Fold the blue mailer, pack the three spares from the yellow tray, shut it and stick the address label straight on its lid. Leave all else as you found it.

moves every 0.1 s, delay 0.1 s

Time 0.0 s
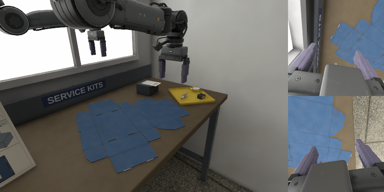C523 R526550410500600500575500434094e469486340 L432535484500600500575500434094e374491415

hold
B500499502
B500495506
B500490512
B500485519
B500480525
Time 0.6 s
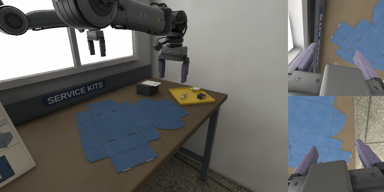C523 R526550411500600500577500436094e471486341 L430535483500600500577500436094e374491413

B501476531
B501471537
B501467543
B502462548
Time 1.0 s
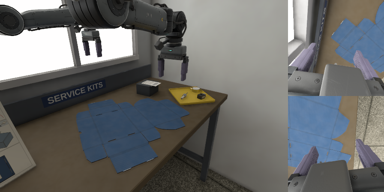C523 R527550417500600500582500443094e478486342 L424535481500600500582500443094e375491405

B502458552
B502455557
B503452562
B503449566
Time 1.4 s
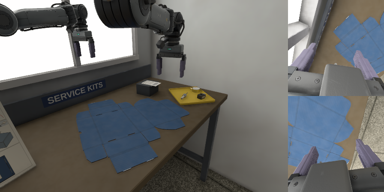C523 R526550428500600500590500457094e490486346 L415535474500600500590500457094e378491392

B503446569
B504443573
B504440576
B504439578
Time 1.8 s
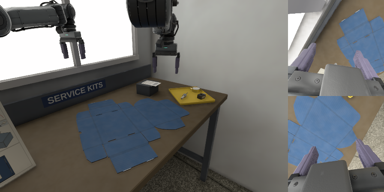C523 R522550442500600500597500477094e504486354 L404535463500600500597500477094e385491375

B504437580
B505436581
B505436582
B505435584
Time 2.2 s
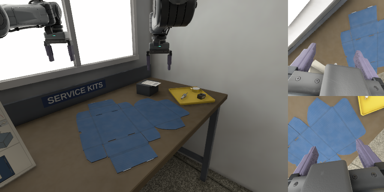C523 R515550456500600500600500502094e519486367 L395535448500600500600500502094e398491358

B505435584
B505435583
B505436582
B505437581
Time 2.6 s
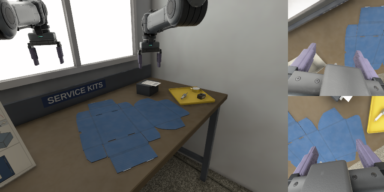C523 R503550469500600500596500527094e530486383 L389535430500600500596500527094e415491344

B504438580
B504439577
B504442574
B504445571
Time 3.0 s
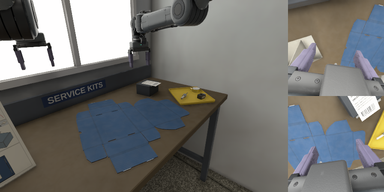C523 R489550478500600500587500550094e536486402 L388535412500600500587500550094e434491336

B503447568
B503450564
B502453559
B502457555
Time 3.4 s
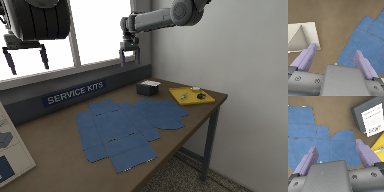C523 R476550483500600500574500567094e538486418 L391535398500600500574500567094e452491332

B502461550
B501465545
B501469540
B501473534
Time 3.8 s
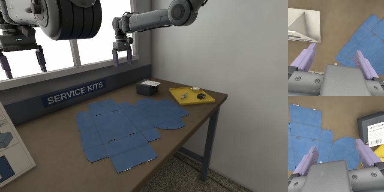C523 R465550485500600500563500578094e537486430 L395535387500600500563500578094e466491332

B501478528
B500483522
B500487516
B500492510
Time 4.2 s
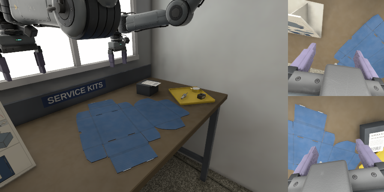C523 R459550485500600500555500583094e535486437 L398535382500600500555500583094e474491333

hold
hold
hold
hold
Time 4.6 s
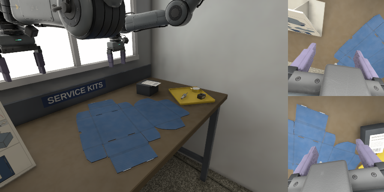C523 R458550485500600500554500584094e535486438 L398535380500600500554500584094e475491333

hold
hold
R508504499501500501460 L507506501501500501460
R518509497501500502460 L515513503501500502460
R531517495502500503460 L526523504502500503460
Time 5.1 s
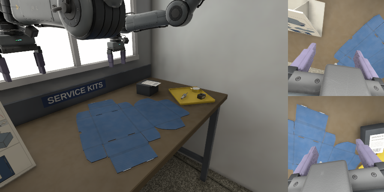C523 R459550485499600501554500584094e536488438 L399536381499600501554500584094e476491333

R537520495503500504500 L532528506503500504460
R544523494503500505460 L538533507503500505460
R547525494503500505460 L540535507503500505460
R548525493503500505460 L540535507503500505460
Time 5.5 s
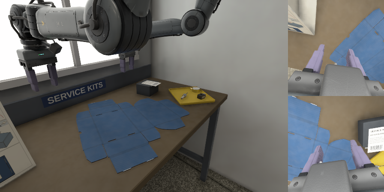C523 R475559482493600504554500584061e553497429 L413548383493600504554500584048e489498327

R548525493503500506460 L540535508504500506466
R548525493503500506468 L540536507504500506500
R548526492504500505500 L540536507503500505500
R547525493504500505500 L540535508503500505500
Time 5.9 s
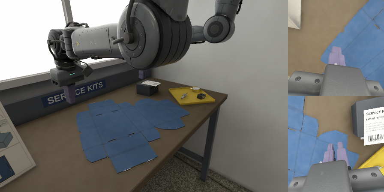C523 R496570479485598509554501584004e571503414 L431563386485598510554500584000e504502318

R547524494503500505500 L540534508504500506500
R544523494503500505500 L537532506503500505500
R538521494503500504500 L532528506503500504500
R528515496502500503500 L524521506503500504500
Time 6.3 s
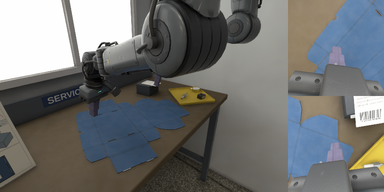C523 R517580475478596514554500584000e582502399 L448579388478596514554500584000e513503311

R520510497501500503500 L517514504
R510505498 L508507501
hold
R499500501
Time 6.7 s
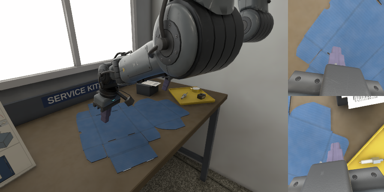C523 R526585473474595516554501584000e586500393 L456585390474595517554500584000e516503310

hold
R500502500 L500502501
R500510500 L500510500
R499520500 L499520500
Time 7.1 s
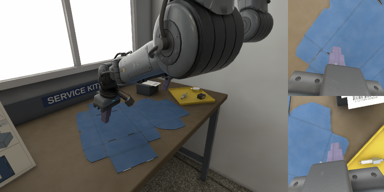C523 R526586473474595516554501584000e586500394 L456586390474595517554500584000e516503310

R498529500 L498529500
R498533500 L498533500
R499527500501500500500 L499527500
R500520500 L500520499
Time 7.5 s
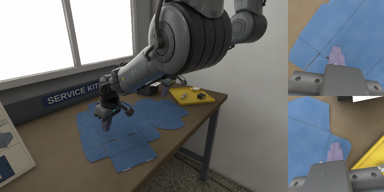C523 R525598473474595516554501584000e584501399 L456598390474595516554500584000e514503315

R500516499 L500516499
R499513500 L502513498
R496508501 L508508493
R493508500 L516509484
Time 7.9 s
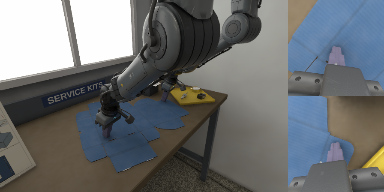C523 R525604474474595517554500584000e583502402 L455604390474595517554500584000e512502318

R489508498 L524509476
R486508498 L529509471
R483509498 L530509471
R481509498 L530509473
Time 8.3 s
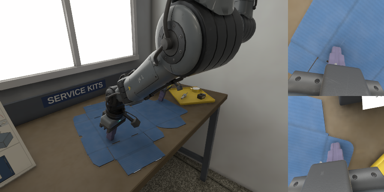C523 R520604476474595517554499584000e580502405 L462604384473595518554499584000e519503310

R478508497 L531509473
R476509496 L532509473
R473509496 L532509475
R472509495 L532509477
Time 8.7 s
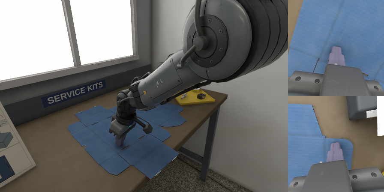C523 R510604477474595517553499584000e574503409 L473604375473595518554499584000e527501301

R470509494 L531509479
R470509494 L530509481
R471509493 L529509484
R472509492 L528509485
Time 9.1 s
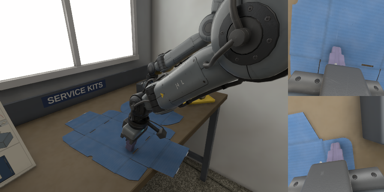C523 R496604478474595517554499584000e565502415 L483603369473595518554499584000e533499295

R475509492 L524509487
R480508492 L520509489
R489508493 L514509491
L509509492
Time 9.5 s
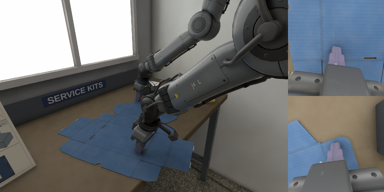C523 R484604477474595517554500584000e556499419 L491603366473595518554499584000e538497292

hold
hold
R503498496 L506499493
R504489494 L504489493
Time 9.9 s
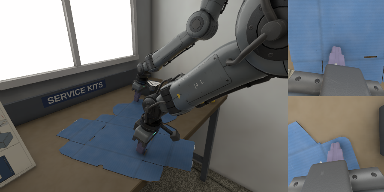C523 R483604476474595517553500585000e555499419 L492604366474595518554499584000e538497292

R506485488e511503478 L492485501
R508487480 L479488508
R515495468 L468495512
R522501458e532502472 L462500514
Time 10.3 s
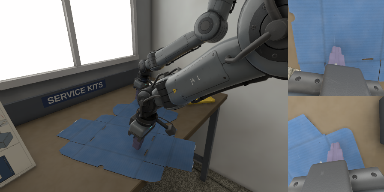C523 R487598469474595517554500584000e560501411 L487599366474595517554500584000e537497291

R523503453e539502476 L458501516
R523502453e538500478 L457502516
R523502452e536498480 L457502516
R523503451e534496482 L456501516
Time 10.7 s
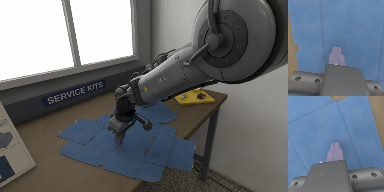C523 R497599448474595517554500584000e575501399 L469599374474595516554500584000e528501299

R523503452e529494480 L456502516
R523502453e529493483 L456502516
R523502453e528492487 L456501516
R524503453e524491485 L457501516
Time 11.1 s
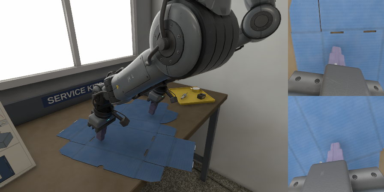C523 R506600426474595517554500584000e589499390 L449600381474595516554500584000e515503310

R522502454e522491488 L458502516
R521502456e520493493 L460502514
R518504466e514494493 L468502513
R513506476e506496493 L478504508
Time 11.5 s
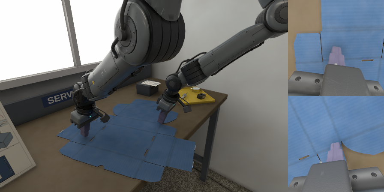C523 R516600407474595517554500584000e599495385 L431601389474595517554500584000e500501322

R506509486 L488509504
R502513496 L496513501
R499510507 L501510497
R499508514 L505508490
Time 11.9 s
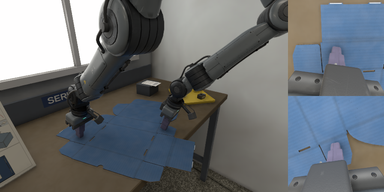C523 R518604402474595517554500584000e600494383 L427604391474595517554500584000e493498329

R498508524 L510509482
R497509532 L514509476
R496509535 L518509474
R495509535 L520509473
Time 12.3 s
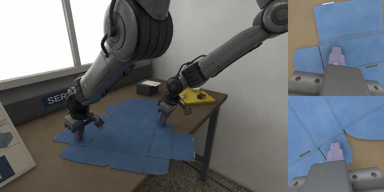C523 R515604412474595516554500584000e599496387 L428604385473595518554500584000e496500324

R493509533 L522509474
R491509533 L523509475
R490509532 L524509477
R489509532 L527509478
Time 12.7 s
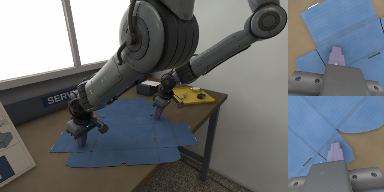C523 R511604426473595516553500585000e596499393 L435604376473595518554499584000e504502314

R488509529 L528509479
R487509527 L529509479
R485509527 L531509480
R483509527 L533509482
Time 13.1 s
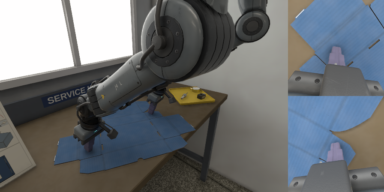C523 R503604438473595516553500585000e589501400 L444604369473595518554499584000e513503306

R482509525 L534509484
R481509523 L535509485
R480509521 L536509487e516496485
R479509519 L537509488
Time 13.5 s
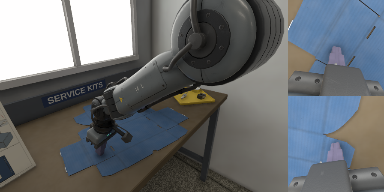C523 R493604449473595516553500585000e579503407 L457604364473595518554499584000e522502299

R477509517 L538509490
R477509516 L539509492
R481509513 L535509493
R486509510 L530509493
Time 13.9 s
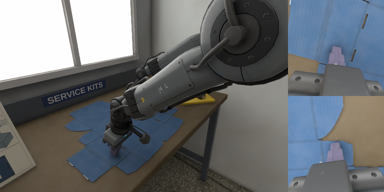C523 R481604456473595516553500585000e566502414 L470604363473595518554499584000e529500294

R494509506 L521509493
hold
hold
R505499502 L508500492
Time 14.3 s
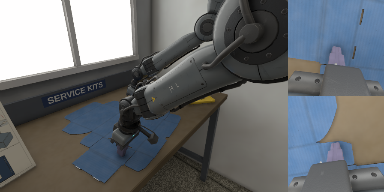C523 R477604457474595516553501585000e561501417 L475604363473595518554499584000e532499293

R506489502 L507490493
R509480499500500499500 L501480498499500499500
R514477495499500498500 L495477503499500498500
R529484490498500496500 L494483503497500496500
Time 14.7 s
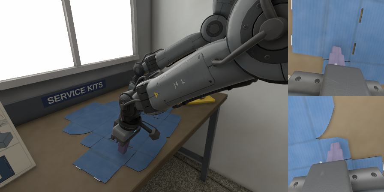C523 R481598457475595516554500584000e565502415 L476598362475595516554500584000e534498291

R542492486497499495500 L493490504496499495500
R547495485496499494500 L491494506497499494500
R548495485496499493500 L489495506497499494500
R547495484496499494500 L489495505496499494500
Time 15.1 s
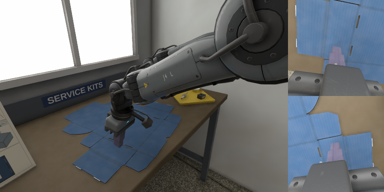C523 R499593451483598511553500585000e580503408 L473593364483598511553500585000e532499293

R548496484496500494500 L490495505496499493500
R548496485497500493500 L490495505496500493500
R547495485497499493500 L490495505496500494500
R545495485496499494500 L490495505497499494500
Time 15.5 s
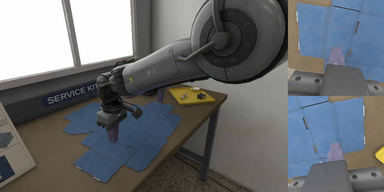C523 R520591443492600505552500585000e595500402 L468591366492600505552500585000e527501299

R542496486496499495500 L492495505497499494500
R532497489497500496500 L493496504497500496500
R522498493499500497500 L494497502498500498500
R511499496499500498500
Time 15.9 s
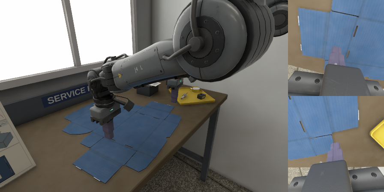C523 R536589438499600500552500586000e606496395 L465589368499600500552500586000e523502305

L500500501500500499500
hold
hold
R501509500 L501509499
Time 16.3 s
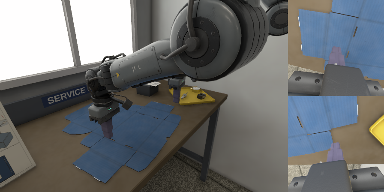C523 R538588437500600500551500586000e608495394 L464588368500600500551500586000e522502306

R501519501 L501518499
R501525501 L501525500
R501527501 L501527501
R501523501 L502523501
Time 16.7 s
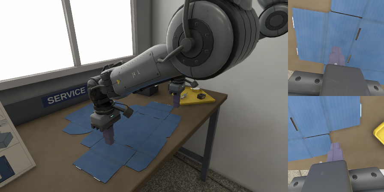C523 R538597437500600500551500586000e605497395 L465597368500600500551500586000e521502309

R501516500 L501516500
R500511500500499500500 L500511500
R500510500 L500510500
R500509500 L500509500
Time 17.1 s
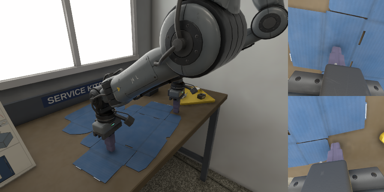C523 R538604437500600500551500586000e602498397 L465604368500600500551500586000e519503312

R500508500 L500508500
R500505500
L501508499
hold
hold
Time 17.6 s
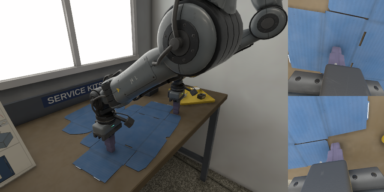C523 R538605437500600500551500586000e601498398 L465605368500600500551500586000e518502313

R498504497
R497503493 L502507499
R495502489500500500500
R494501487 L503506497
R496501489
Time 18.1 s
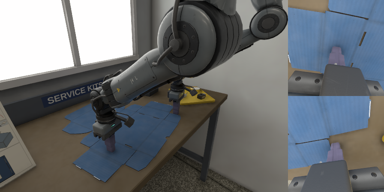C523 R538605436500600501551499586000e601498398 L465605369500600500551500586000e518503313

R496500492
R496493492
R495485492
R494476489
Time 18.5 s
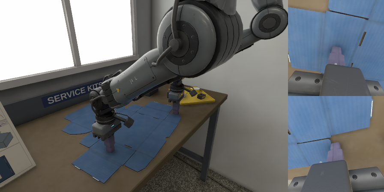C523 R537604435501600501551499586000e602498398 L464605368500600500551500586000e518503312

R491472485
R487472478
R483475471
R480484465
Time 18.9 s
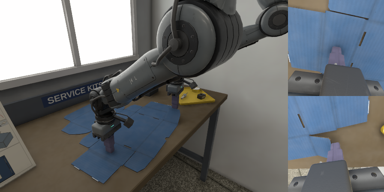C523 R535593430501600501551498586000e607496397 L464605368499600500551501586000e518503312

R480494463
R480508463
R483517469
R489522478
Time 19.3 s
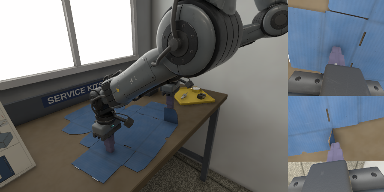C523 R526589416501600500551499586000e606497400 L464605368499600500551500586000e518503312

R493527484
R497526490
R499518495
R503501503
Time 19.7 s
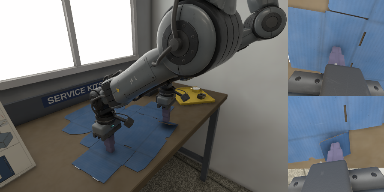C523 R521600408500600500551500586000e598499398 L464605368500600500551500586000e518503312

R507487510
R513482520
R516483528
R520490537
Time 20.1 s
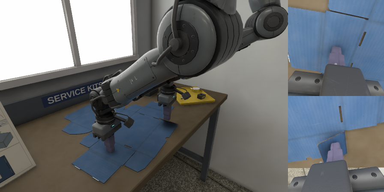C523 R524597412500600500551500586000e601498398 L464605368500600500551500586000e518503313

R519497543
R510502547
R500504549
R494505550
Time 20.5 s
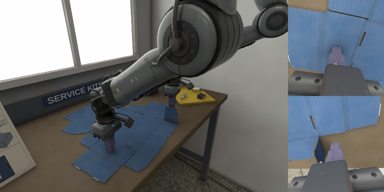C523 R531595430500600500551500586000e604498398 L465605368500600500551500586000e518503313

R493506550
R493506549
R493505549
R494505545
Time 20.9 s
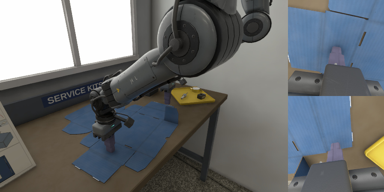C523 R528597452500600500551500586000e593501405 L465605368500600500551500586000e519503312

R495506539
R497510525
R499513512
R501515504
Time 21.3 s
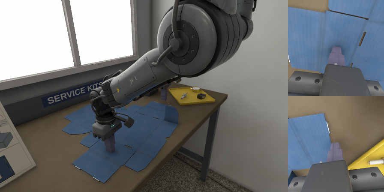C523 R525600469500600500551500586000e584503414 L465605368500600500551500586000e519503312

R501514500
R499508495
R497502492
R496501491
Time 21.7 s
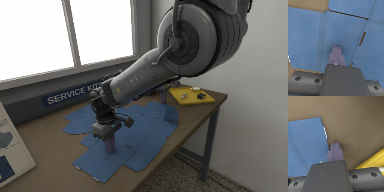C523 R525605469500600500551500586000e582503417 L465605368500600500551500586000e519503313

R496501491
R497501493
R497500493
R497493493
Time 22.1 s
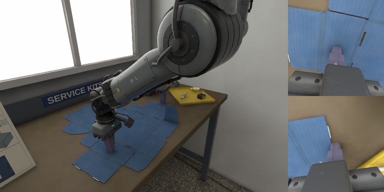C523 R524605467501600501551499586000e582503416 L464605368500600500551500586000e518503312

R497484492
R495477488
R492473483
R488473476
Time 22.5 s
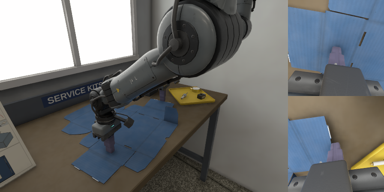C523 R523599466501600501551498586000e585503414 L464605368500600500551501586000e518503312

R484477468
R481486462
R481497461
R486503470
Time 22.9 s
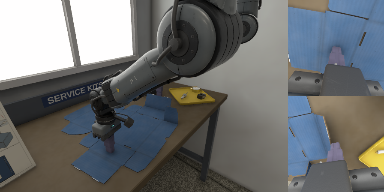C523 R516588455501600501551499586000e588502409 L464605368499600500551501586000e518503312

R491505481
R500503497
R509498514
R517498528
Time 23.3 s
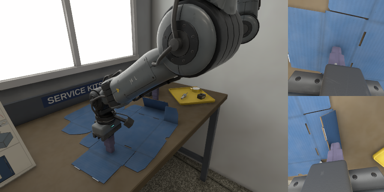C523 R512590447500600500551500586000e587502409 L464605368500600500551500586000e518503312

R520501534
R517504531
R510506525
R496506519
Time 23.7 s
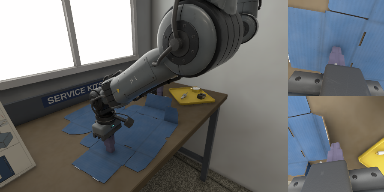C523 R519590460500600500551500586000e587502409 L464605368500600500551500586000e518503312

R481505517
R469507519
R462508522
R461508520
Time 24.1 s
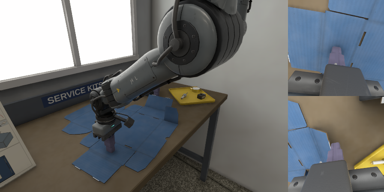C523 R512593468500600500551500586000e578503417 L465605368500600500551500586000e519503312

R465509514
R472512499
R478515484
R485515478 L503506499500500500500
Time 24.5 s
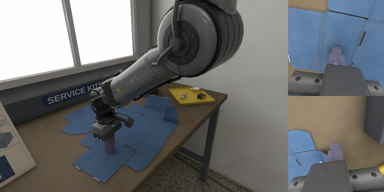C523 R496597474500600500551500586000e562500427 L465605368500600500551500586000e519503312

R489514481
R494514488
R497513494
R499508495
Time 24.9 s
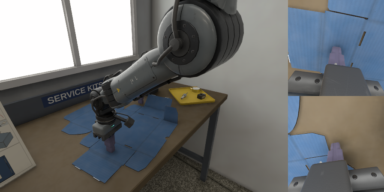C523 R491604466500600500551500586000e555498427 L465605368500600500551500586000e519503313

R497502493
R496501491
R496501490
R497501493
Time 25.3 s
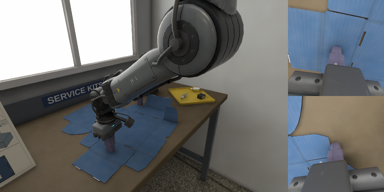C523 R489605464500600500551499586000e553498427 L465605368500600500551500586000e518503312

hold
hold
hold
R499493493
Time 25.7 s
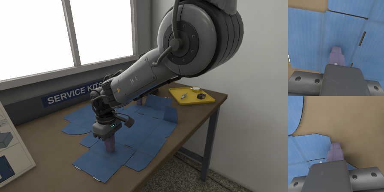C523 R489605463501600501551499586000e553498427 L465605368500600500551500586000e518503312

R498485492
R497478488
R494473484
R490473476
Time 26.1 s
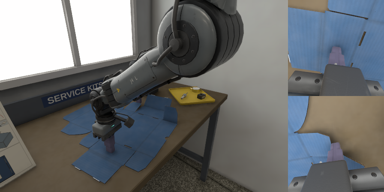C523 R488599462500600501551499586000e557499424 L464605368500600500551501586000e518503312

R487477470
R485485465
R483495463
R483503468
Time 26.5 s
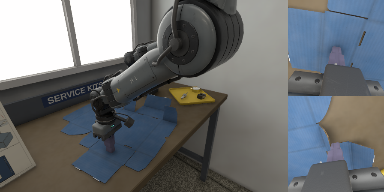C523 R482589451500600501551499586000e559501419 L464605368499600500551500586000e518503312

R485513472
R489523479
R493528485
R496525491
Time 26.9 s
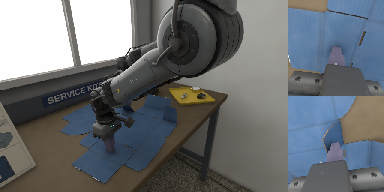C523 R475594439500600500551500586000e552498416 L464605368500600500551500586000e519503312

R498518496
R502502503
R507487510
R513482521
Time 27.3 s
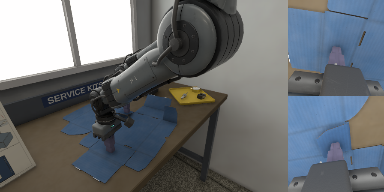C523 R473601437500600500551500586000e546496417 L464605368500600500551500586000e519503312

R518483529
R522490533
R524498529 L504505500
R528503514 L504497499
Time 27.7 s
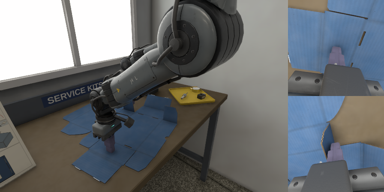C523 R480594448500600500551500586000e556500418 L464605368500600500551500586000e519503312

R534505497 L505490497
R540508483 L507488490
R542509479 L511491483
R539509480 L519497474
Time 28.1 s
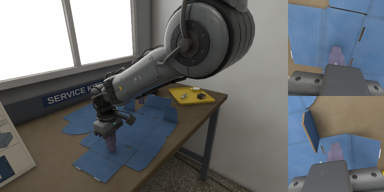C523 R495596448500600500551500586000e569502415 L466601366500600500551500586000e521503309

R531510483 L524502467
R517513490 L526504463
R507515496 L524504465
R500515500 L520504472
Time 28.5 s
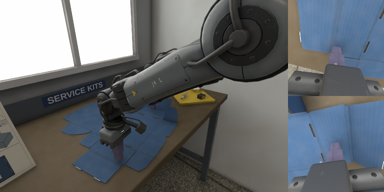C523 R508601441500600500551500586000e581503409 L476601353500600500551500586000e532500298

R499514500 L515505480
R500508500 L509509489
L504512497
R502506499 L503508504
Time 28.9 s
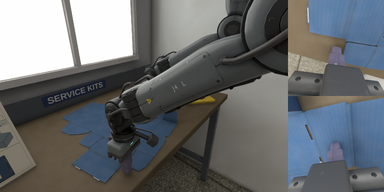C523 R508605441500600500551500586000e579503410 L483604343500600500551500586000e538497293

L504502507
L505501509
L505501509
L504501507
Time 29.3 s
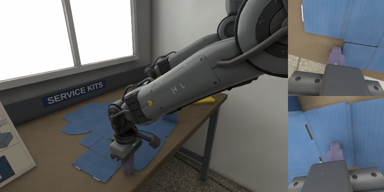C523 R508605441500600500551500586000e579503410 L484605345500600500551500586000e537498294

L502500504
L503493504
L503485506
L505477509
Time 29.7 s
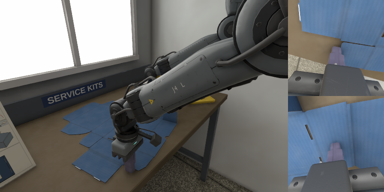C523 R508605441500600500551500586000e579503410 L485604346500600499551501586000e537498294

L507471513
L511471520
L515475527
L518483533
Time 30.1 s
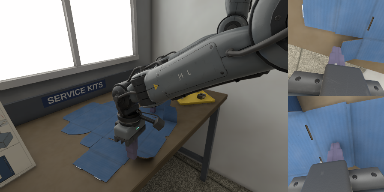C523 R508605442500600501551499586000e579503410 L487593350500600499551501586000e539496290

L520494536
L520506534
L517514528
L513523521
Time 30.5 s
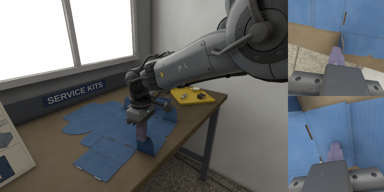C523 R508605442500600501551499586000e579503410 L495589365500600500551500586000e534498292

L509528514
L506525508
L504518504
L499502496
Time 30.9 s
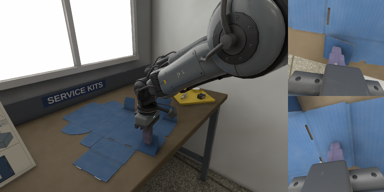C523 R508605442500600501551499586000e579503410 L500600372500600500551500586000e533500302

L495487488
L490481478
L485483471
L478490464
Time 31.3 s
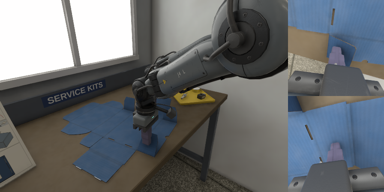C523 R508605442500600501551500586000e579503410 L498597368500600500551500586000e534499298

L472497461
L465502467
L458504475
L454505479
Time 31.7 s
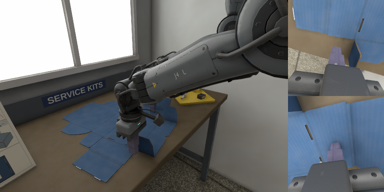C523 R508605441500600501551500586000e579503410 L485595353500600500551500586000e537497292

L453506480
L454506481
L455505481
L459505482
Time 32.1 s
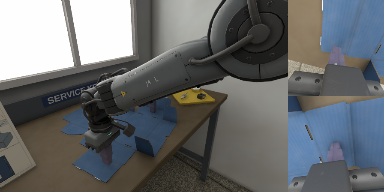C523 R508605441500600500551500586000e579503410 L464597345500600500551500586000e530500299

L464506484
L476510489
L489513494
L497515497
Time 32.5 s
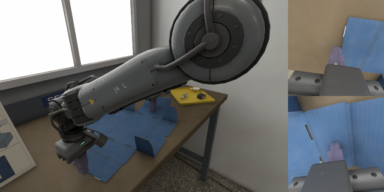C523 R508605441500600500551500586000e579503410 L449600340500600500551500586000e520502303

L500514500
L503508504
L505503506
L506501507
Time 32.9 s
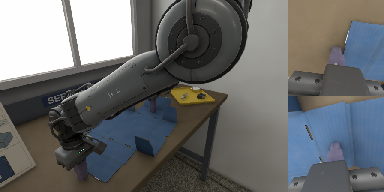C523 R508605441500600500551500586000e579503410 L448605340500600500551500586000e517503304

L507501509
L505501506
hold
hold
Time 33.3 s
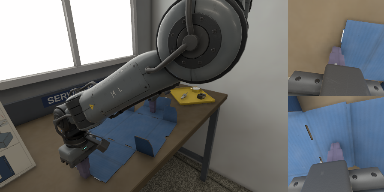C523 R508605441500600500551500586000e579503410 L449605342499600499551501586000e517503305

L504493505
L505484507
L507476510
L509472514
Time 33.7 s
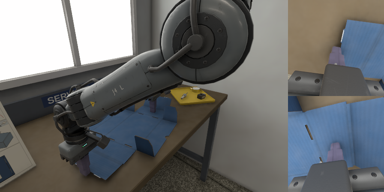C523 R508605442500600501551499586000e579503410 L450602342499600499551501586000e519502304

L514473522
L518477528
L522486534
L524496536
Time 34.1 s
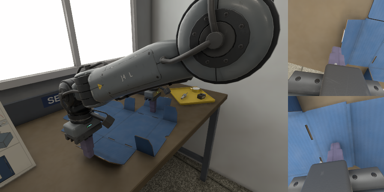C523 R508605442500600501551499586000e579503410 L454590349499600499550501586000e524502302

L520505530
L511506518
L502502501
L493498485
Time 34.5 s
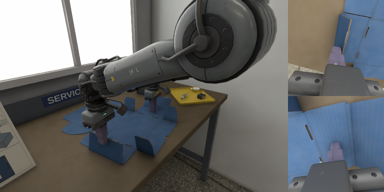C523 R508605442500600501551499586000e579503410 L461590362500600500551500586000e523502303

L485498471
L482501466
L482504470
L484506479
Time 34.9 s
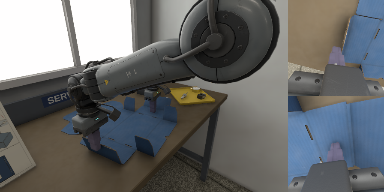C523 R508605442500600501551499586000e579503410 L456589352500600500551500586000e525502302

L481506494
L476506507
L467506517
L462508521
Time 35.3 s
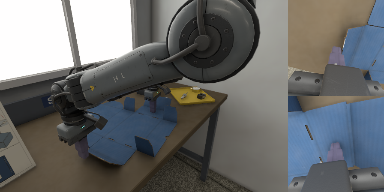C523 R508605441500600501551500586000e579503410 L447592349500600500551500586000e519503306

L463509523
L470509523
L486511525
L502514526
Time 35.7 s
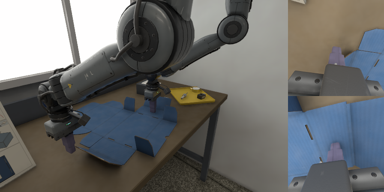C523 R508605441500600500551500586000e579503410 L432596360500600500551500586000e501502316

L510515523
L510514519
L507514511
L504513506
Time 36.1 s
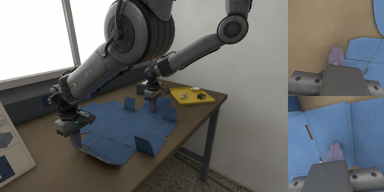C523 R508605441500600500551500586000e579503410 L434602370500600500551500586000e496500324

L504508505
L505502506
L506502508
L507502509
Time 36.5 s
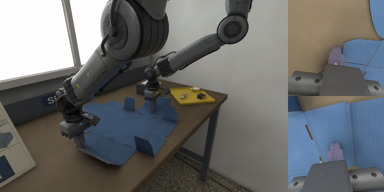C523 R508605441500600500551500586000e579503410 L435605373500600500551500586000e495499327

hold
L505500506
L506494506
L506485506
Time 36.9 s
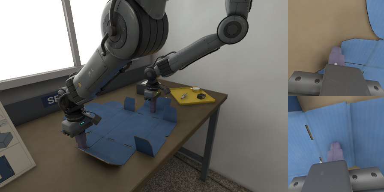C523 R508605441500600501551499586000e579503410 L436605374499600499551501586000e495499327

L508478508
L510473512
L515473520
L519476526
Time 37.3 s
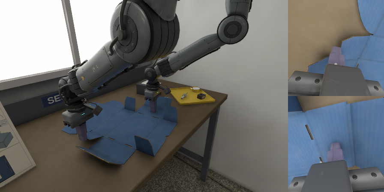C523 R508605442501600501551499586000e579503410 L437596377499600499550501586000e500501324

L522485532
L523495533
L519503531
L517513527
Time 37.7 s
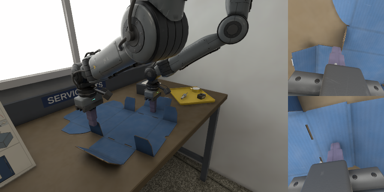C523 R508605442500600501551499586000e579503410 L446589390499600500551500586000e503501327

L513523521
L508528514
L505525508
L504518504e487494510
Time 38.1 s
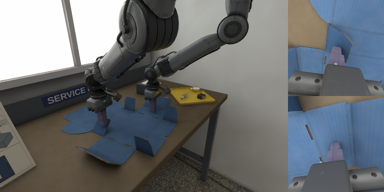C523 R508605442500600501551499586000e579503410 L451597400500600500551500586000e500497338

L499502496
L494487488
L489482478
L485483470
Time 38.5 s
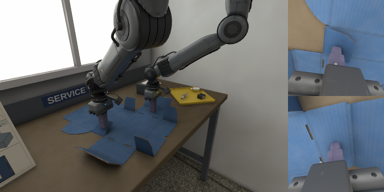C523 R508605441500600501551500586000e579503410 L451599399500600500551500586000e498497337

L482488466500501500500
R502504497 L482493467500504500540
R502497496 L487490476499511500500
R501488495500500500540 L493483488499518500540
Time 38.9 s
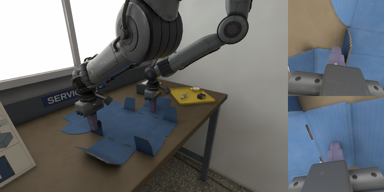C523 R508605441500600500551500586000e579503410 L443593386500600500553500585000e500501326

R496485491501500502540 L497477498500526500540
R491488482502500504540 L499476502500531499540
R487494468503500506540e508498486 L501484503500533499540
R483499459504500508540 L503493506500533500540
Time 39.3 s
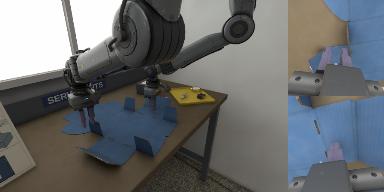C523 R506600436497600502551500586000e583503407 L441584384500600500581500559031e500501320

R481500452505500510540 L504498508500533500540
R479500450506500510540 L504500509500534500535
R480500450506500510540 L504500510500534500500
R480500453506500510539 L504500509500533500500
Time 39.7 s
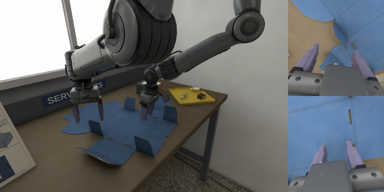C523 R498599417484598510551500586055e584502400 L443582387500600500599500511088e496501319

R485501461504500508500 L503500509500532500500
R487502471503500506500 L504500508500530499500
R492507483502500503500 L503499507500523499500
R496511491501500502500e491500501 L502500504500516500500
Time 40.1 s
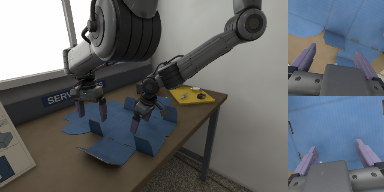C523 R490600399472595517551500586094e580500394 L445582391500600500593500463094e490499320

R500514497e492502508 L501501502500508500500
R501514500e492502508
R500508501e495501503 L500500501501500500500
hold
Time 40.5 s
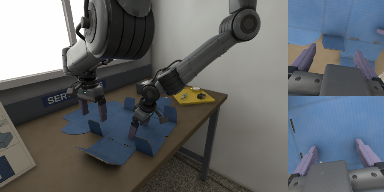C523 R489603397470594518551500586094e577501396 L446582392500600500586500449094e488498321

hold
hold
L499510500
L498520501
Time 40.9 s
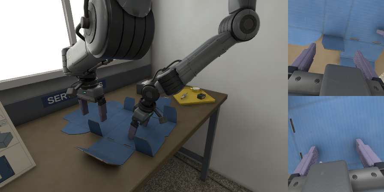C523 R489604397470594518551500586094e576501396 L445582392500600500586500449094e488499321

L497528501
L496530501500499500500
L499522499501499503500
L503512497504499507500
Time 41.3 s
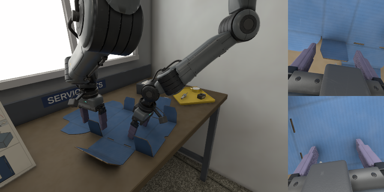C523 R489604397470594518551500586094e577501396 L444594392500600500586500450094e483496325

L508504493507500513500
L511497493509500517500
L514495493510500519500
L516494492510500518500
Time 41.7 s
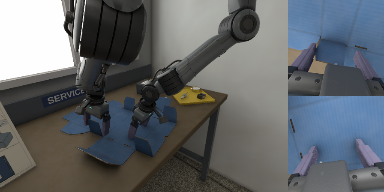C523 R489603397470594518551500586094e577501396 L446596391482598510585520451094e486499312

L521492489506501510500
L526489487500501500500
L527489488495501490500
L527491486490503484500
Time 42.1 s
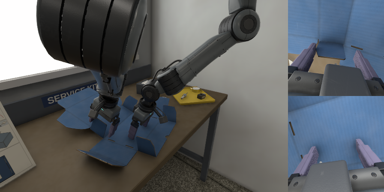C523 R489604396471594517551500586094e577501396 L454591387467592519580539454094e487498297

L525495484488508483500
L522499482488512483500
L518503481488516484500
L516507481489518485500
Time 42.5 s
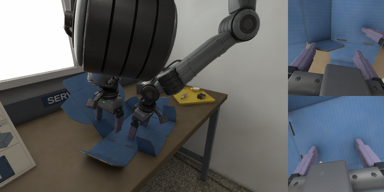C523 R489604396471594517551500586094e577501396 L461586382488599509580515443094e494500298

L514510483491516486500
R501507503 L513513484492513488500e510504524
R499498504 L510514487493507491500
R499489506501499501495
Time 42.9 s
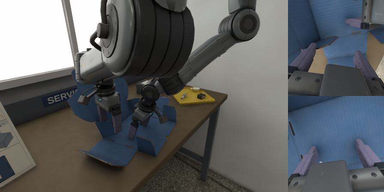C523 R489604396471594517551500586094e577501396 L465584378502600502566500425094e500502304

R509480504502499505500
R524477500504500508500 L503514492494500496500
R540476498506500511500
R548473498508500514495
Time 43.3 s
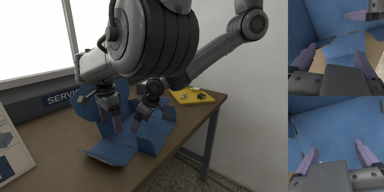C523 R493596398465591520550500587089e587501396 L466584378504600501564498423094e501502305

R554474501509500516500
R554477506509500516495
R553486519508500514500
R549495530507500512495e539483528
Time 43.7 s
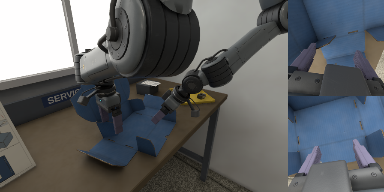C523 R514585399446578531550500587079e614494399 L466584378504600501564498423094e501502305

R541501534506500510500
R529504529504500508495
R512510521502500505500
R495516517501500502495
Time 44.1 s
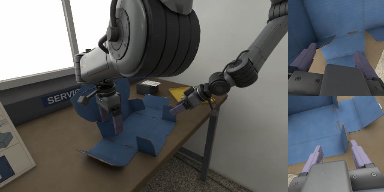C523 R532585412435566537550500587069e627488410 L466584378505600501564498423094e501502305

R483520514
R479521511500500500495
R481518507
R486513503500500500495
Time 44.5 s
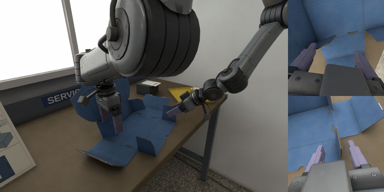C523 R527593418433564538550500587059e619493411 L466584378505600501563498423094e501502305

R493507500
R498502499500500500495
hold
R501500499500500499495
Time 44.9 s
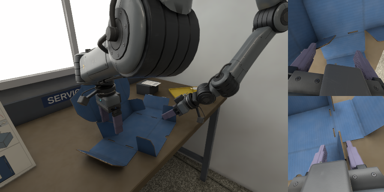C523 R522597420433564538550500587049e615495410 L466584378505600501563498423094e501502305

hold
R501500499500500500495
hold
R502501499500500500495
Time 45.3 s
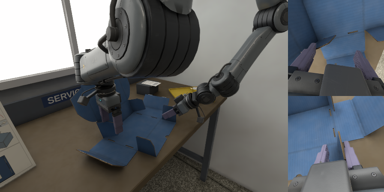C523 R522596420434564538550500587039e615495410 L466584378505600501563498423094e501502305

hold
R501500499500500500495
hold
R500500499500500500495
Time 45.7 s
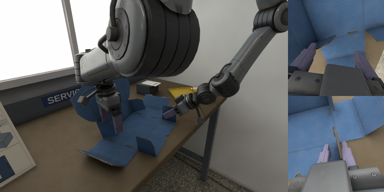C523 R523597420434564538550500587029e615495410 L466584378505600501563498423094e501502305

hold
R501500499499500500495
hold
R501501500500500500495
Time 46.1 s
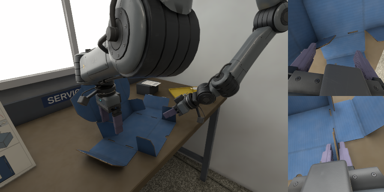C523 R522596419433564538550500587019e615495410 L466584378505600501563498423094e501502305

hold
R501500499500500500496
R501500499
R501500499500500500497
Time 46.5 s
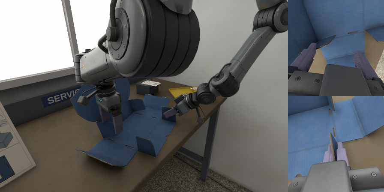C523 R522597420433564538550500587010e615495410 L466584378505600501563498423094e501502305

hold
hold
hold
R500500503497501493497
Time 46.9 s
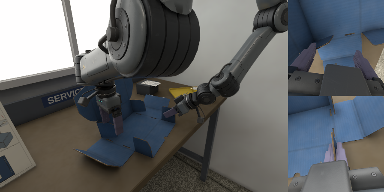C523 R522597419433564537549501587007e615495410 L467585377505600500563497422093e501502305

R498499504494501486500
R497499505491501481500
R498499505489500478500
R497500505489500478500e491504514
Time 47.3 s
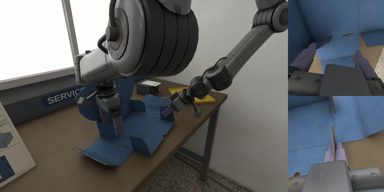C523 R520596420444577531550501587007e616495413 L467585377505600499563496422093e501502305

R497500506489500477500
R497501506489500476500
R497502506489500476500
R497503506488501476500
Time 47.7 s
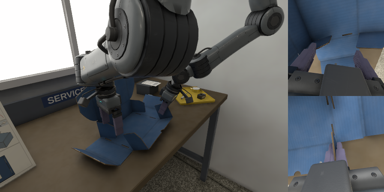C523 R517595422471595515549501587007e610497417 L467585377505600499563496423093e501502305

R498504505488501476500
R498506505488500476500
R498508505489500477500
R497511505491500481500
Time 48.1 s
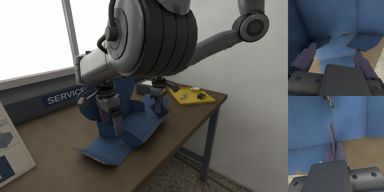C523 R513595424503600497550501587007e593502411 L466586377505600499563496423093e500502306

R495514506494500487500
R493519507497500493500
R493523506 L501506496497498498500
R498520504501500500505 L502506498496491498500
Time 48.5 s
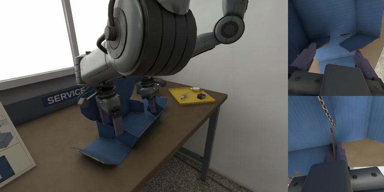C523 R509597426522596486550501587008e574503412 L467586377506600498563495423093e500502306

L505507500496484498500
L507508501496478498500
L507508501496476499500
L505510499498483502500
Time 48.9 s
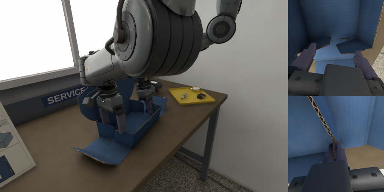C523 R506599428522597486550501587007e570502414 L468586379506600499577495437093e503502307

R510509497500500499525 L504512496500491505500
L505512494500496503500
R502502500 L507512495500499500500
hold
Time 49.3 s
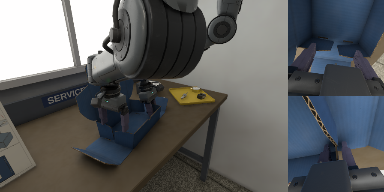C523 R508602427523596486550500587032e571503414 L468586380499600500587501450093e503502303

hold
hold
R502499500501500501500
R501491500503500504500
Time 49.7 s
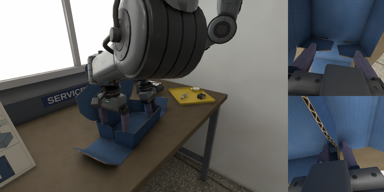C523 R508601428522597487550500587032e571502414 L468586380499600500587501450093e503502303

R501481501504500508500
R501471502506500512500
R501464504508500514540
R501467506508500514540
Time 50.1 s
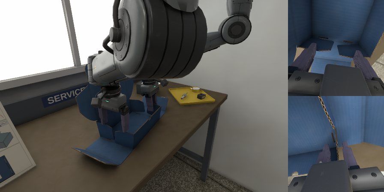C523 R507591428508600495550500587032e582503412 L468586380499600500587501450093e503502303

R502475511507500513540
R505485523506500511536
R508494535505500509500
R511499546506500510500
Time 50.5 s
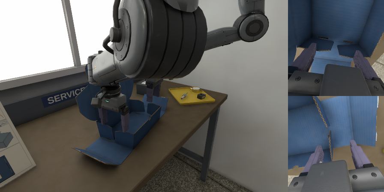C523 R508582436490599506550500586072e598501415 L468586380500600500587500450093e503502303

R512500552506500512500
R513500556507500512500
R512499555507500512500
R513499552506500511500
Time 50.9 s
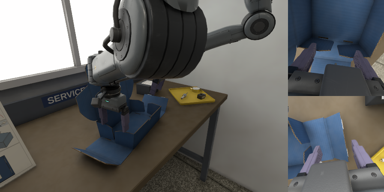C523 R513581459473595516550500587074e605499416 L468586380500600500587500450093e503502303

R512499547506500510500
R509499535504500508500
R507500523503500505500
R504500511
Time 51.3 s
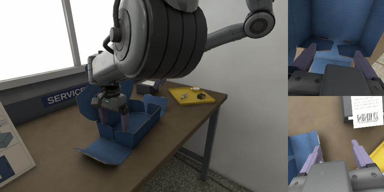C523 R517581478461589522550500587074e609497420 L468586380500600500587500450093e503502303

hold
R502500500500500500500
hold
R502502500 L505512496500500499489
R501511500500499500500 L506512497
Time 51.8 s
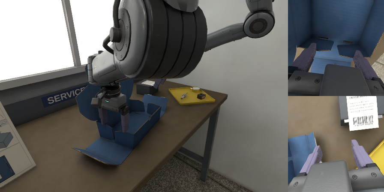C523 R517580479459588523550500587074e609497421 L468586380500600500587500450093e503502303

R499522500 L507512499
R496532501500499500500 L508512500
R493538502500499500500 L505509501
R493533504
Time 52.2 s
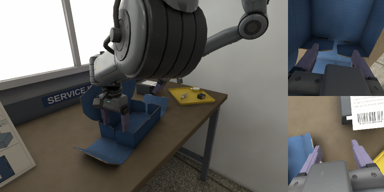C523 R516592480459588523549500587074e605498423 L469587380500600500587500450082e503502304

R495523503
R494510495
R493501486
R491500480
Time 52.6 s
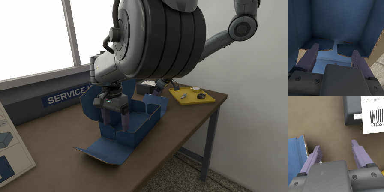C523 R512600479459588522548500588074e597500426 L469587381500600500587500450082e503502304

R490504477
R490508478
R492510481
R494508484
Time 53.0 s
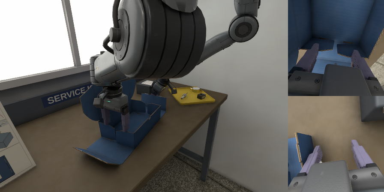C523 R507602470459588522548500588074e595501422 L469587381500600500587500450082e503502304

R495502487
R497491491
R497482491500499500500
R496477489
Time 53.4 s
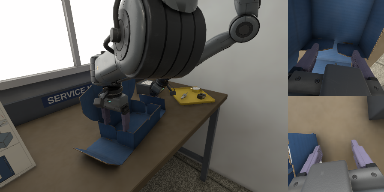C523 R505600466459588523549500587073e594501419 L470586381499600500587500450082e503502304

R494476486
R492476482
R492478479
R491481478
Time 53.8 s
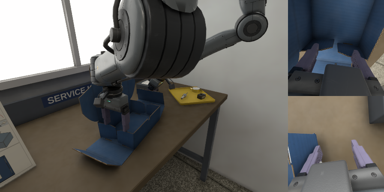C523 R502589461459588523548499588073e599501416 L470587381499600500587501450082e502502304

R490483477
R489487476
R489490476
R489493476
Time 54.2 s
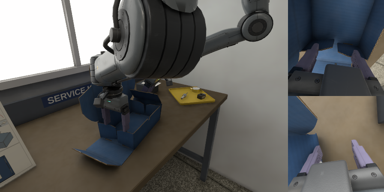C523 R497582452459588523548500588073e600500412 L470587381500600500587501450082e503502304

R489498476
R490505477
R491512479
R492519481
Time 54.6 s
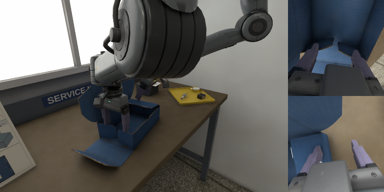C523 R492582443459588523548500588073e597501409 L470587381499600500587501450082e503502304

R496527484499499499460
R501533489499500498460
R502526497501500499460
R502521499
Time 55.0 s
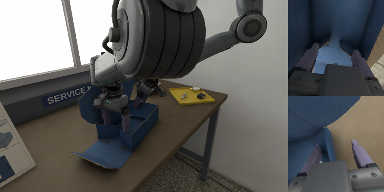C523 R489591437458588522548501588074e591502408 L470587381499600500587501450082e502502304

R502517499500500499460 L503507497
R501510501500500500465
hold
R504503504501501499478
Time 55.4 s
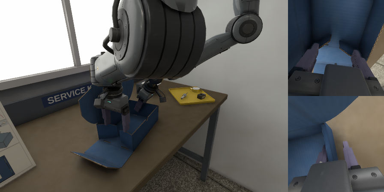C523 R488597436458588522547501588029e588502408 L470587381500600501586501450081e503502304

hold
R504502504500500499497
hold
R504505505
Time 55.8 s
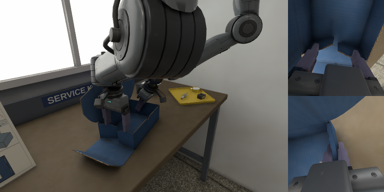C523 R489597436458588522547500588014e588502408 L470587381500600501586501450081e503502304

R504509505
R505515506
R505519506
R506521506500502499500
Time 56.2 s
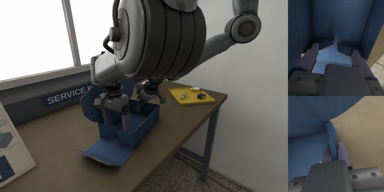C523 R489599437458588522546500589014e587502409 L470587381500600501586501450082e503502304

R506519505
R507518505
hold
hold
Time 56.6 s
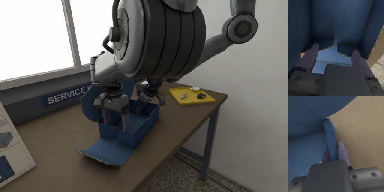C523 R489602437459589521547501588014e585502409 L470587381500600501586501450082e502502304

hold
hold
hold
R505510503 L501497493
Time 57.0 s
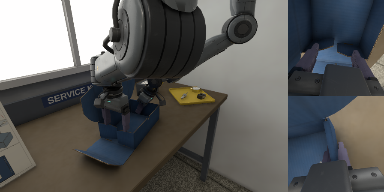C523 R489602437459589521547501588014e585503409 L470587381500600501586501450082e503502304

R504507501 L498488488500498500492
L492484485503490501500
L486487480505482502500
L482494476508475502500
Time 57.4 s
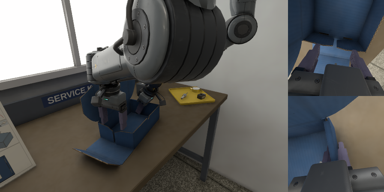C523 R489602437460589521547500588014e584503409 L467582376499600503591503459074e506502300

L479499473510469503500
L477501471511467503500
L476501470511467504500
L476500471511466504500
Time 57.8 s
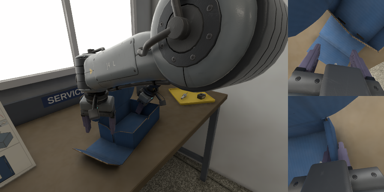C523 R489602437460589521547500588014e584503409 L457581365490598517599509506074e515500290

L476500470511466504500
L477501470511467504500
L477500470511467504500e526497505
L477500469511467503500
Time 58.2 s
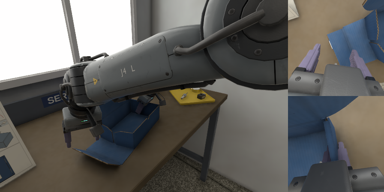C523 R489602437460589521547500588014e584503409 L446581352474594524583509556074e526498286

L479501471510469503500
L483500476508476503500
L489500484505483502500
L495501491502491501500
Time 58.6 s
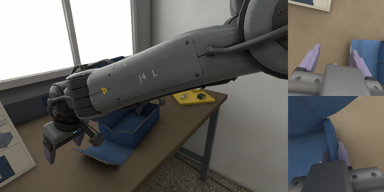C523 R489602437460589521547500588014e584503409 L437581341461589523552501585074e534498291

hold
L501500499500500500500
hold
hold
L501511499500500500500
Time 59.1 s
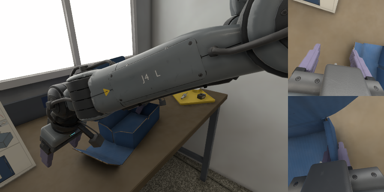C523 R489602437460589521547500588014e584503409 L436581340459588522548500588074e535498292

L501523498500499500500
L502533496
L503539496500499500500
L503534496
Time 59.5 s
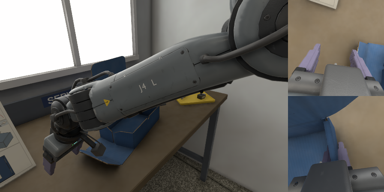C523 R489602437460589521547500588014e584503409 L437589339459588522547500588074e532499293

L502524498500499500500
L505511505
L509501514
L512500520
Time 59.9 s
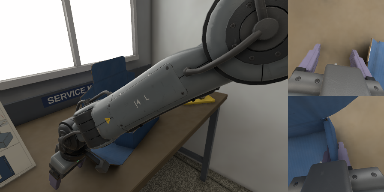C523 R489602437460589521547500588014e584503409 L438600339458588522546500589074e528500296

L513503523
L511506522
L510509519
L509507516
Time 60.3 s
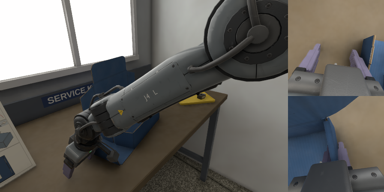C523 R489602437460589521548500588014e584503409 L443601349458588522546500589073e530500300

L508502513
L505492509
L504482506
L506476509
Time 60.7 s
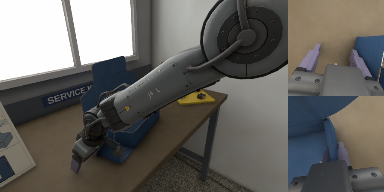C523 R489602437460589522548500588014e584503409 L445601354458588521546500589073e531501303

R502506498 L508475512
L510476516
L511478519
L512481521
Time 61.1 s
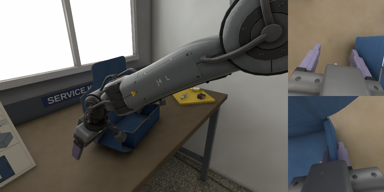C523 R489602438460589522548500588014e584503409 L447591358458588521546501589073e537499302

L512483521
L513487522
L513490523
L512493523
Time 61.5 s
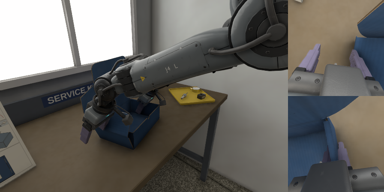C523 R489602437460589521548500588014e584503409 L452583367458588521546500589073e540498305

L511497523
L511505522
L512512521e494502510
L510519516e488504504
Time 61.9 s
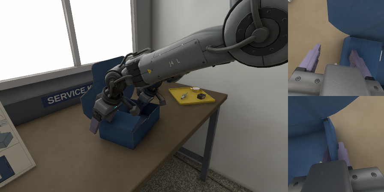C523 R489602438460589522548500588014e584503409 L457582377458588521546500589073e541498310

L508524509500500500460e487504505
L504525504499500500460e490503507
L503524501499500499460
L501521499
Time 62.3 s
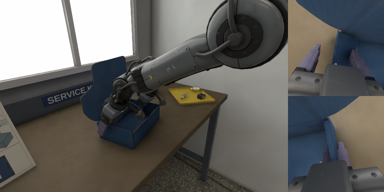C523 R489602438460589522548500588014e584503409 L460590383458588522546500589074e536499313

L501517499500500500500
L501509500500500500461
hold
hold
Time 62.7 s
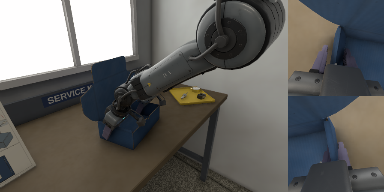C523 R489602437460589521548500588014e584503409 L461597384459588522546499589034e534500315

L499501496499500501485
hold
hold
L501500500500500500496
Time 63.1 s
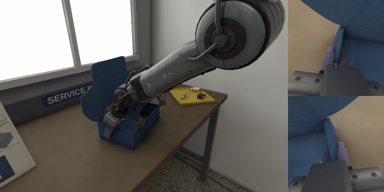C523 R489602437460589521548500588014e584503409 L460597383458588522546500589015e534500315

L501501500
L501506499
L501511499
L501516498
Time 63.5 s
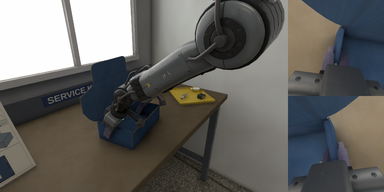C523 R489602437460589521548500588014e584503409 L460598383458588522546500589014e533500315

L502519497500499499509
L502520496500499499508
L502519495
hold
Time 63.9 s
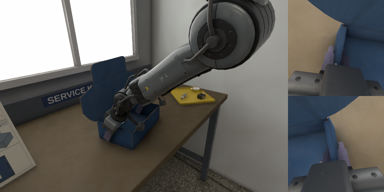C523 R489602437460589521548500588014e584502409 L460601383459588522546500589014e531501317

L501515496500500501500
hold
hold
hold
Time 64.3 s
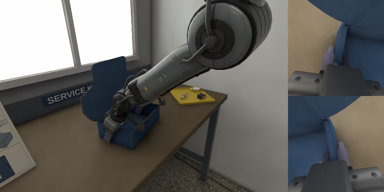C523 R489602437460589521548500588014e584503409 L460602383460589521546500589014e531501317

hold
R501500500 L501506497
R501494500501499502500 L501498498
R501487498501500502500 L500489498501502503500
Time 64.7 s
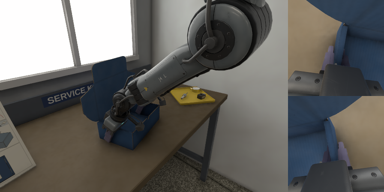C523 R489602437460589521548500588014e584503409 L460602383460589521546500589014e531501317

R503484496501503501500 L498483499500504502500
R506486492500505501500 L496485498500506501500
R508491490500506501500 L496490498500507501500
R506496493500505500500 L499495498500505500500
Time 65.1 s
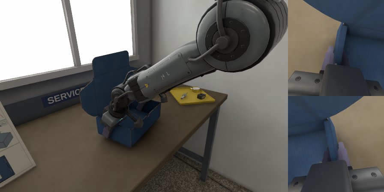C523 R491596434460588524552500586014e589502406 L459596382460588524552500586014e533501313

R502499498
hold
hold
B500500499
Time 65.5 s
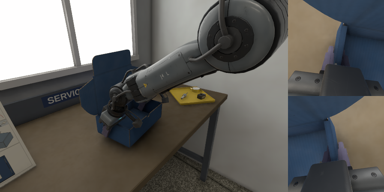C523 R492595433460588525554500584014e590502404 L459595382461588525554500584014e533501311

B502500492
B506499478
B511497463
B515496450
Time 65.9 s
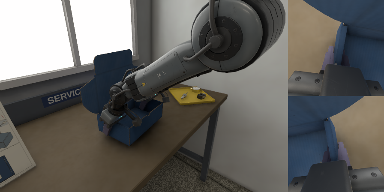C523 R495595437462588527558500582014e591502404 L459595387462589527558500582014e531501312

B517495440
B519495433
B519495430
B519494431
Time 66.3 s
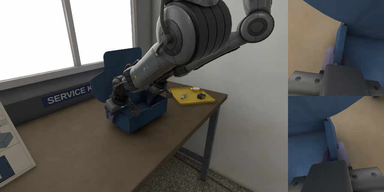C523 R506595453467588534572500569014e594502402 L461595411468589534572500569014e518501323

B518495436
B516496445
B513497456
B509497469
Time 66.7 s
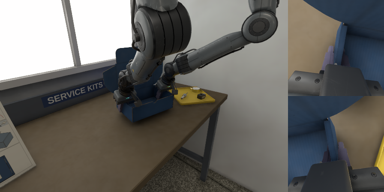C523 R519595467474588539584500555014e597502400 L468595433475589539584500555014e507501337

B504499484
hold
hold
hold
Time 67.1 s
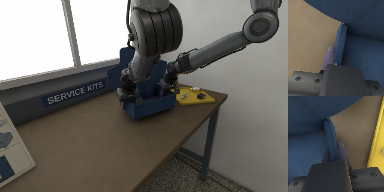C523 R523595469476588540586500551014e597502399 L470595438476589540586500551014e504501342

hold
hold
hold
R500506500500500500500 L500506500
R500513500 L500513500
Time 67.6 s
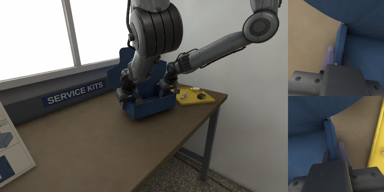C523 R523595469476588540586500551014e597502399 L470595438476589540586500551014e504501342

R500515500 L500515500
R500513500500500500518 L500513500500500500518
R500508500 L501507500
hold
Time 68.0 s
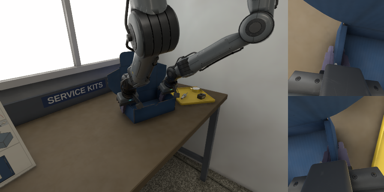C523 R523601469476588540586500551014e595502401 L470601438476588540586500551014e503501345

hold
R501502499501500500500
L501501500
hold
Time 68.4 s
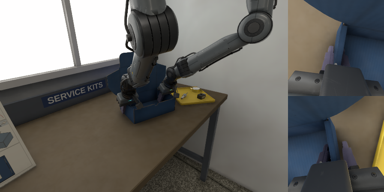C523 R522601469476589540586500551032e594502401 L470601438477589539586500551014e503501345

R501501500
L501501499501500501500
hold
L500501499
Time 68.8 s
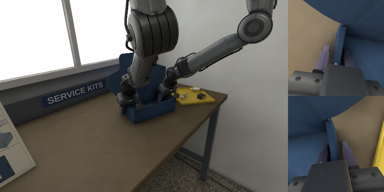C523 R522601469476588540586500551032e594502401 L470601438476589540586500551032e503501345

hold
hold
R501491500 L500492499
R501480500 L500482499
R501473499 L500475499
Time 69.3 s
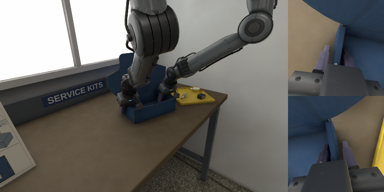C523 R523600469476588540586500551032e595502401 L470600438476588540586500551032e503501344

R501470499499500499500 L499471499499500500500
R504464498496500498500 L499466497496500498500
R506461498494500497500 L498461494494500497540
R506467498495500496500 L490461493495500496540
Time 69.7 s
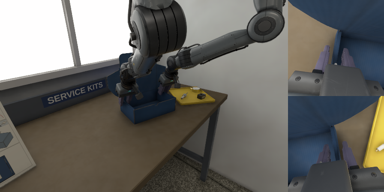C523 R524586468477590538586500551032e601501397 L470587437477590538586500551032e506500338

R505476498496500497540 L480464492496500497540
R512485502496500498540 L467470493497500498540
R523492506496500497540 L459477493498500498540
R536493510495500496540 L456480494499500499540
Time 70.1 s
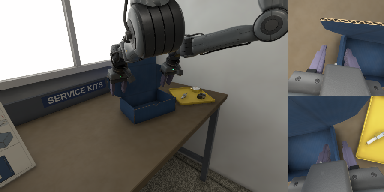C523 R527575468481593531586500551036e604500396 L461571434481593532586500551053e503500335

R547491512493500495540 L456480494499500499526
R555490514491500495529 L458481494
R558489515491501495500 L460482495
R559489514491501494500 L468486495499500499500
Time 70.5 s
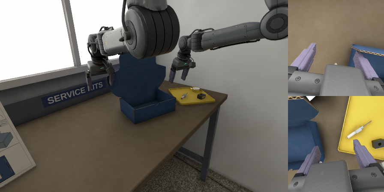C523 R547571473487597521586500551089e607498390 L442562431483594531586499551094e502501340

R559488514491500493500 L478491497
R556489514491500494500 L489495499
R551490512492500495500 L497499499
R539492509494500496500
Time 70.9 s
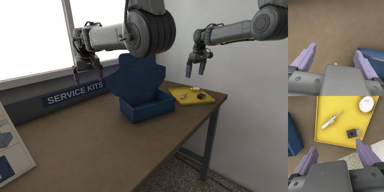C523 R573565478495600507586500551094e596499387 L432558430484594530586498551094e501502346

R527494508496500497500
R513498505498500498500
R503500502
hold
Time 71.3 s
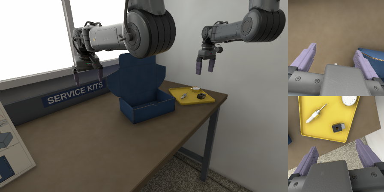C523 R585563481499600500586500552094e592500391 L432558430484594530586498551094e501502346

hold
hold
hold
R491503497500498500496
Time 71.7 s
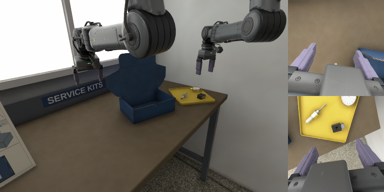C523 R585563481500600500586500551094e593500391 L432558430484594530586499551094e501502346

R479506494500496500500
R467510491500493500500
R458513489500491500500
R451515487500489500500
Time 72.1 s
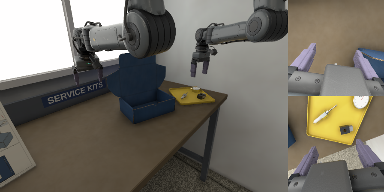C523 R574566478500600500581500558090e597500391 L432558430484594530586499551094e501502346

R448515486500488500500
R450514487500489501500
R455513488499490501500
R466511493499492501500
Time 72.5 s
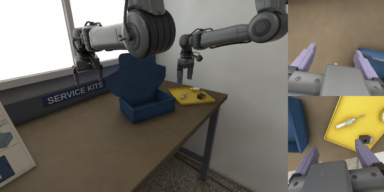C523 R553573473501600500571499571090e603501398 L432558430484594530586499551094e501502346

R480509499500493501500
R498507508500494500500
R513506517500495500500
R526505525500495501500
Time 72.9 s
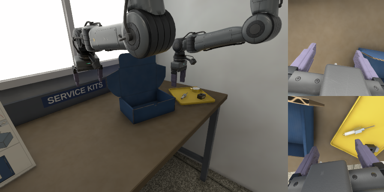C523 R547577474501600500563500578090e601502404 L432558430484594530586499551094e501502346

R536505530500495500500
R541506535500495500500
R543506537500494500500
R545506537500494500500
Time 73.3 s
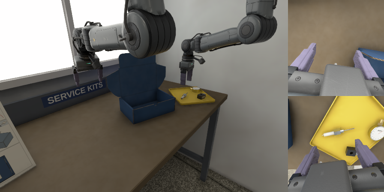C523 R563579487500600500556500583090e598502407 L432558430484594530586499551094e501502346

R545506537501494500500
R541505535501495500500
R536504531500495500500
R528503523500496499500
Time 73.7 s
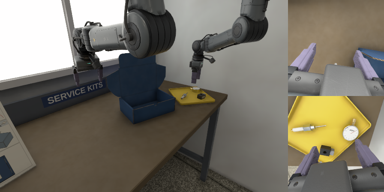C523 R582582503499600500549500587090e598503417 L432558430484594530586498551094e501502346

R519502516500498499500
R509502508500499500500
hold
hold
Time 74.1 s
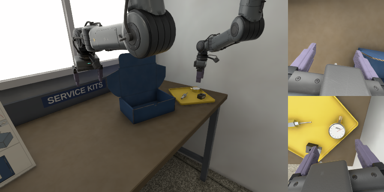C523 R589583509500600500546500589090e600502425 L432558430484594530586499551094e501502346

hold
R499505501500494500486
R498511502500487500500
R497514503500483500500
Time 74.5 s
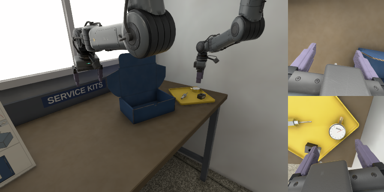C523 R589585509500600500540500592090e601502425 L432558430484594530586499551094e501502346

R496515503500482500500
R495516503500482500500
R496518502500483500500
R497522502501488500500
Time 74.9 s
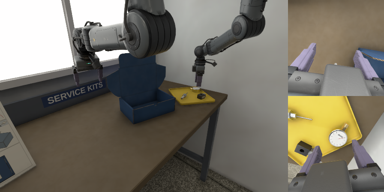C523 R587592510500600499514501599076e605500431 L432558430484594530586499551094e501502346

R498526501501493500500
R499524500
R500518500500499500500
R500509500
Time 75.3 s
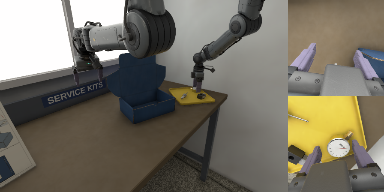C523 R587602510500600500504500600076e606498438 L432558430484594530586499551094e501502346

R500503500
hold
R500500500500500500460
R500499500500500500460
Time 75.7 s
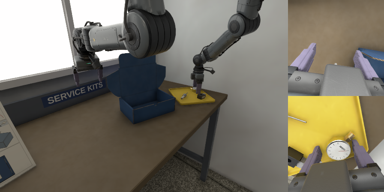C523 R587604510500600500504500600076e605498440 L432558430484594530586499551094e501502346

R500500500500500500460
R500500500500500500460
R500500500500500500460
R500500500500500500490
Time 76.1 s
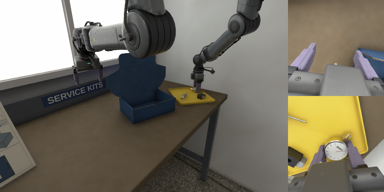C523 R587604510500600500504500600051e605498440 L432558430484594530586499551094e501502346

R500500500500500500490
R500500500500500500490
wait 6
Re505498505
R499494500
R500483500
R499470499
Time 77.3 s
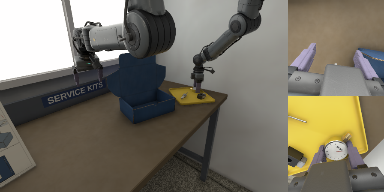C523 R587603511500600500504500600051e607497441 L432558430484594530586499551094e501502346

R500458500
R497453498500501501500
R491455491499502501500
R481466481499504500500
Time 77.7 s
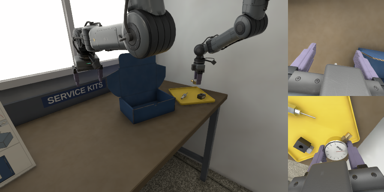C523 R586586510500600501504499600051e608499432 L432558430484594530586498551094e501502346

R469480470499506500500
R460491462499507500500
R456497459499508500500
R455500458499509501500
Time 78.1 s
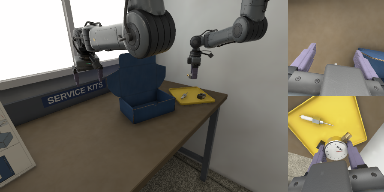C523 R573575498500600500513500599051e600502419 L432558430484594530586499551094e501502346

R455501458499509501500
R455500458499508501500
R456500458499508501500
R454500459499509501500
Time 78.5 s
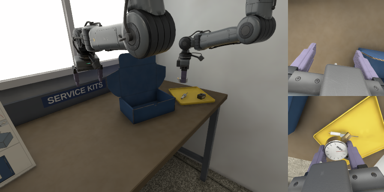C523 R553575480499600499526502597051e600503408 L432558430484594530586499551094e501502346

R452499461499511501500
R451498463499512501500
R451499464499512501500
R450499465499512501500
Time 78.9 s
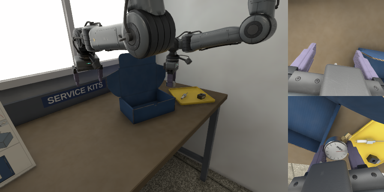C523 R532575463498600498541503591051e600502407 L432558430484594530586499551094e501502346

R450498465499512502500
R449498464499512502500
R450499464499513501500
R454500468499512501500
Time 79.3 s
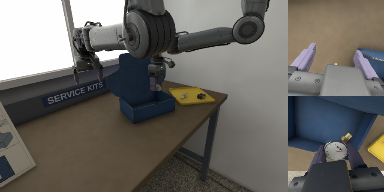C523 R509575447496600497557505582051e592503411 L432558430484594530586499551094e501502346

R460503472499510501500
R471513479499507501500
R483526488
R494536496500501500500
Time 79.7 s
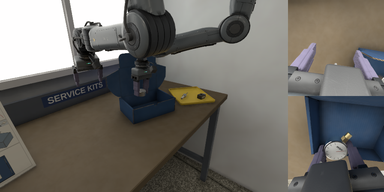C523 R491577435494600497569506572051e580502413 L432558430484594530586499551094e501502346

R499541499500501500500
R500538500
R500530500
R500523500
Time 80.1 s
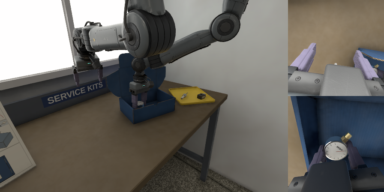C523 R490594434494600497571506571051e572501415 L432558430484594530586499551094e501502346

R500519501e490497510
R500512500500500500517e494497511
R501505501
hold
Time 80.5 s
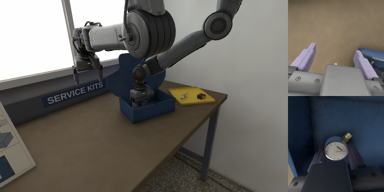C523 R490603434494600497571506571051e567499418 L432558430484594530586499551094e501502346

hold
R500499500
hold
hold
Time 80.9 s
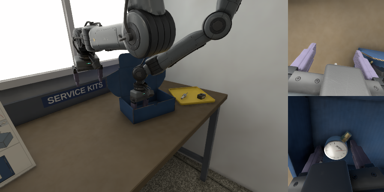C523 R490603434494600497570507571068e567499419 L432558430484594530586499551094e501502346

hold
R500489500
R500475500
R500462500
R501454500500500500493
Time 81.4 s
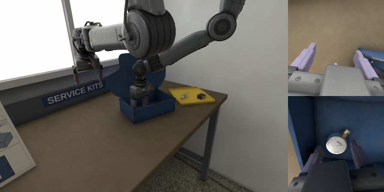C523 R490596434494600497570507571068e571500417 L432558430484594530586498551094e501502346

R505455503500502500500
R512463508500505499500
R524477518500511499500
R536489527500518499500
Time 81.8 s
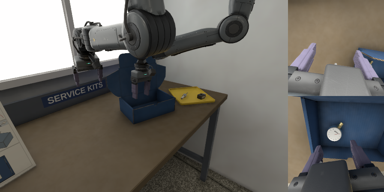C523 R493578437494600497574507567063e580502414 L432558430484594530586498551094e501502346

R546498533500522499500
R550500535500523498500
R552500536500524498500
R551500537500525499500
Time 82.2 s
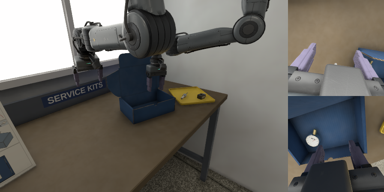C523 R514576451495600498592505539061e593503409 L432558430484594530586498551094e501502346

R551501537500524499500
R551501537500525498500
R549504537500528498500
R547508537500531498500
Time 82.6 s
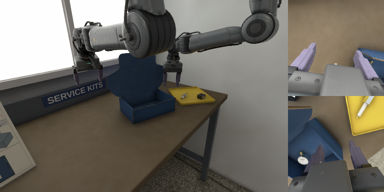C523 R537576467496600499600504500061e598502402 L432558430484594530586498551094e501502346

R543512535500532498500
R537513533500532498500
R528511525500526498500
R519507518500518498500
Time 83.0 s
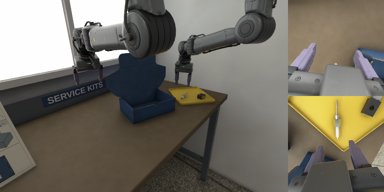C523 R556581481499600500589501454061e594502402 L432558430484594530586499551094e501502346

R509504509500509499500
R502501503
hold
hold
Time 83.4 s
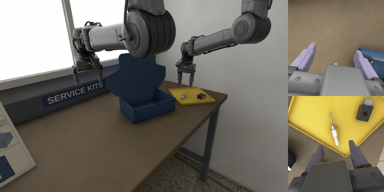C523 R559583484500600500583500444061e592502404 L432558430484594530586499551094e501502346

R501508503500500500487
R502518505
R503526506
R504530507
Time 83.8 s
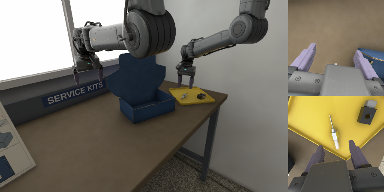C523 R560588486500600500583500444057e590503406 L432558430484594530586499551094e501502346

R503529505
R501526502e498500512
R500521500
R501515500
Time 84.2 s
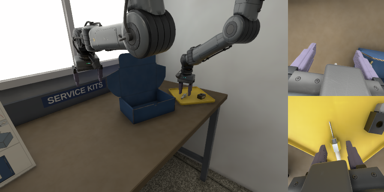C523 R561601487500600499583500444048e588503412 L432558430484594530586499551094e501502346

R499507500
hold
hold
R500500500500500500460
R500500500500500500460
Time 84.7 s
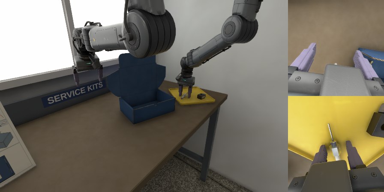C523 R561604487500600500583500444048e587503414 L432558430484594530586499551094e501502346

R500500500500500500460
hold
R500500500500500500466
hold
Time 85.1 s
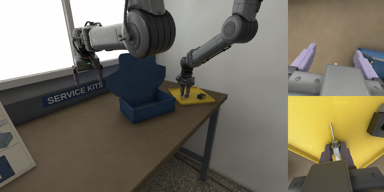C523 R561604487500600500583500444023e587503414 L432558430484594530586499551094e501502346

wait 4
R500489500
R500475500
R500462499
R498453498500499500500
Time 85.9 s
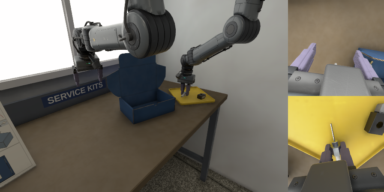C523 R561598487500600500583500444023e588503411 L432558430484594530586499551094e501502346

R492453493500495500500
R485459486500490500500
R473474474500482499500
R462488464500475499500
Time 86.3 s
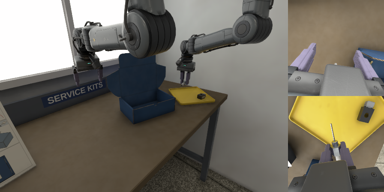C523 R558579484500600501587501450023e594502404 L432558430484594530586498551094e501502346

R455496460499471500500
R451499462499471501500
R448499465500472501500
R447499467500472500500
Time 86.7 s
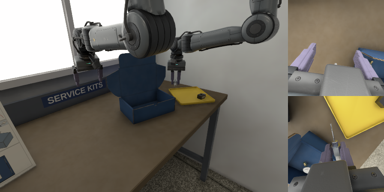C523 R538575468500600500599500489023e600502404 L432558430484594530586499551094e501502346

R446498468499473500500
R446498469499474500500
R451501472500476500500
R460507477500480501500
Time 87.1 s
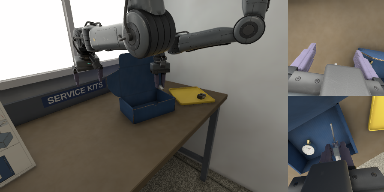C523 R515575454501600500595499530023e593503413 L432558430484594530586499551094e501502346

R475519485499488501500
R487532492499494500500
R495540497500497500500
R499542500
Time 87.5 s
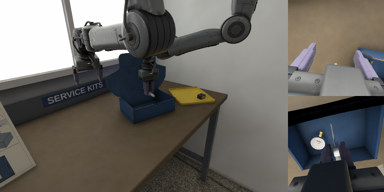C523 R502583447501600500587499550023e583502416 L432558430484594530586499551094e501502346

R501536501
R500528500
R500522500
R500517500500501501519
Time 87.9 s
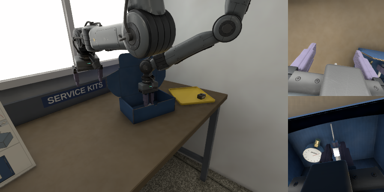C523 R502599447500600500586500551023e576501419 L432558430484594530586499551094e501502346

R500509501
R501502500500500500500
hold
hold
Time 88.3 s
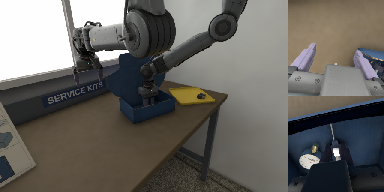C523 R502604447500600500587500550023e574501419 L432558430484594530586499551094e501502346

R500500500
hold
hold
R500489500
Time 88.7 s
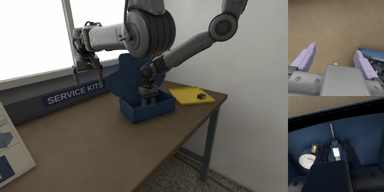C523 R502604447500600500587500550042e574501419 L432558430484594530586499551094e501502346

R500476500
R500464500
R500455500500500500523
R504455502500498500500
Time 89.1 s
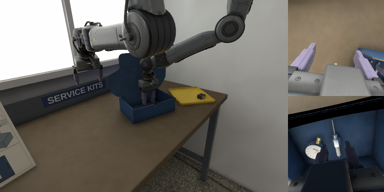C523 R502591447500600500587500550042e579502417 L432558430484594530586498551094e501502346

R510461504500495499500
R522476510500488499500
R534490517500481500500
R547500522500475500500
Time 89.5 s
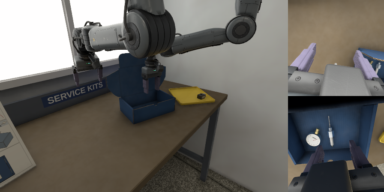C523 R509577450500600500579500561065e589503415 L432558430484594530586499551094e501502346

R553503525500471499500
R555505526500470499500
R555505526500470500500e526497495
R556505525500470500500e524496498
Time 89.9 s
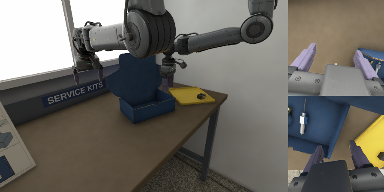C523 R532579460500600500545500589065e602502411 L432558430484594530586498551094e501502346

R556504526500470500500
R554504526500470500500
R555505526500470499500
R555505525500470499500
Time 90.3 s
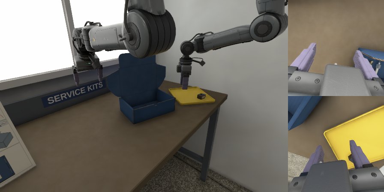C523 R557580471499600500501500600065e612500411 L432558430484594530586498551094e501502346

R555504525500470500500
R552504524500471500500
R547503522500474500500
R535502517500481500500
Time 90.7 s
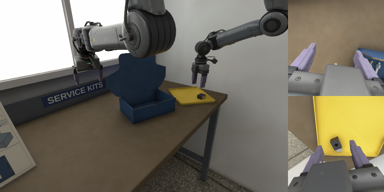C523 R581582482500600500457500590065e626495421 L432558430484594530586498551094e501502346

R524502511500487499500
R512502505500493500500
hold
R500500500
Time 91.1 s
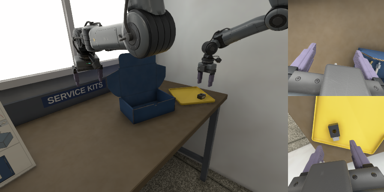C523 R590583486500600500442499581065e634490427 L432558430484594530586499551094e501502346

hold
hold
hold
R497508497500500499489
R495518495
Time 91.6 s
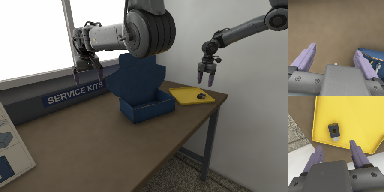C523 R590583486500600501442499582065e634490427 L432558430484594530586499551094e501502346

R493526493
R493530493
R495529495
R498526498
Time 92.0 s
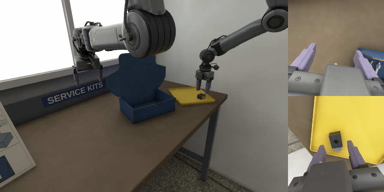C523 R587595483501600500442500581054e632492428 L432558430484594530586499551094e501502346

R500521500
R500515500
R499508500500500501500
hold
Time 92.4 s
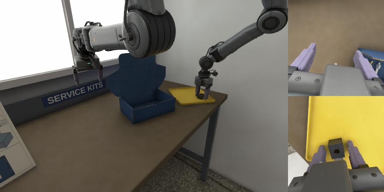C523 R586604483500600500442500581054e628493430 L432558430484594530586499551094e501502346

hold
R501500500500500500460
R501500500500500500460
R500500500500500500460
hold
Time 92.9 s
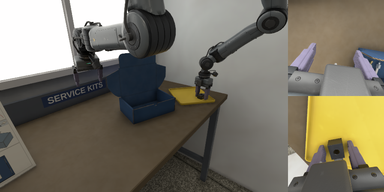C523 R587604483500600500442500581051e628493430 L432558430484594530586499551094e501502346

R500500500500500500460
R500500500500500500470
hold
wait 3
R500489500e504500494
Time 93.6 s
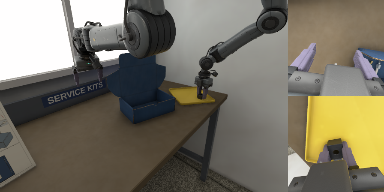C523 R586604483500600500442500581030e628493430 L432558430484594530586499551094e501502346

R500476500e509498490
R500463500
R499454500500501500500
R492453497499506500500
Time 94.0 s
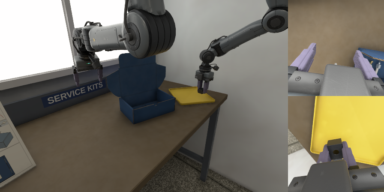C523 R586591482500600501442499582030e631492427 L432558430484594530586499551094e501502346

R482458492499512500500
R467472486500521499500e469517479
R456486482500529499500e457520474
R447494479500533500500
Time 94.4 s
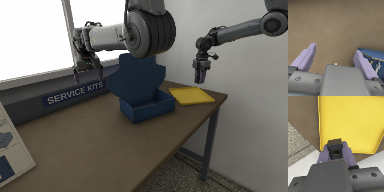C523 R576576478500600501464500593030e626495420 L432558430484594530586498551094e501502346

R445497478500535500500
R446499478500536500500
R447499477500535501500
R447498478500535501500
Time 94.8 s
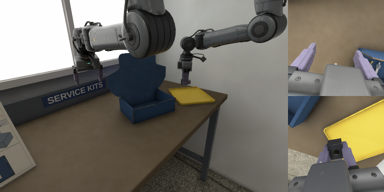C523 R552575469501600500517500599030e610501410 L432558430484594530586499551094e501502346

R447498478500535500500
R446499478500535500500
R448500478500534501500
R454503481500530501500
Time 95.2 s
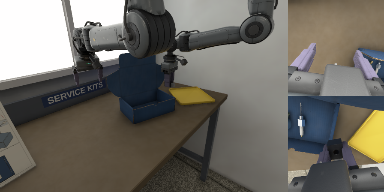C523 R528575460500600500565500576030e602502411 L432558430484594530586499551094e501502346

R462508484500525500500
R476520490500517500500
R488533495500508500500
R497540499
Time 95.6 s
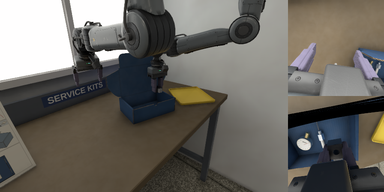C523 R514581454501600500586500551030e593503416 L432558430484594530586499551094e501502346

R499541500500500501500
R500535500
R501527500
R501521501
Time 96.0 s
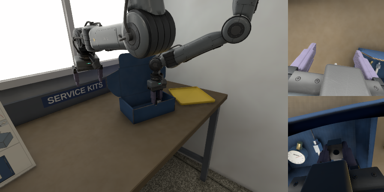C523 R513598454500600500586500550030e587503420 L432558430484594530586499551094e501502346

R501516500500500500517
R500508500
R499502500
hold
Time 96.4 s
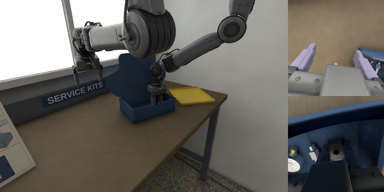C523 R513604454500600500586500550042e584502422 L432558430484594530586499551094e501502346

hold
hold
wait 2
R501490500 L502500505500501500500
R500478500 L503500509
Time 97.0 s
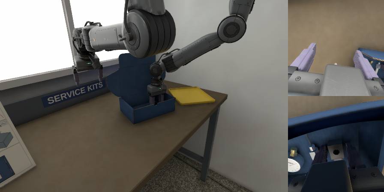C523 R513603454500600500586500550047e584502422 L432558430484594530586499551094e501502346

R500467500 L502500506500501500500
R500459500
R503455501501500500500
R506455505502500500540
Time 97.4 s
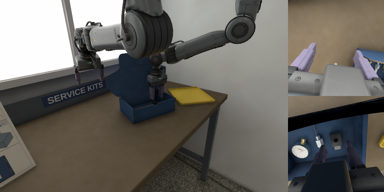C523 R514587454500600500586500550047e590503418 L433558432484594530587499550094e499502346

R517463512503500502540
R529473520505500503540
R539479526507500504540
R543480530508500504534
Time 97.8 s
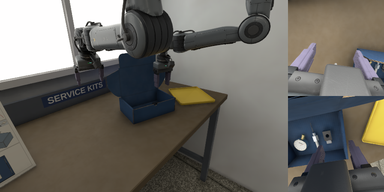C523 R523572460496600506586500550067e601502414 L433558432484594530587498550094e500502347

R544481531508500505500e536492489
R542482533508500505500
R535482538508500505500
R525483542508500505500
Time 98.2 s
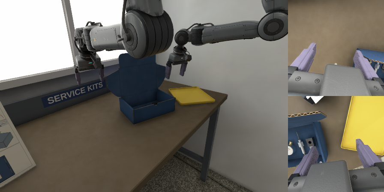C523 R542564474489598519586500550094e616499408 L433558432484594530587498550094e500502347

R510487544506500504500
R498490544505500504500
R493493536504500503500
R495496524502500502500
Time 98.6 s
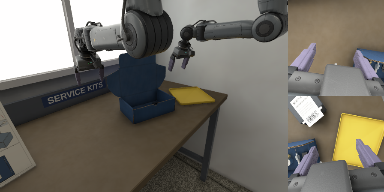C523 R546558493482595527586501551094e612500408 L433558432484594530587499550094e500502346

R498498512501500501500
L500500500
hold
hold
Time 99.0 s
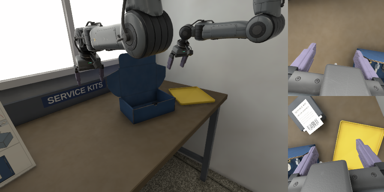C523 R545558498481594529586502551094e609501412 L433558432484594530587499550094e500502346

R494501495 L506500504
R488501492 L513500507
R488500492 L513500507
R491499492 L510500505
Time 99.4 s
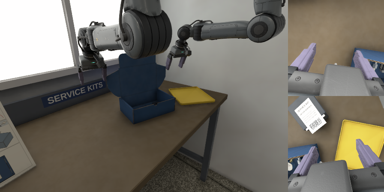C523 R542558495481594529586502551094e610501412 L437558434484594530587499550094e499502345

R497500490 L509500499
R501501485 L513500492
R503501480 L517501487
R503502476 L519502486
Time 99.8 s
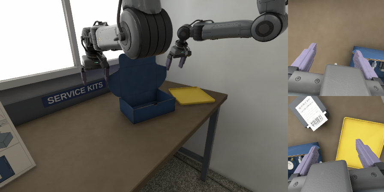C523 R542558491482594529587501550093e614500412 L440558432483594530586499550092e499502341

R500502471 L525502487
R496502467 L531502490
R488501469 L533501497
R481499474 L532499505
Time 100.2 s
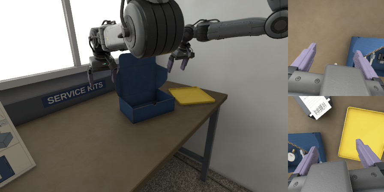C523 R542558479482594529586502550094e622497408 L451558426484594530587499550093e502499332

R478499482 L526499511
R481499489 L518499512e489502502
R496499500 L501499504
R513499512 L484499494
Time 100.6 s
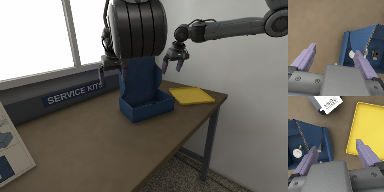C523 R534558473482594529586501551094e624496416 L460557430484594530587499550093e495499328

R522500523 L470500491
R521499531 L463499495500500499500
R506496533498501501500 L468496509501499497500
R490494528495501502500 L480494522500499495500
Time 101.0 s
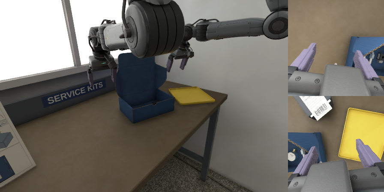C523 R542557483481594528586502550094e620498408 L447557428485594530587497550094e503500334

R476492517496501502500 L494492529500499496500
R470492506498501502500 L507492529500499497500
R476495497 L516495521
R481497492499500500500 L517497514
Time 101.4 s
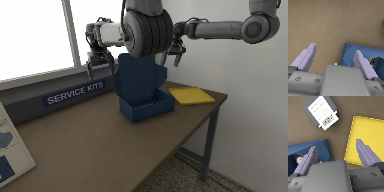C523 R532554489478595524587508549094e603502409 L447554440491595530586492551093e500502346

R485499489 L516499508
R488500488 L516500505
R497501486501500501500 L514502496501500500500
R505504481502500502500e526496500 L513504487502500501500
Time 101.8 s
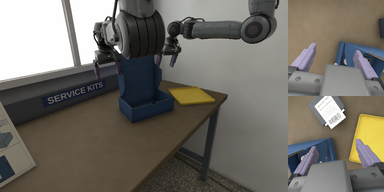C523 R527554486479595524587507549093e603502412 L453553443490595530585493551092e496502345

R511507474502499502500 L518507478503501501500
R515510469503499502500 L522510473503501501500
R515515466503499502500 L523515471503501502500
R515518467503498502500 L523518472503501502500
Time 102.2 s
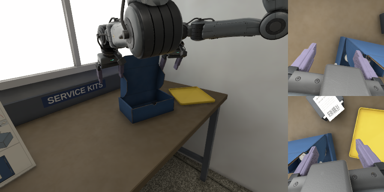C523 R532556476476593529587507548093e619498412 L458556433487593535585492552092e502500334

R513521469503498502500 L521522474503502502500
R513524471503499502500 L520525477503502502500
R511526474503499502500 L518527479503502502500
R510528476503498502500 L517529482503501502500
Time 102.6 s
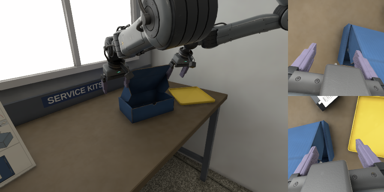C523 R539565464473590534587507548093e635491417 L465565421484590540586493551092e511494321

R508531479503498502500 L515531485504501501500
R506532482503499503500 L513531488504502501500
R502528485502499502500 L510528491503502501500
R501522489501498501500 L508522494502501501500
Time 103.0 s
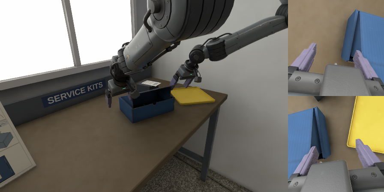C523 R543578457470587540587507549093e637490415 L469578414481587545586493551092e514491316

R503511496 L502510496
R506501501 L496500497
R508496505 L491495496500501499500e499499498
R508495507 L490495495
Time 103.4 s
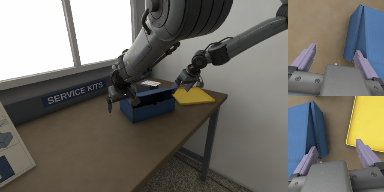C523 R545581456469587539586508550094e637490414 L468581412481586546586493550094e513490315

R505497504 L495497497
hold
L499500499
hold
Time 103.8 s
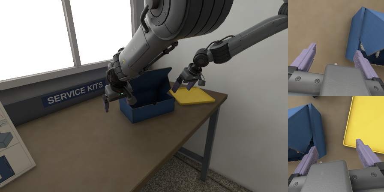C523 R547580458469587539586508551094e639488415 L466580411481587546586492550094e513490314

R500498501500500500460 L499500502499501500460
R501490499500496497460 L496498508497506501460
R501479497501492494460 L491496517494511502460
R501466496502487491500 L485494528490518504500
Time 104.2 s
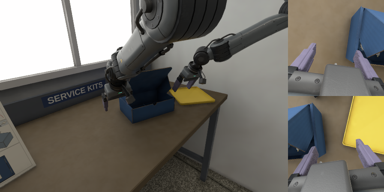C523 R547577457470588538584505554094e640488416 L465579413483588545589495544094e511491315

R502456495503483488460 L482493536486523505460
R501449495503479486460 L480492541484526505460
R500449493503477485460 L481491541484528505460
R495458493503474485460 L487492539485529505460
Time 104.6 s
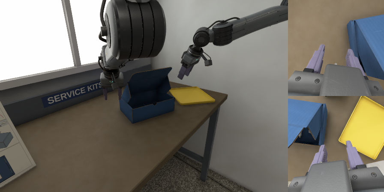C523 R548557455477591534565488575041e646483424 L457576430489595530599508510054e494500328

R489470493502472486466 L497496537487529504460
R484483493501470487500 L511500534489530502460
R481492493501469488500 L524503531490531501469
R480495492500468489500 L533506529491532500500
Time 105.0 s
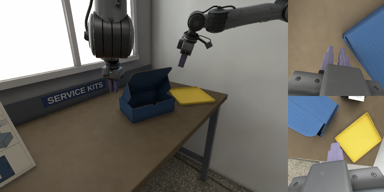C523 R542545452482594528523477594000e643484430 L459575446494599516592512463009e480503348

R479495495500469489500 L537507530492531499500
R480496494500470489500 L538507528493530499500
R479496495501471490500 L535506526493528499500
R474498490501476492500 L527504520495522499500
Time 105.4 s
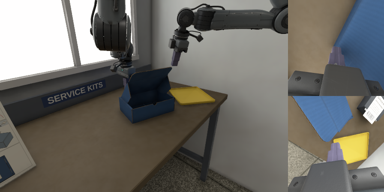C523 R533543450487597520474477594000e630494418 L475578458499600505564504424000e477501366

R468500484500483494500 L519503513497515499500
R460503476500491497500 L510502506498508500500
R455506471
R456506472
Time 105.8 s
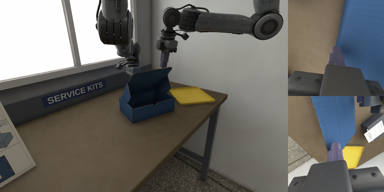C523 R518544442490598519452479585000e615499422 L482579463499600500548500412000e478498377

R459505474
R469504479
R480504485 L500501500
R494509487 L501507500
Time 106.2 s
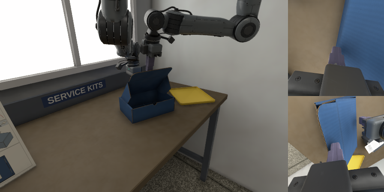C523 R502546432490598519453479586000e598502428 L482579463499600500548500412000e478498377

R504515486 L501512499
R510521485 L501515498
R510525483 L501515498
R511530482 L500510499
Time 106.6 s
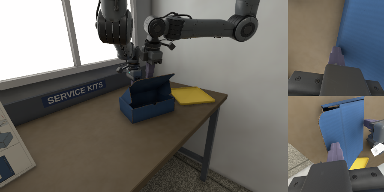C523 R503553425490598519453479586000e597501430 L482585462500600500548500412000e477498379

R511533482 L501508498
R511536484 L501508498
R509537486
R507536489 L500507499
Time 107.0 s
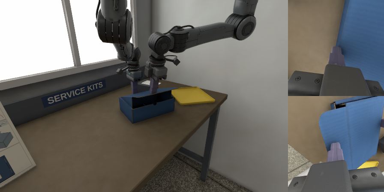C523 R507569418490598519453479586000e598500435 L482585462500600500548500412000e477497379

R505535491 L500507499
R503534494 L500507499
R502532496
R502528498
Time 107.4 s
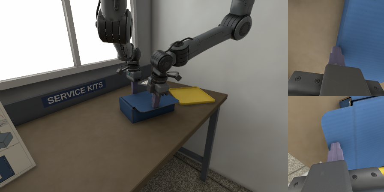C523 R509584415490598519453479586000e595500435 L482586462500600500548500412000e477497380

R501527499
R502528498
R503529497
R503527499
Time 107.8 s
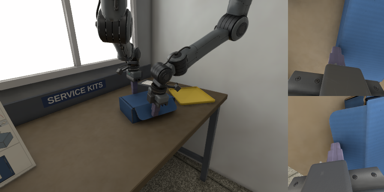C523 R509596414489598519453478586000e590500434 L482586462500600500548500412000e477497380

R502521500
R499505504503500501500 L501507497500500500500
R496487507506500504500
R494477510507500504500
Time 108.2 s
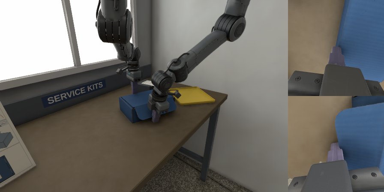C523 R509601415488597522453475585000e587501432 L482586463500600500548500412000e477497380

R493472513506501504500 L501507496
R491471515504501503500 L501506496
R491471516503500502500 L502506495
R491473517 L502506495
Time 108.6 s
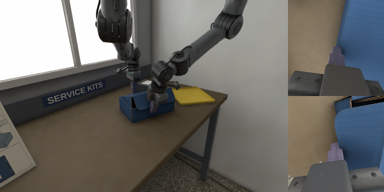C523 R506590420484594529455467583000e588499439 L482585463500600500548501412000e477497380

R490478518 L502506495
R490490519 L502506494
R490502519 L502506494
R493511513
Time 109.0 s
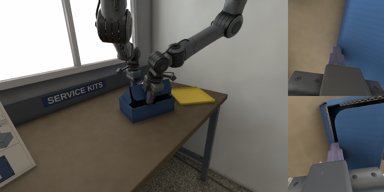C523 R502583427483594530454466582000e589498443 L482585463500600501548501412000e477497380

R497514507
R499510502
hold
hold
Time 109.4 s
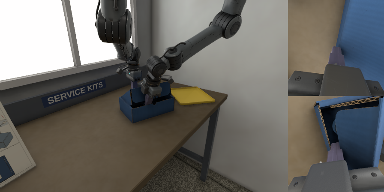C523 R501588430483594530455466582000e587498441 L482585463500600501548501412000e477497379

hold
L501496495
L500486492
R500500501 L496480482
L491479473
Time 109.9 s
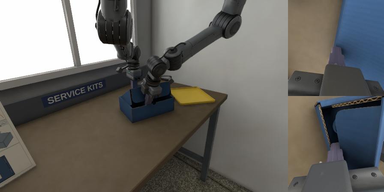C523 R501588430483594530455466582000e587498442 L482582461500600500548500412000e478498377

L487482464
L486485463
L489493470
L493503481
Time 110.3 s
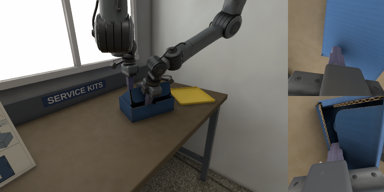C523 R501588430483594530455466582000e587498442 L477574447500600500548500412000e480502361

R500500500 L496513491
R500499499 L498519497
R502492498 L500522497
R504485493 L502522495
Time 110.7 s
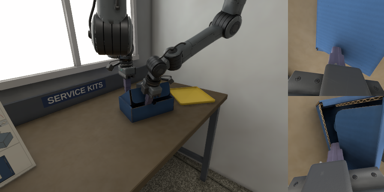C523 R501588430483594530455466582000e587498441 L475576444500600501548501412000e479502357

R508483486 L501516498
R510484481 L500513499
R511488482 L500511499
R509491484 L499508500
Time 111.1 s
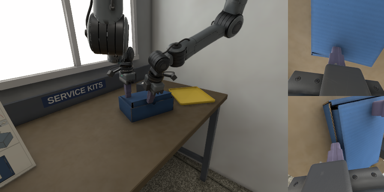C523 R504581424483594530455466582000e590498443 L475583442500600499548500412000e476502358

R507493488 L499508501
R505494491 L500508500
R504497496 L500505500
hold
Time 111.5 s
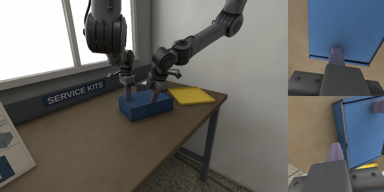C523 R507578419483594530455466582000e591497444 L475586443500600500548500412000e475502359

hold
hold
R509496505
R519492512500499500535
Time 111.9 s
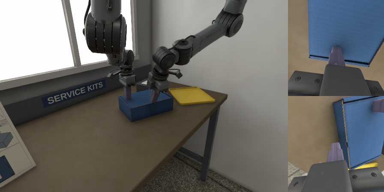C523 R507577418483594530455466582000e591497445 L475586443500600500548500412000e475502359

R524492525502496503500
R522494536503493507500
R519498549505489511500
R515501556506485515500
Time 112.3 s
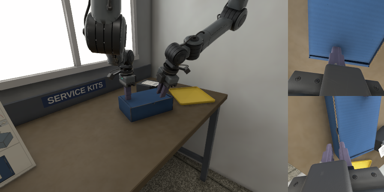C523 R517574431474591531451460577025e600491456 L475586443500600500548500412000e475502359

R513502560507483517500
R514502559507483516500
R514502558507483516500e529475515
R513501558507483517500e531482505
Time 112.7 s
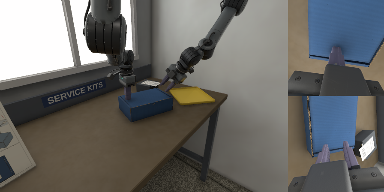C523 R524575457446578531446439558035e609475474 L475586443500600500548500412000e475502359

R514501557507483517500
R514501557507483517500
R512502554507484516500
R509505548506486514500
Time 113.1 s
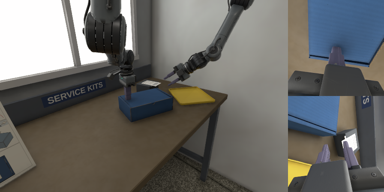C523 R531576483421558522452421537035e619468476 L475586443500600500548500412000e475502359

R499512534504490509500
R490519523502495504500
R486521514500498502500
R488519509
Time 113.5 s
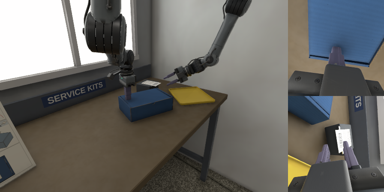C523 R529582497413547513457413526035e612476472 L475586443500600500548500412000e475502359

R493511505
hold
hold
hold
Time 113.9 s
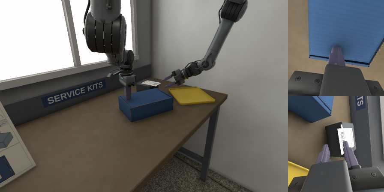C523 R527585499413547513458413526035e606482468 L475586443500600500548500412000e475502359

hold
hold
R494501502500501500500
R488501505
R483501506500501500500
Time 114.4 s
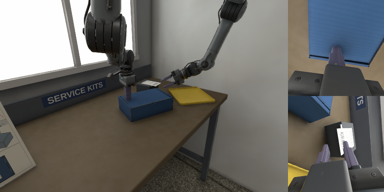C523 R525586500413547514458413527035e605482467 L475586443500600500548500412000e475502359

R484501507
R484500506500501500500
R487500505500501500465
R492500503
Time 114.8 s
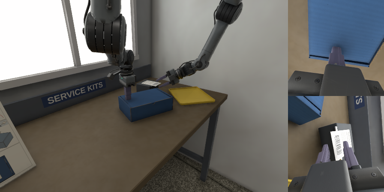C523 R518586503413547515458413527035e599484466 L475586443500600500548500412000e475502359

R498499501
R500497500
R500497500
hold
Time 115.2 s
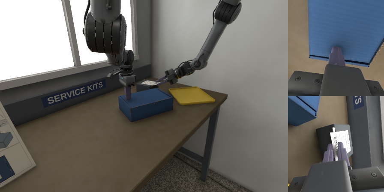C523 R516585503413547515458413527005e598484467 L475586443500600500548500412000e475502359

hold
hold
R501497500
R499490502
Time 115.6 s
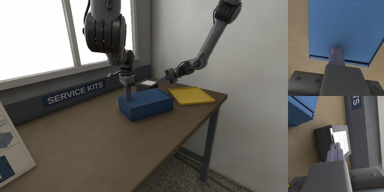C523 R516584503412545516459413527000e599483467 L475586443500600500548500412000e475501359

R496482503e507480521
R495476504
R497471503
R500467499
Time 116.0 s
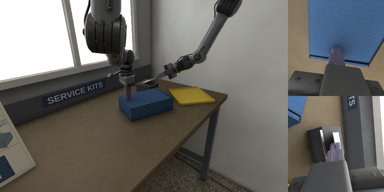C523 R514575505413547516459413527000e603476475 L475586443500600500548500412000e475502359

R501464495500501500500
R500465490500502500500
R497476478500505500500
R493489466500508500500e506499499
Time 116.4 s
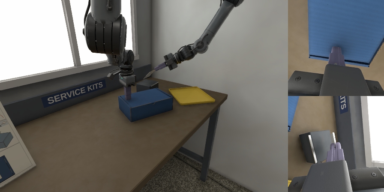C523 R514560502414547519459413528000e612463482 L475586443500600500548500412000e475502359

R490498455500510500500
R488501450500512500500
R488502446500512500500
R488502446500513501500
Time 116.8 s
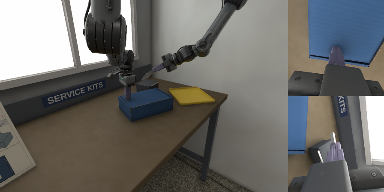C523 R509559482418547532464414535000e613468479 L475586443500600500548500412000e475502359

R488503447500513501500e480536470
R488503447500513500500e476536466
R489502451500512500500e476535462
R491502456500511500500e478531461
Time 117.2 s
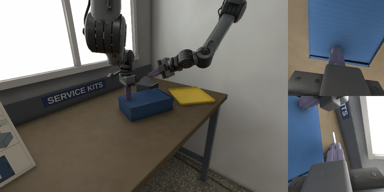C523 R503560458426547547471414541000e605483467 L475586443500600500548500412000e475502359

R493501467500508500500e483523466
R495501477500505500500e492516472
R498501489501503500500
hold
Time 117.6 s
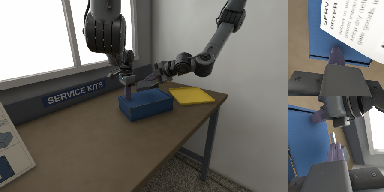C523 R500560445431547555476414544000e597493452 L475586443500600500548500412000e475502359

R500500500
R501500500
hold
hold
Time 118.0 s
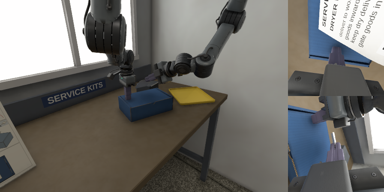C523 R500560445431547556476413544000e597494450 L475586443500600500548500412000e475502359

R499509501
R498518502
R499522502
R500523501
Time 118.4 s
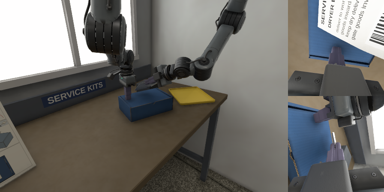C523 R500565446431547556476413544000e596495449 L475586443500600500548500412000e475502359

R502523496
R505522492
R505520491
R505520492e494505488
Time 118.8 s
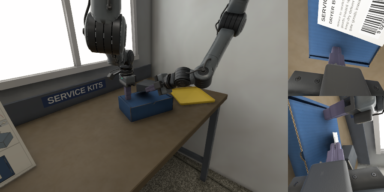C523 R501575444431547556476413544000e594497443 L475586443500600500548500412000e475502359

R503517494
R503514496500500500514
hold
R501500499
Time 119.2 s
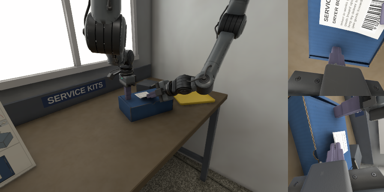C523 R502582442431546556476413543000e592499438 L475586443500600500548500412000e475502359

hold
hold
R501500499
R502500498
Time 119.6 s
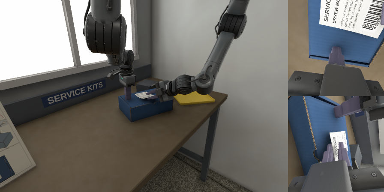C523 R502581442431547556476413544014e592499438 L475586443500600500548500412000e475502359

R505499492
R508498486
R510497483
R509497485
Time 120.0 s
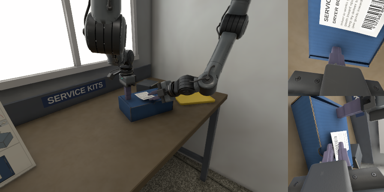C523 R504581438431547555476413544014e593500437 L475586443500600500548500412000e475502359

R505499491
hold
R500500500
hold
R500499501500500500486
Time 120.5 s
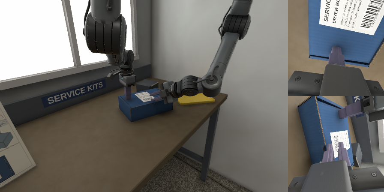C523 R506580435431547556476413544014e595500435 L475586443500600500548500412000e475502359

R497495508
R492493518
R484496530e493493521
R478501539e488492523
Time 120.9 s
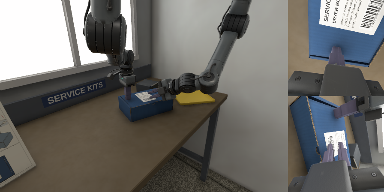C523 R504578440431547556476413544006e595499438 L475586443500600500548500412000e475502359

R476503543
R478504539
R484507530
R490510518
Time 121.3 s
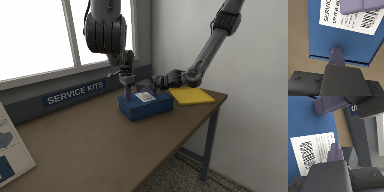C523 R494580458431546556476413543000e590497446 L475586443500600500548500412000e475502359

R497511505
R503510494
R509507484
R515506474
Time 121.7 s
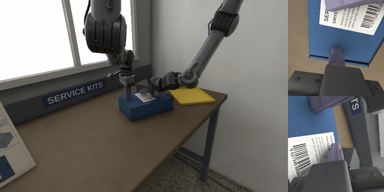C523 R493583461431545556477412543000e587497444 L475586443500600500548500412000e475502359

R518506468e507504491
R518507467e507503490
R518507468e508504489
R519507468e509504489
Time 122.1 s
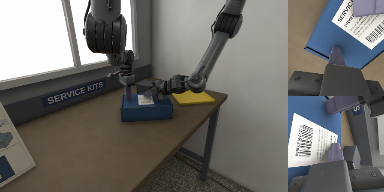C523 R498583450431544557478412542000e589499440 L475586443500600500548500412000e475502359

R520504471e510503492
R520500475e512501496
R516493481e512499502
R508485488
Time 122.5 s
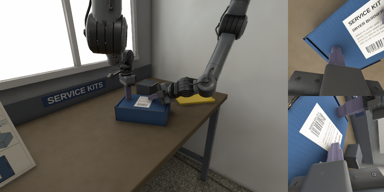C523 R504583439431546556477413543000e592500436 L475586443501600500548500412000e475502359

R503488496
R501496499
hold
hold
R492502503498499493500 L500507498
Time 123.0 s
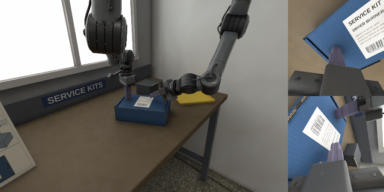C523 R505579437431547556476413544000e594500437 L475586443500600500548500412000e475502359

R483504505497497487500 L500509498
R477504508497496484500 L500510498
R479505506497496483500
R483505505498497486500
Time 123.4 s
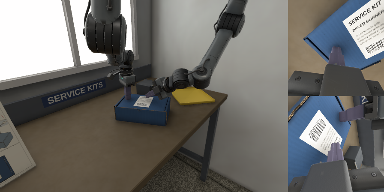C523 R499580439438559551461420545000e592498443 L475586444500600501548501412000e475502359

R489507503499498491500
R495509500499499495500
R498509498
hold
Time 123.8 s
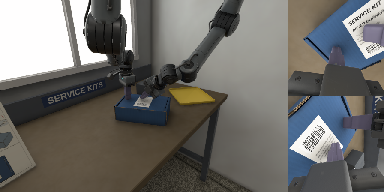C523 R493583441446569548448428546000e588497445 L475586444500600501548501412000e475502359

R501502499
hold
hold
R501502491
R502502482
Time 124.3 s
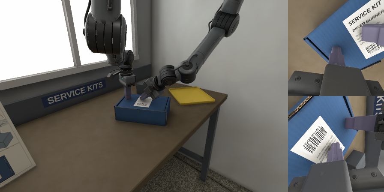C523 R493584441446569548448428546000e587497444 L475586444500600501548501412000e475502359

R502503473
R503503472
R503503473e493503488
R503503472
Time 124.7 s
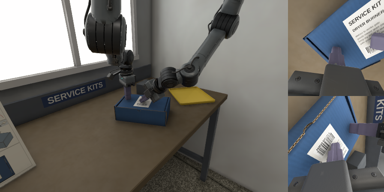C523 R493584433446569549448427545000e585499440 L475586443500600500548500412000e475502359

R503501474
R503498476
R503491484
R503486491
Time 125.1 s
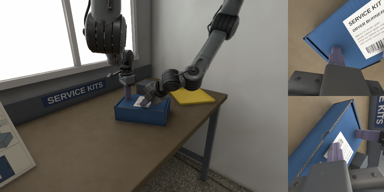C523 R494583423446569548448428546000e583500435 L475586443500600501548500412000e475502359

R503490496
hold
hold
hold
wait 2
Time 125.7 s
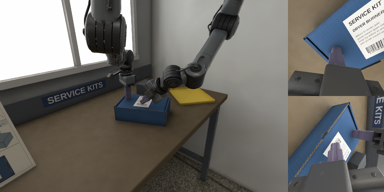C523 R494580421446569548448428546000e583500435 L475586443500600501548501412000e475502359

R501500499
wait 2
R507493503 L501501496
R516485507499501500540 L500491495499499501540
R528481514497505500540 L494480497500497500540
R537480519495509500540e525493522 L485474497500494500540
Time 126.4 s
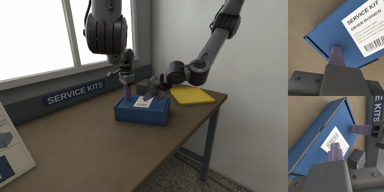C523 R499576423447570548449429548000e586499439 L475583442500600500549500413000e475502358

R547483522492515500540e530492520 L473472494500489500540
R554488523489520500540e536491516 L464472491499485500540
R556490523488522499540 L462474489499484500540
R556490524488522499540e550489505 L465476491500486500540
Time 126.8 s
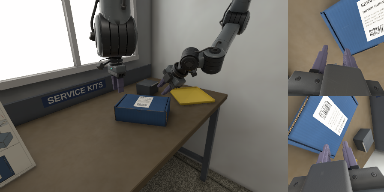C523 R521568432459577549463437568039e600496447 L462571439500600500564500423047e481503355

R552491522489521500540e550486503 L473482493500489501540
R547492519490519500533e542482507 L482488495499493501500
R535493514493514500500e530483509 L490494498500496500500
R524496510495509500500e520487507
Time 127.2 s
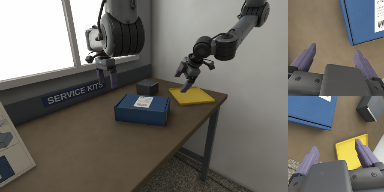C523 R543564440473585545486450585094e621489450 L451563437500600500574500433094e485503355

R512499504497505500500
hold
R500500500
hold
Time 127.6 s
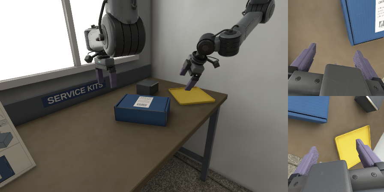C523 R547563442476587544492453588094e627485452 L451563437500600500575500434094e485503356

hold
hold
hold
hold
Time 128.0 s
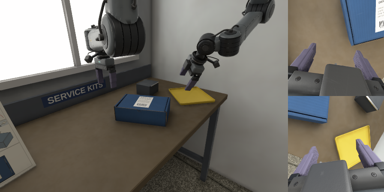C523 R547563442476587544491453588094e627485452 L451563437500600500575500434094e485503355

hold
hold
hold
hold
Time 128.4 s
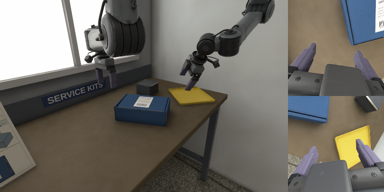C523 R547563442476587544491453588094e627485452 L451563437500600500575500434094e485503355

done
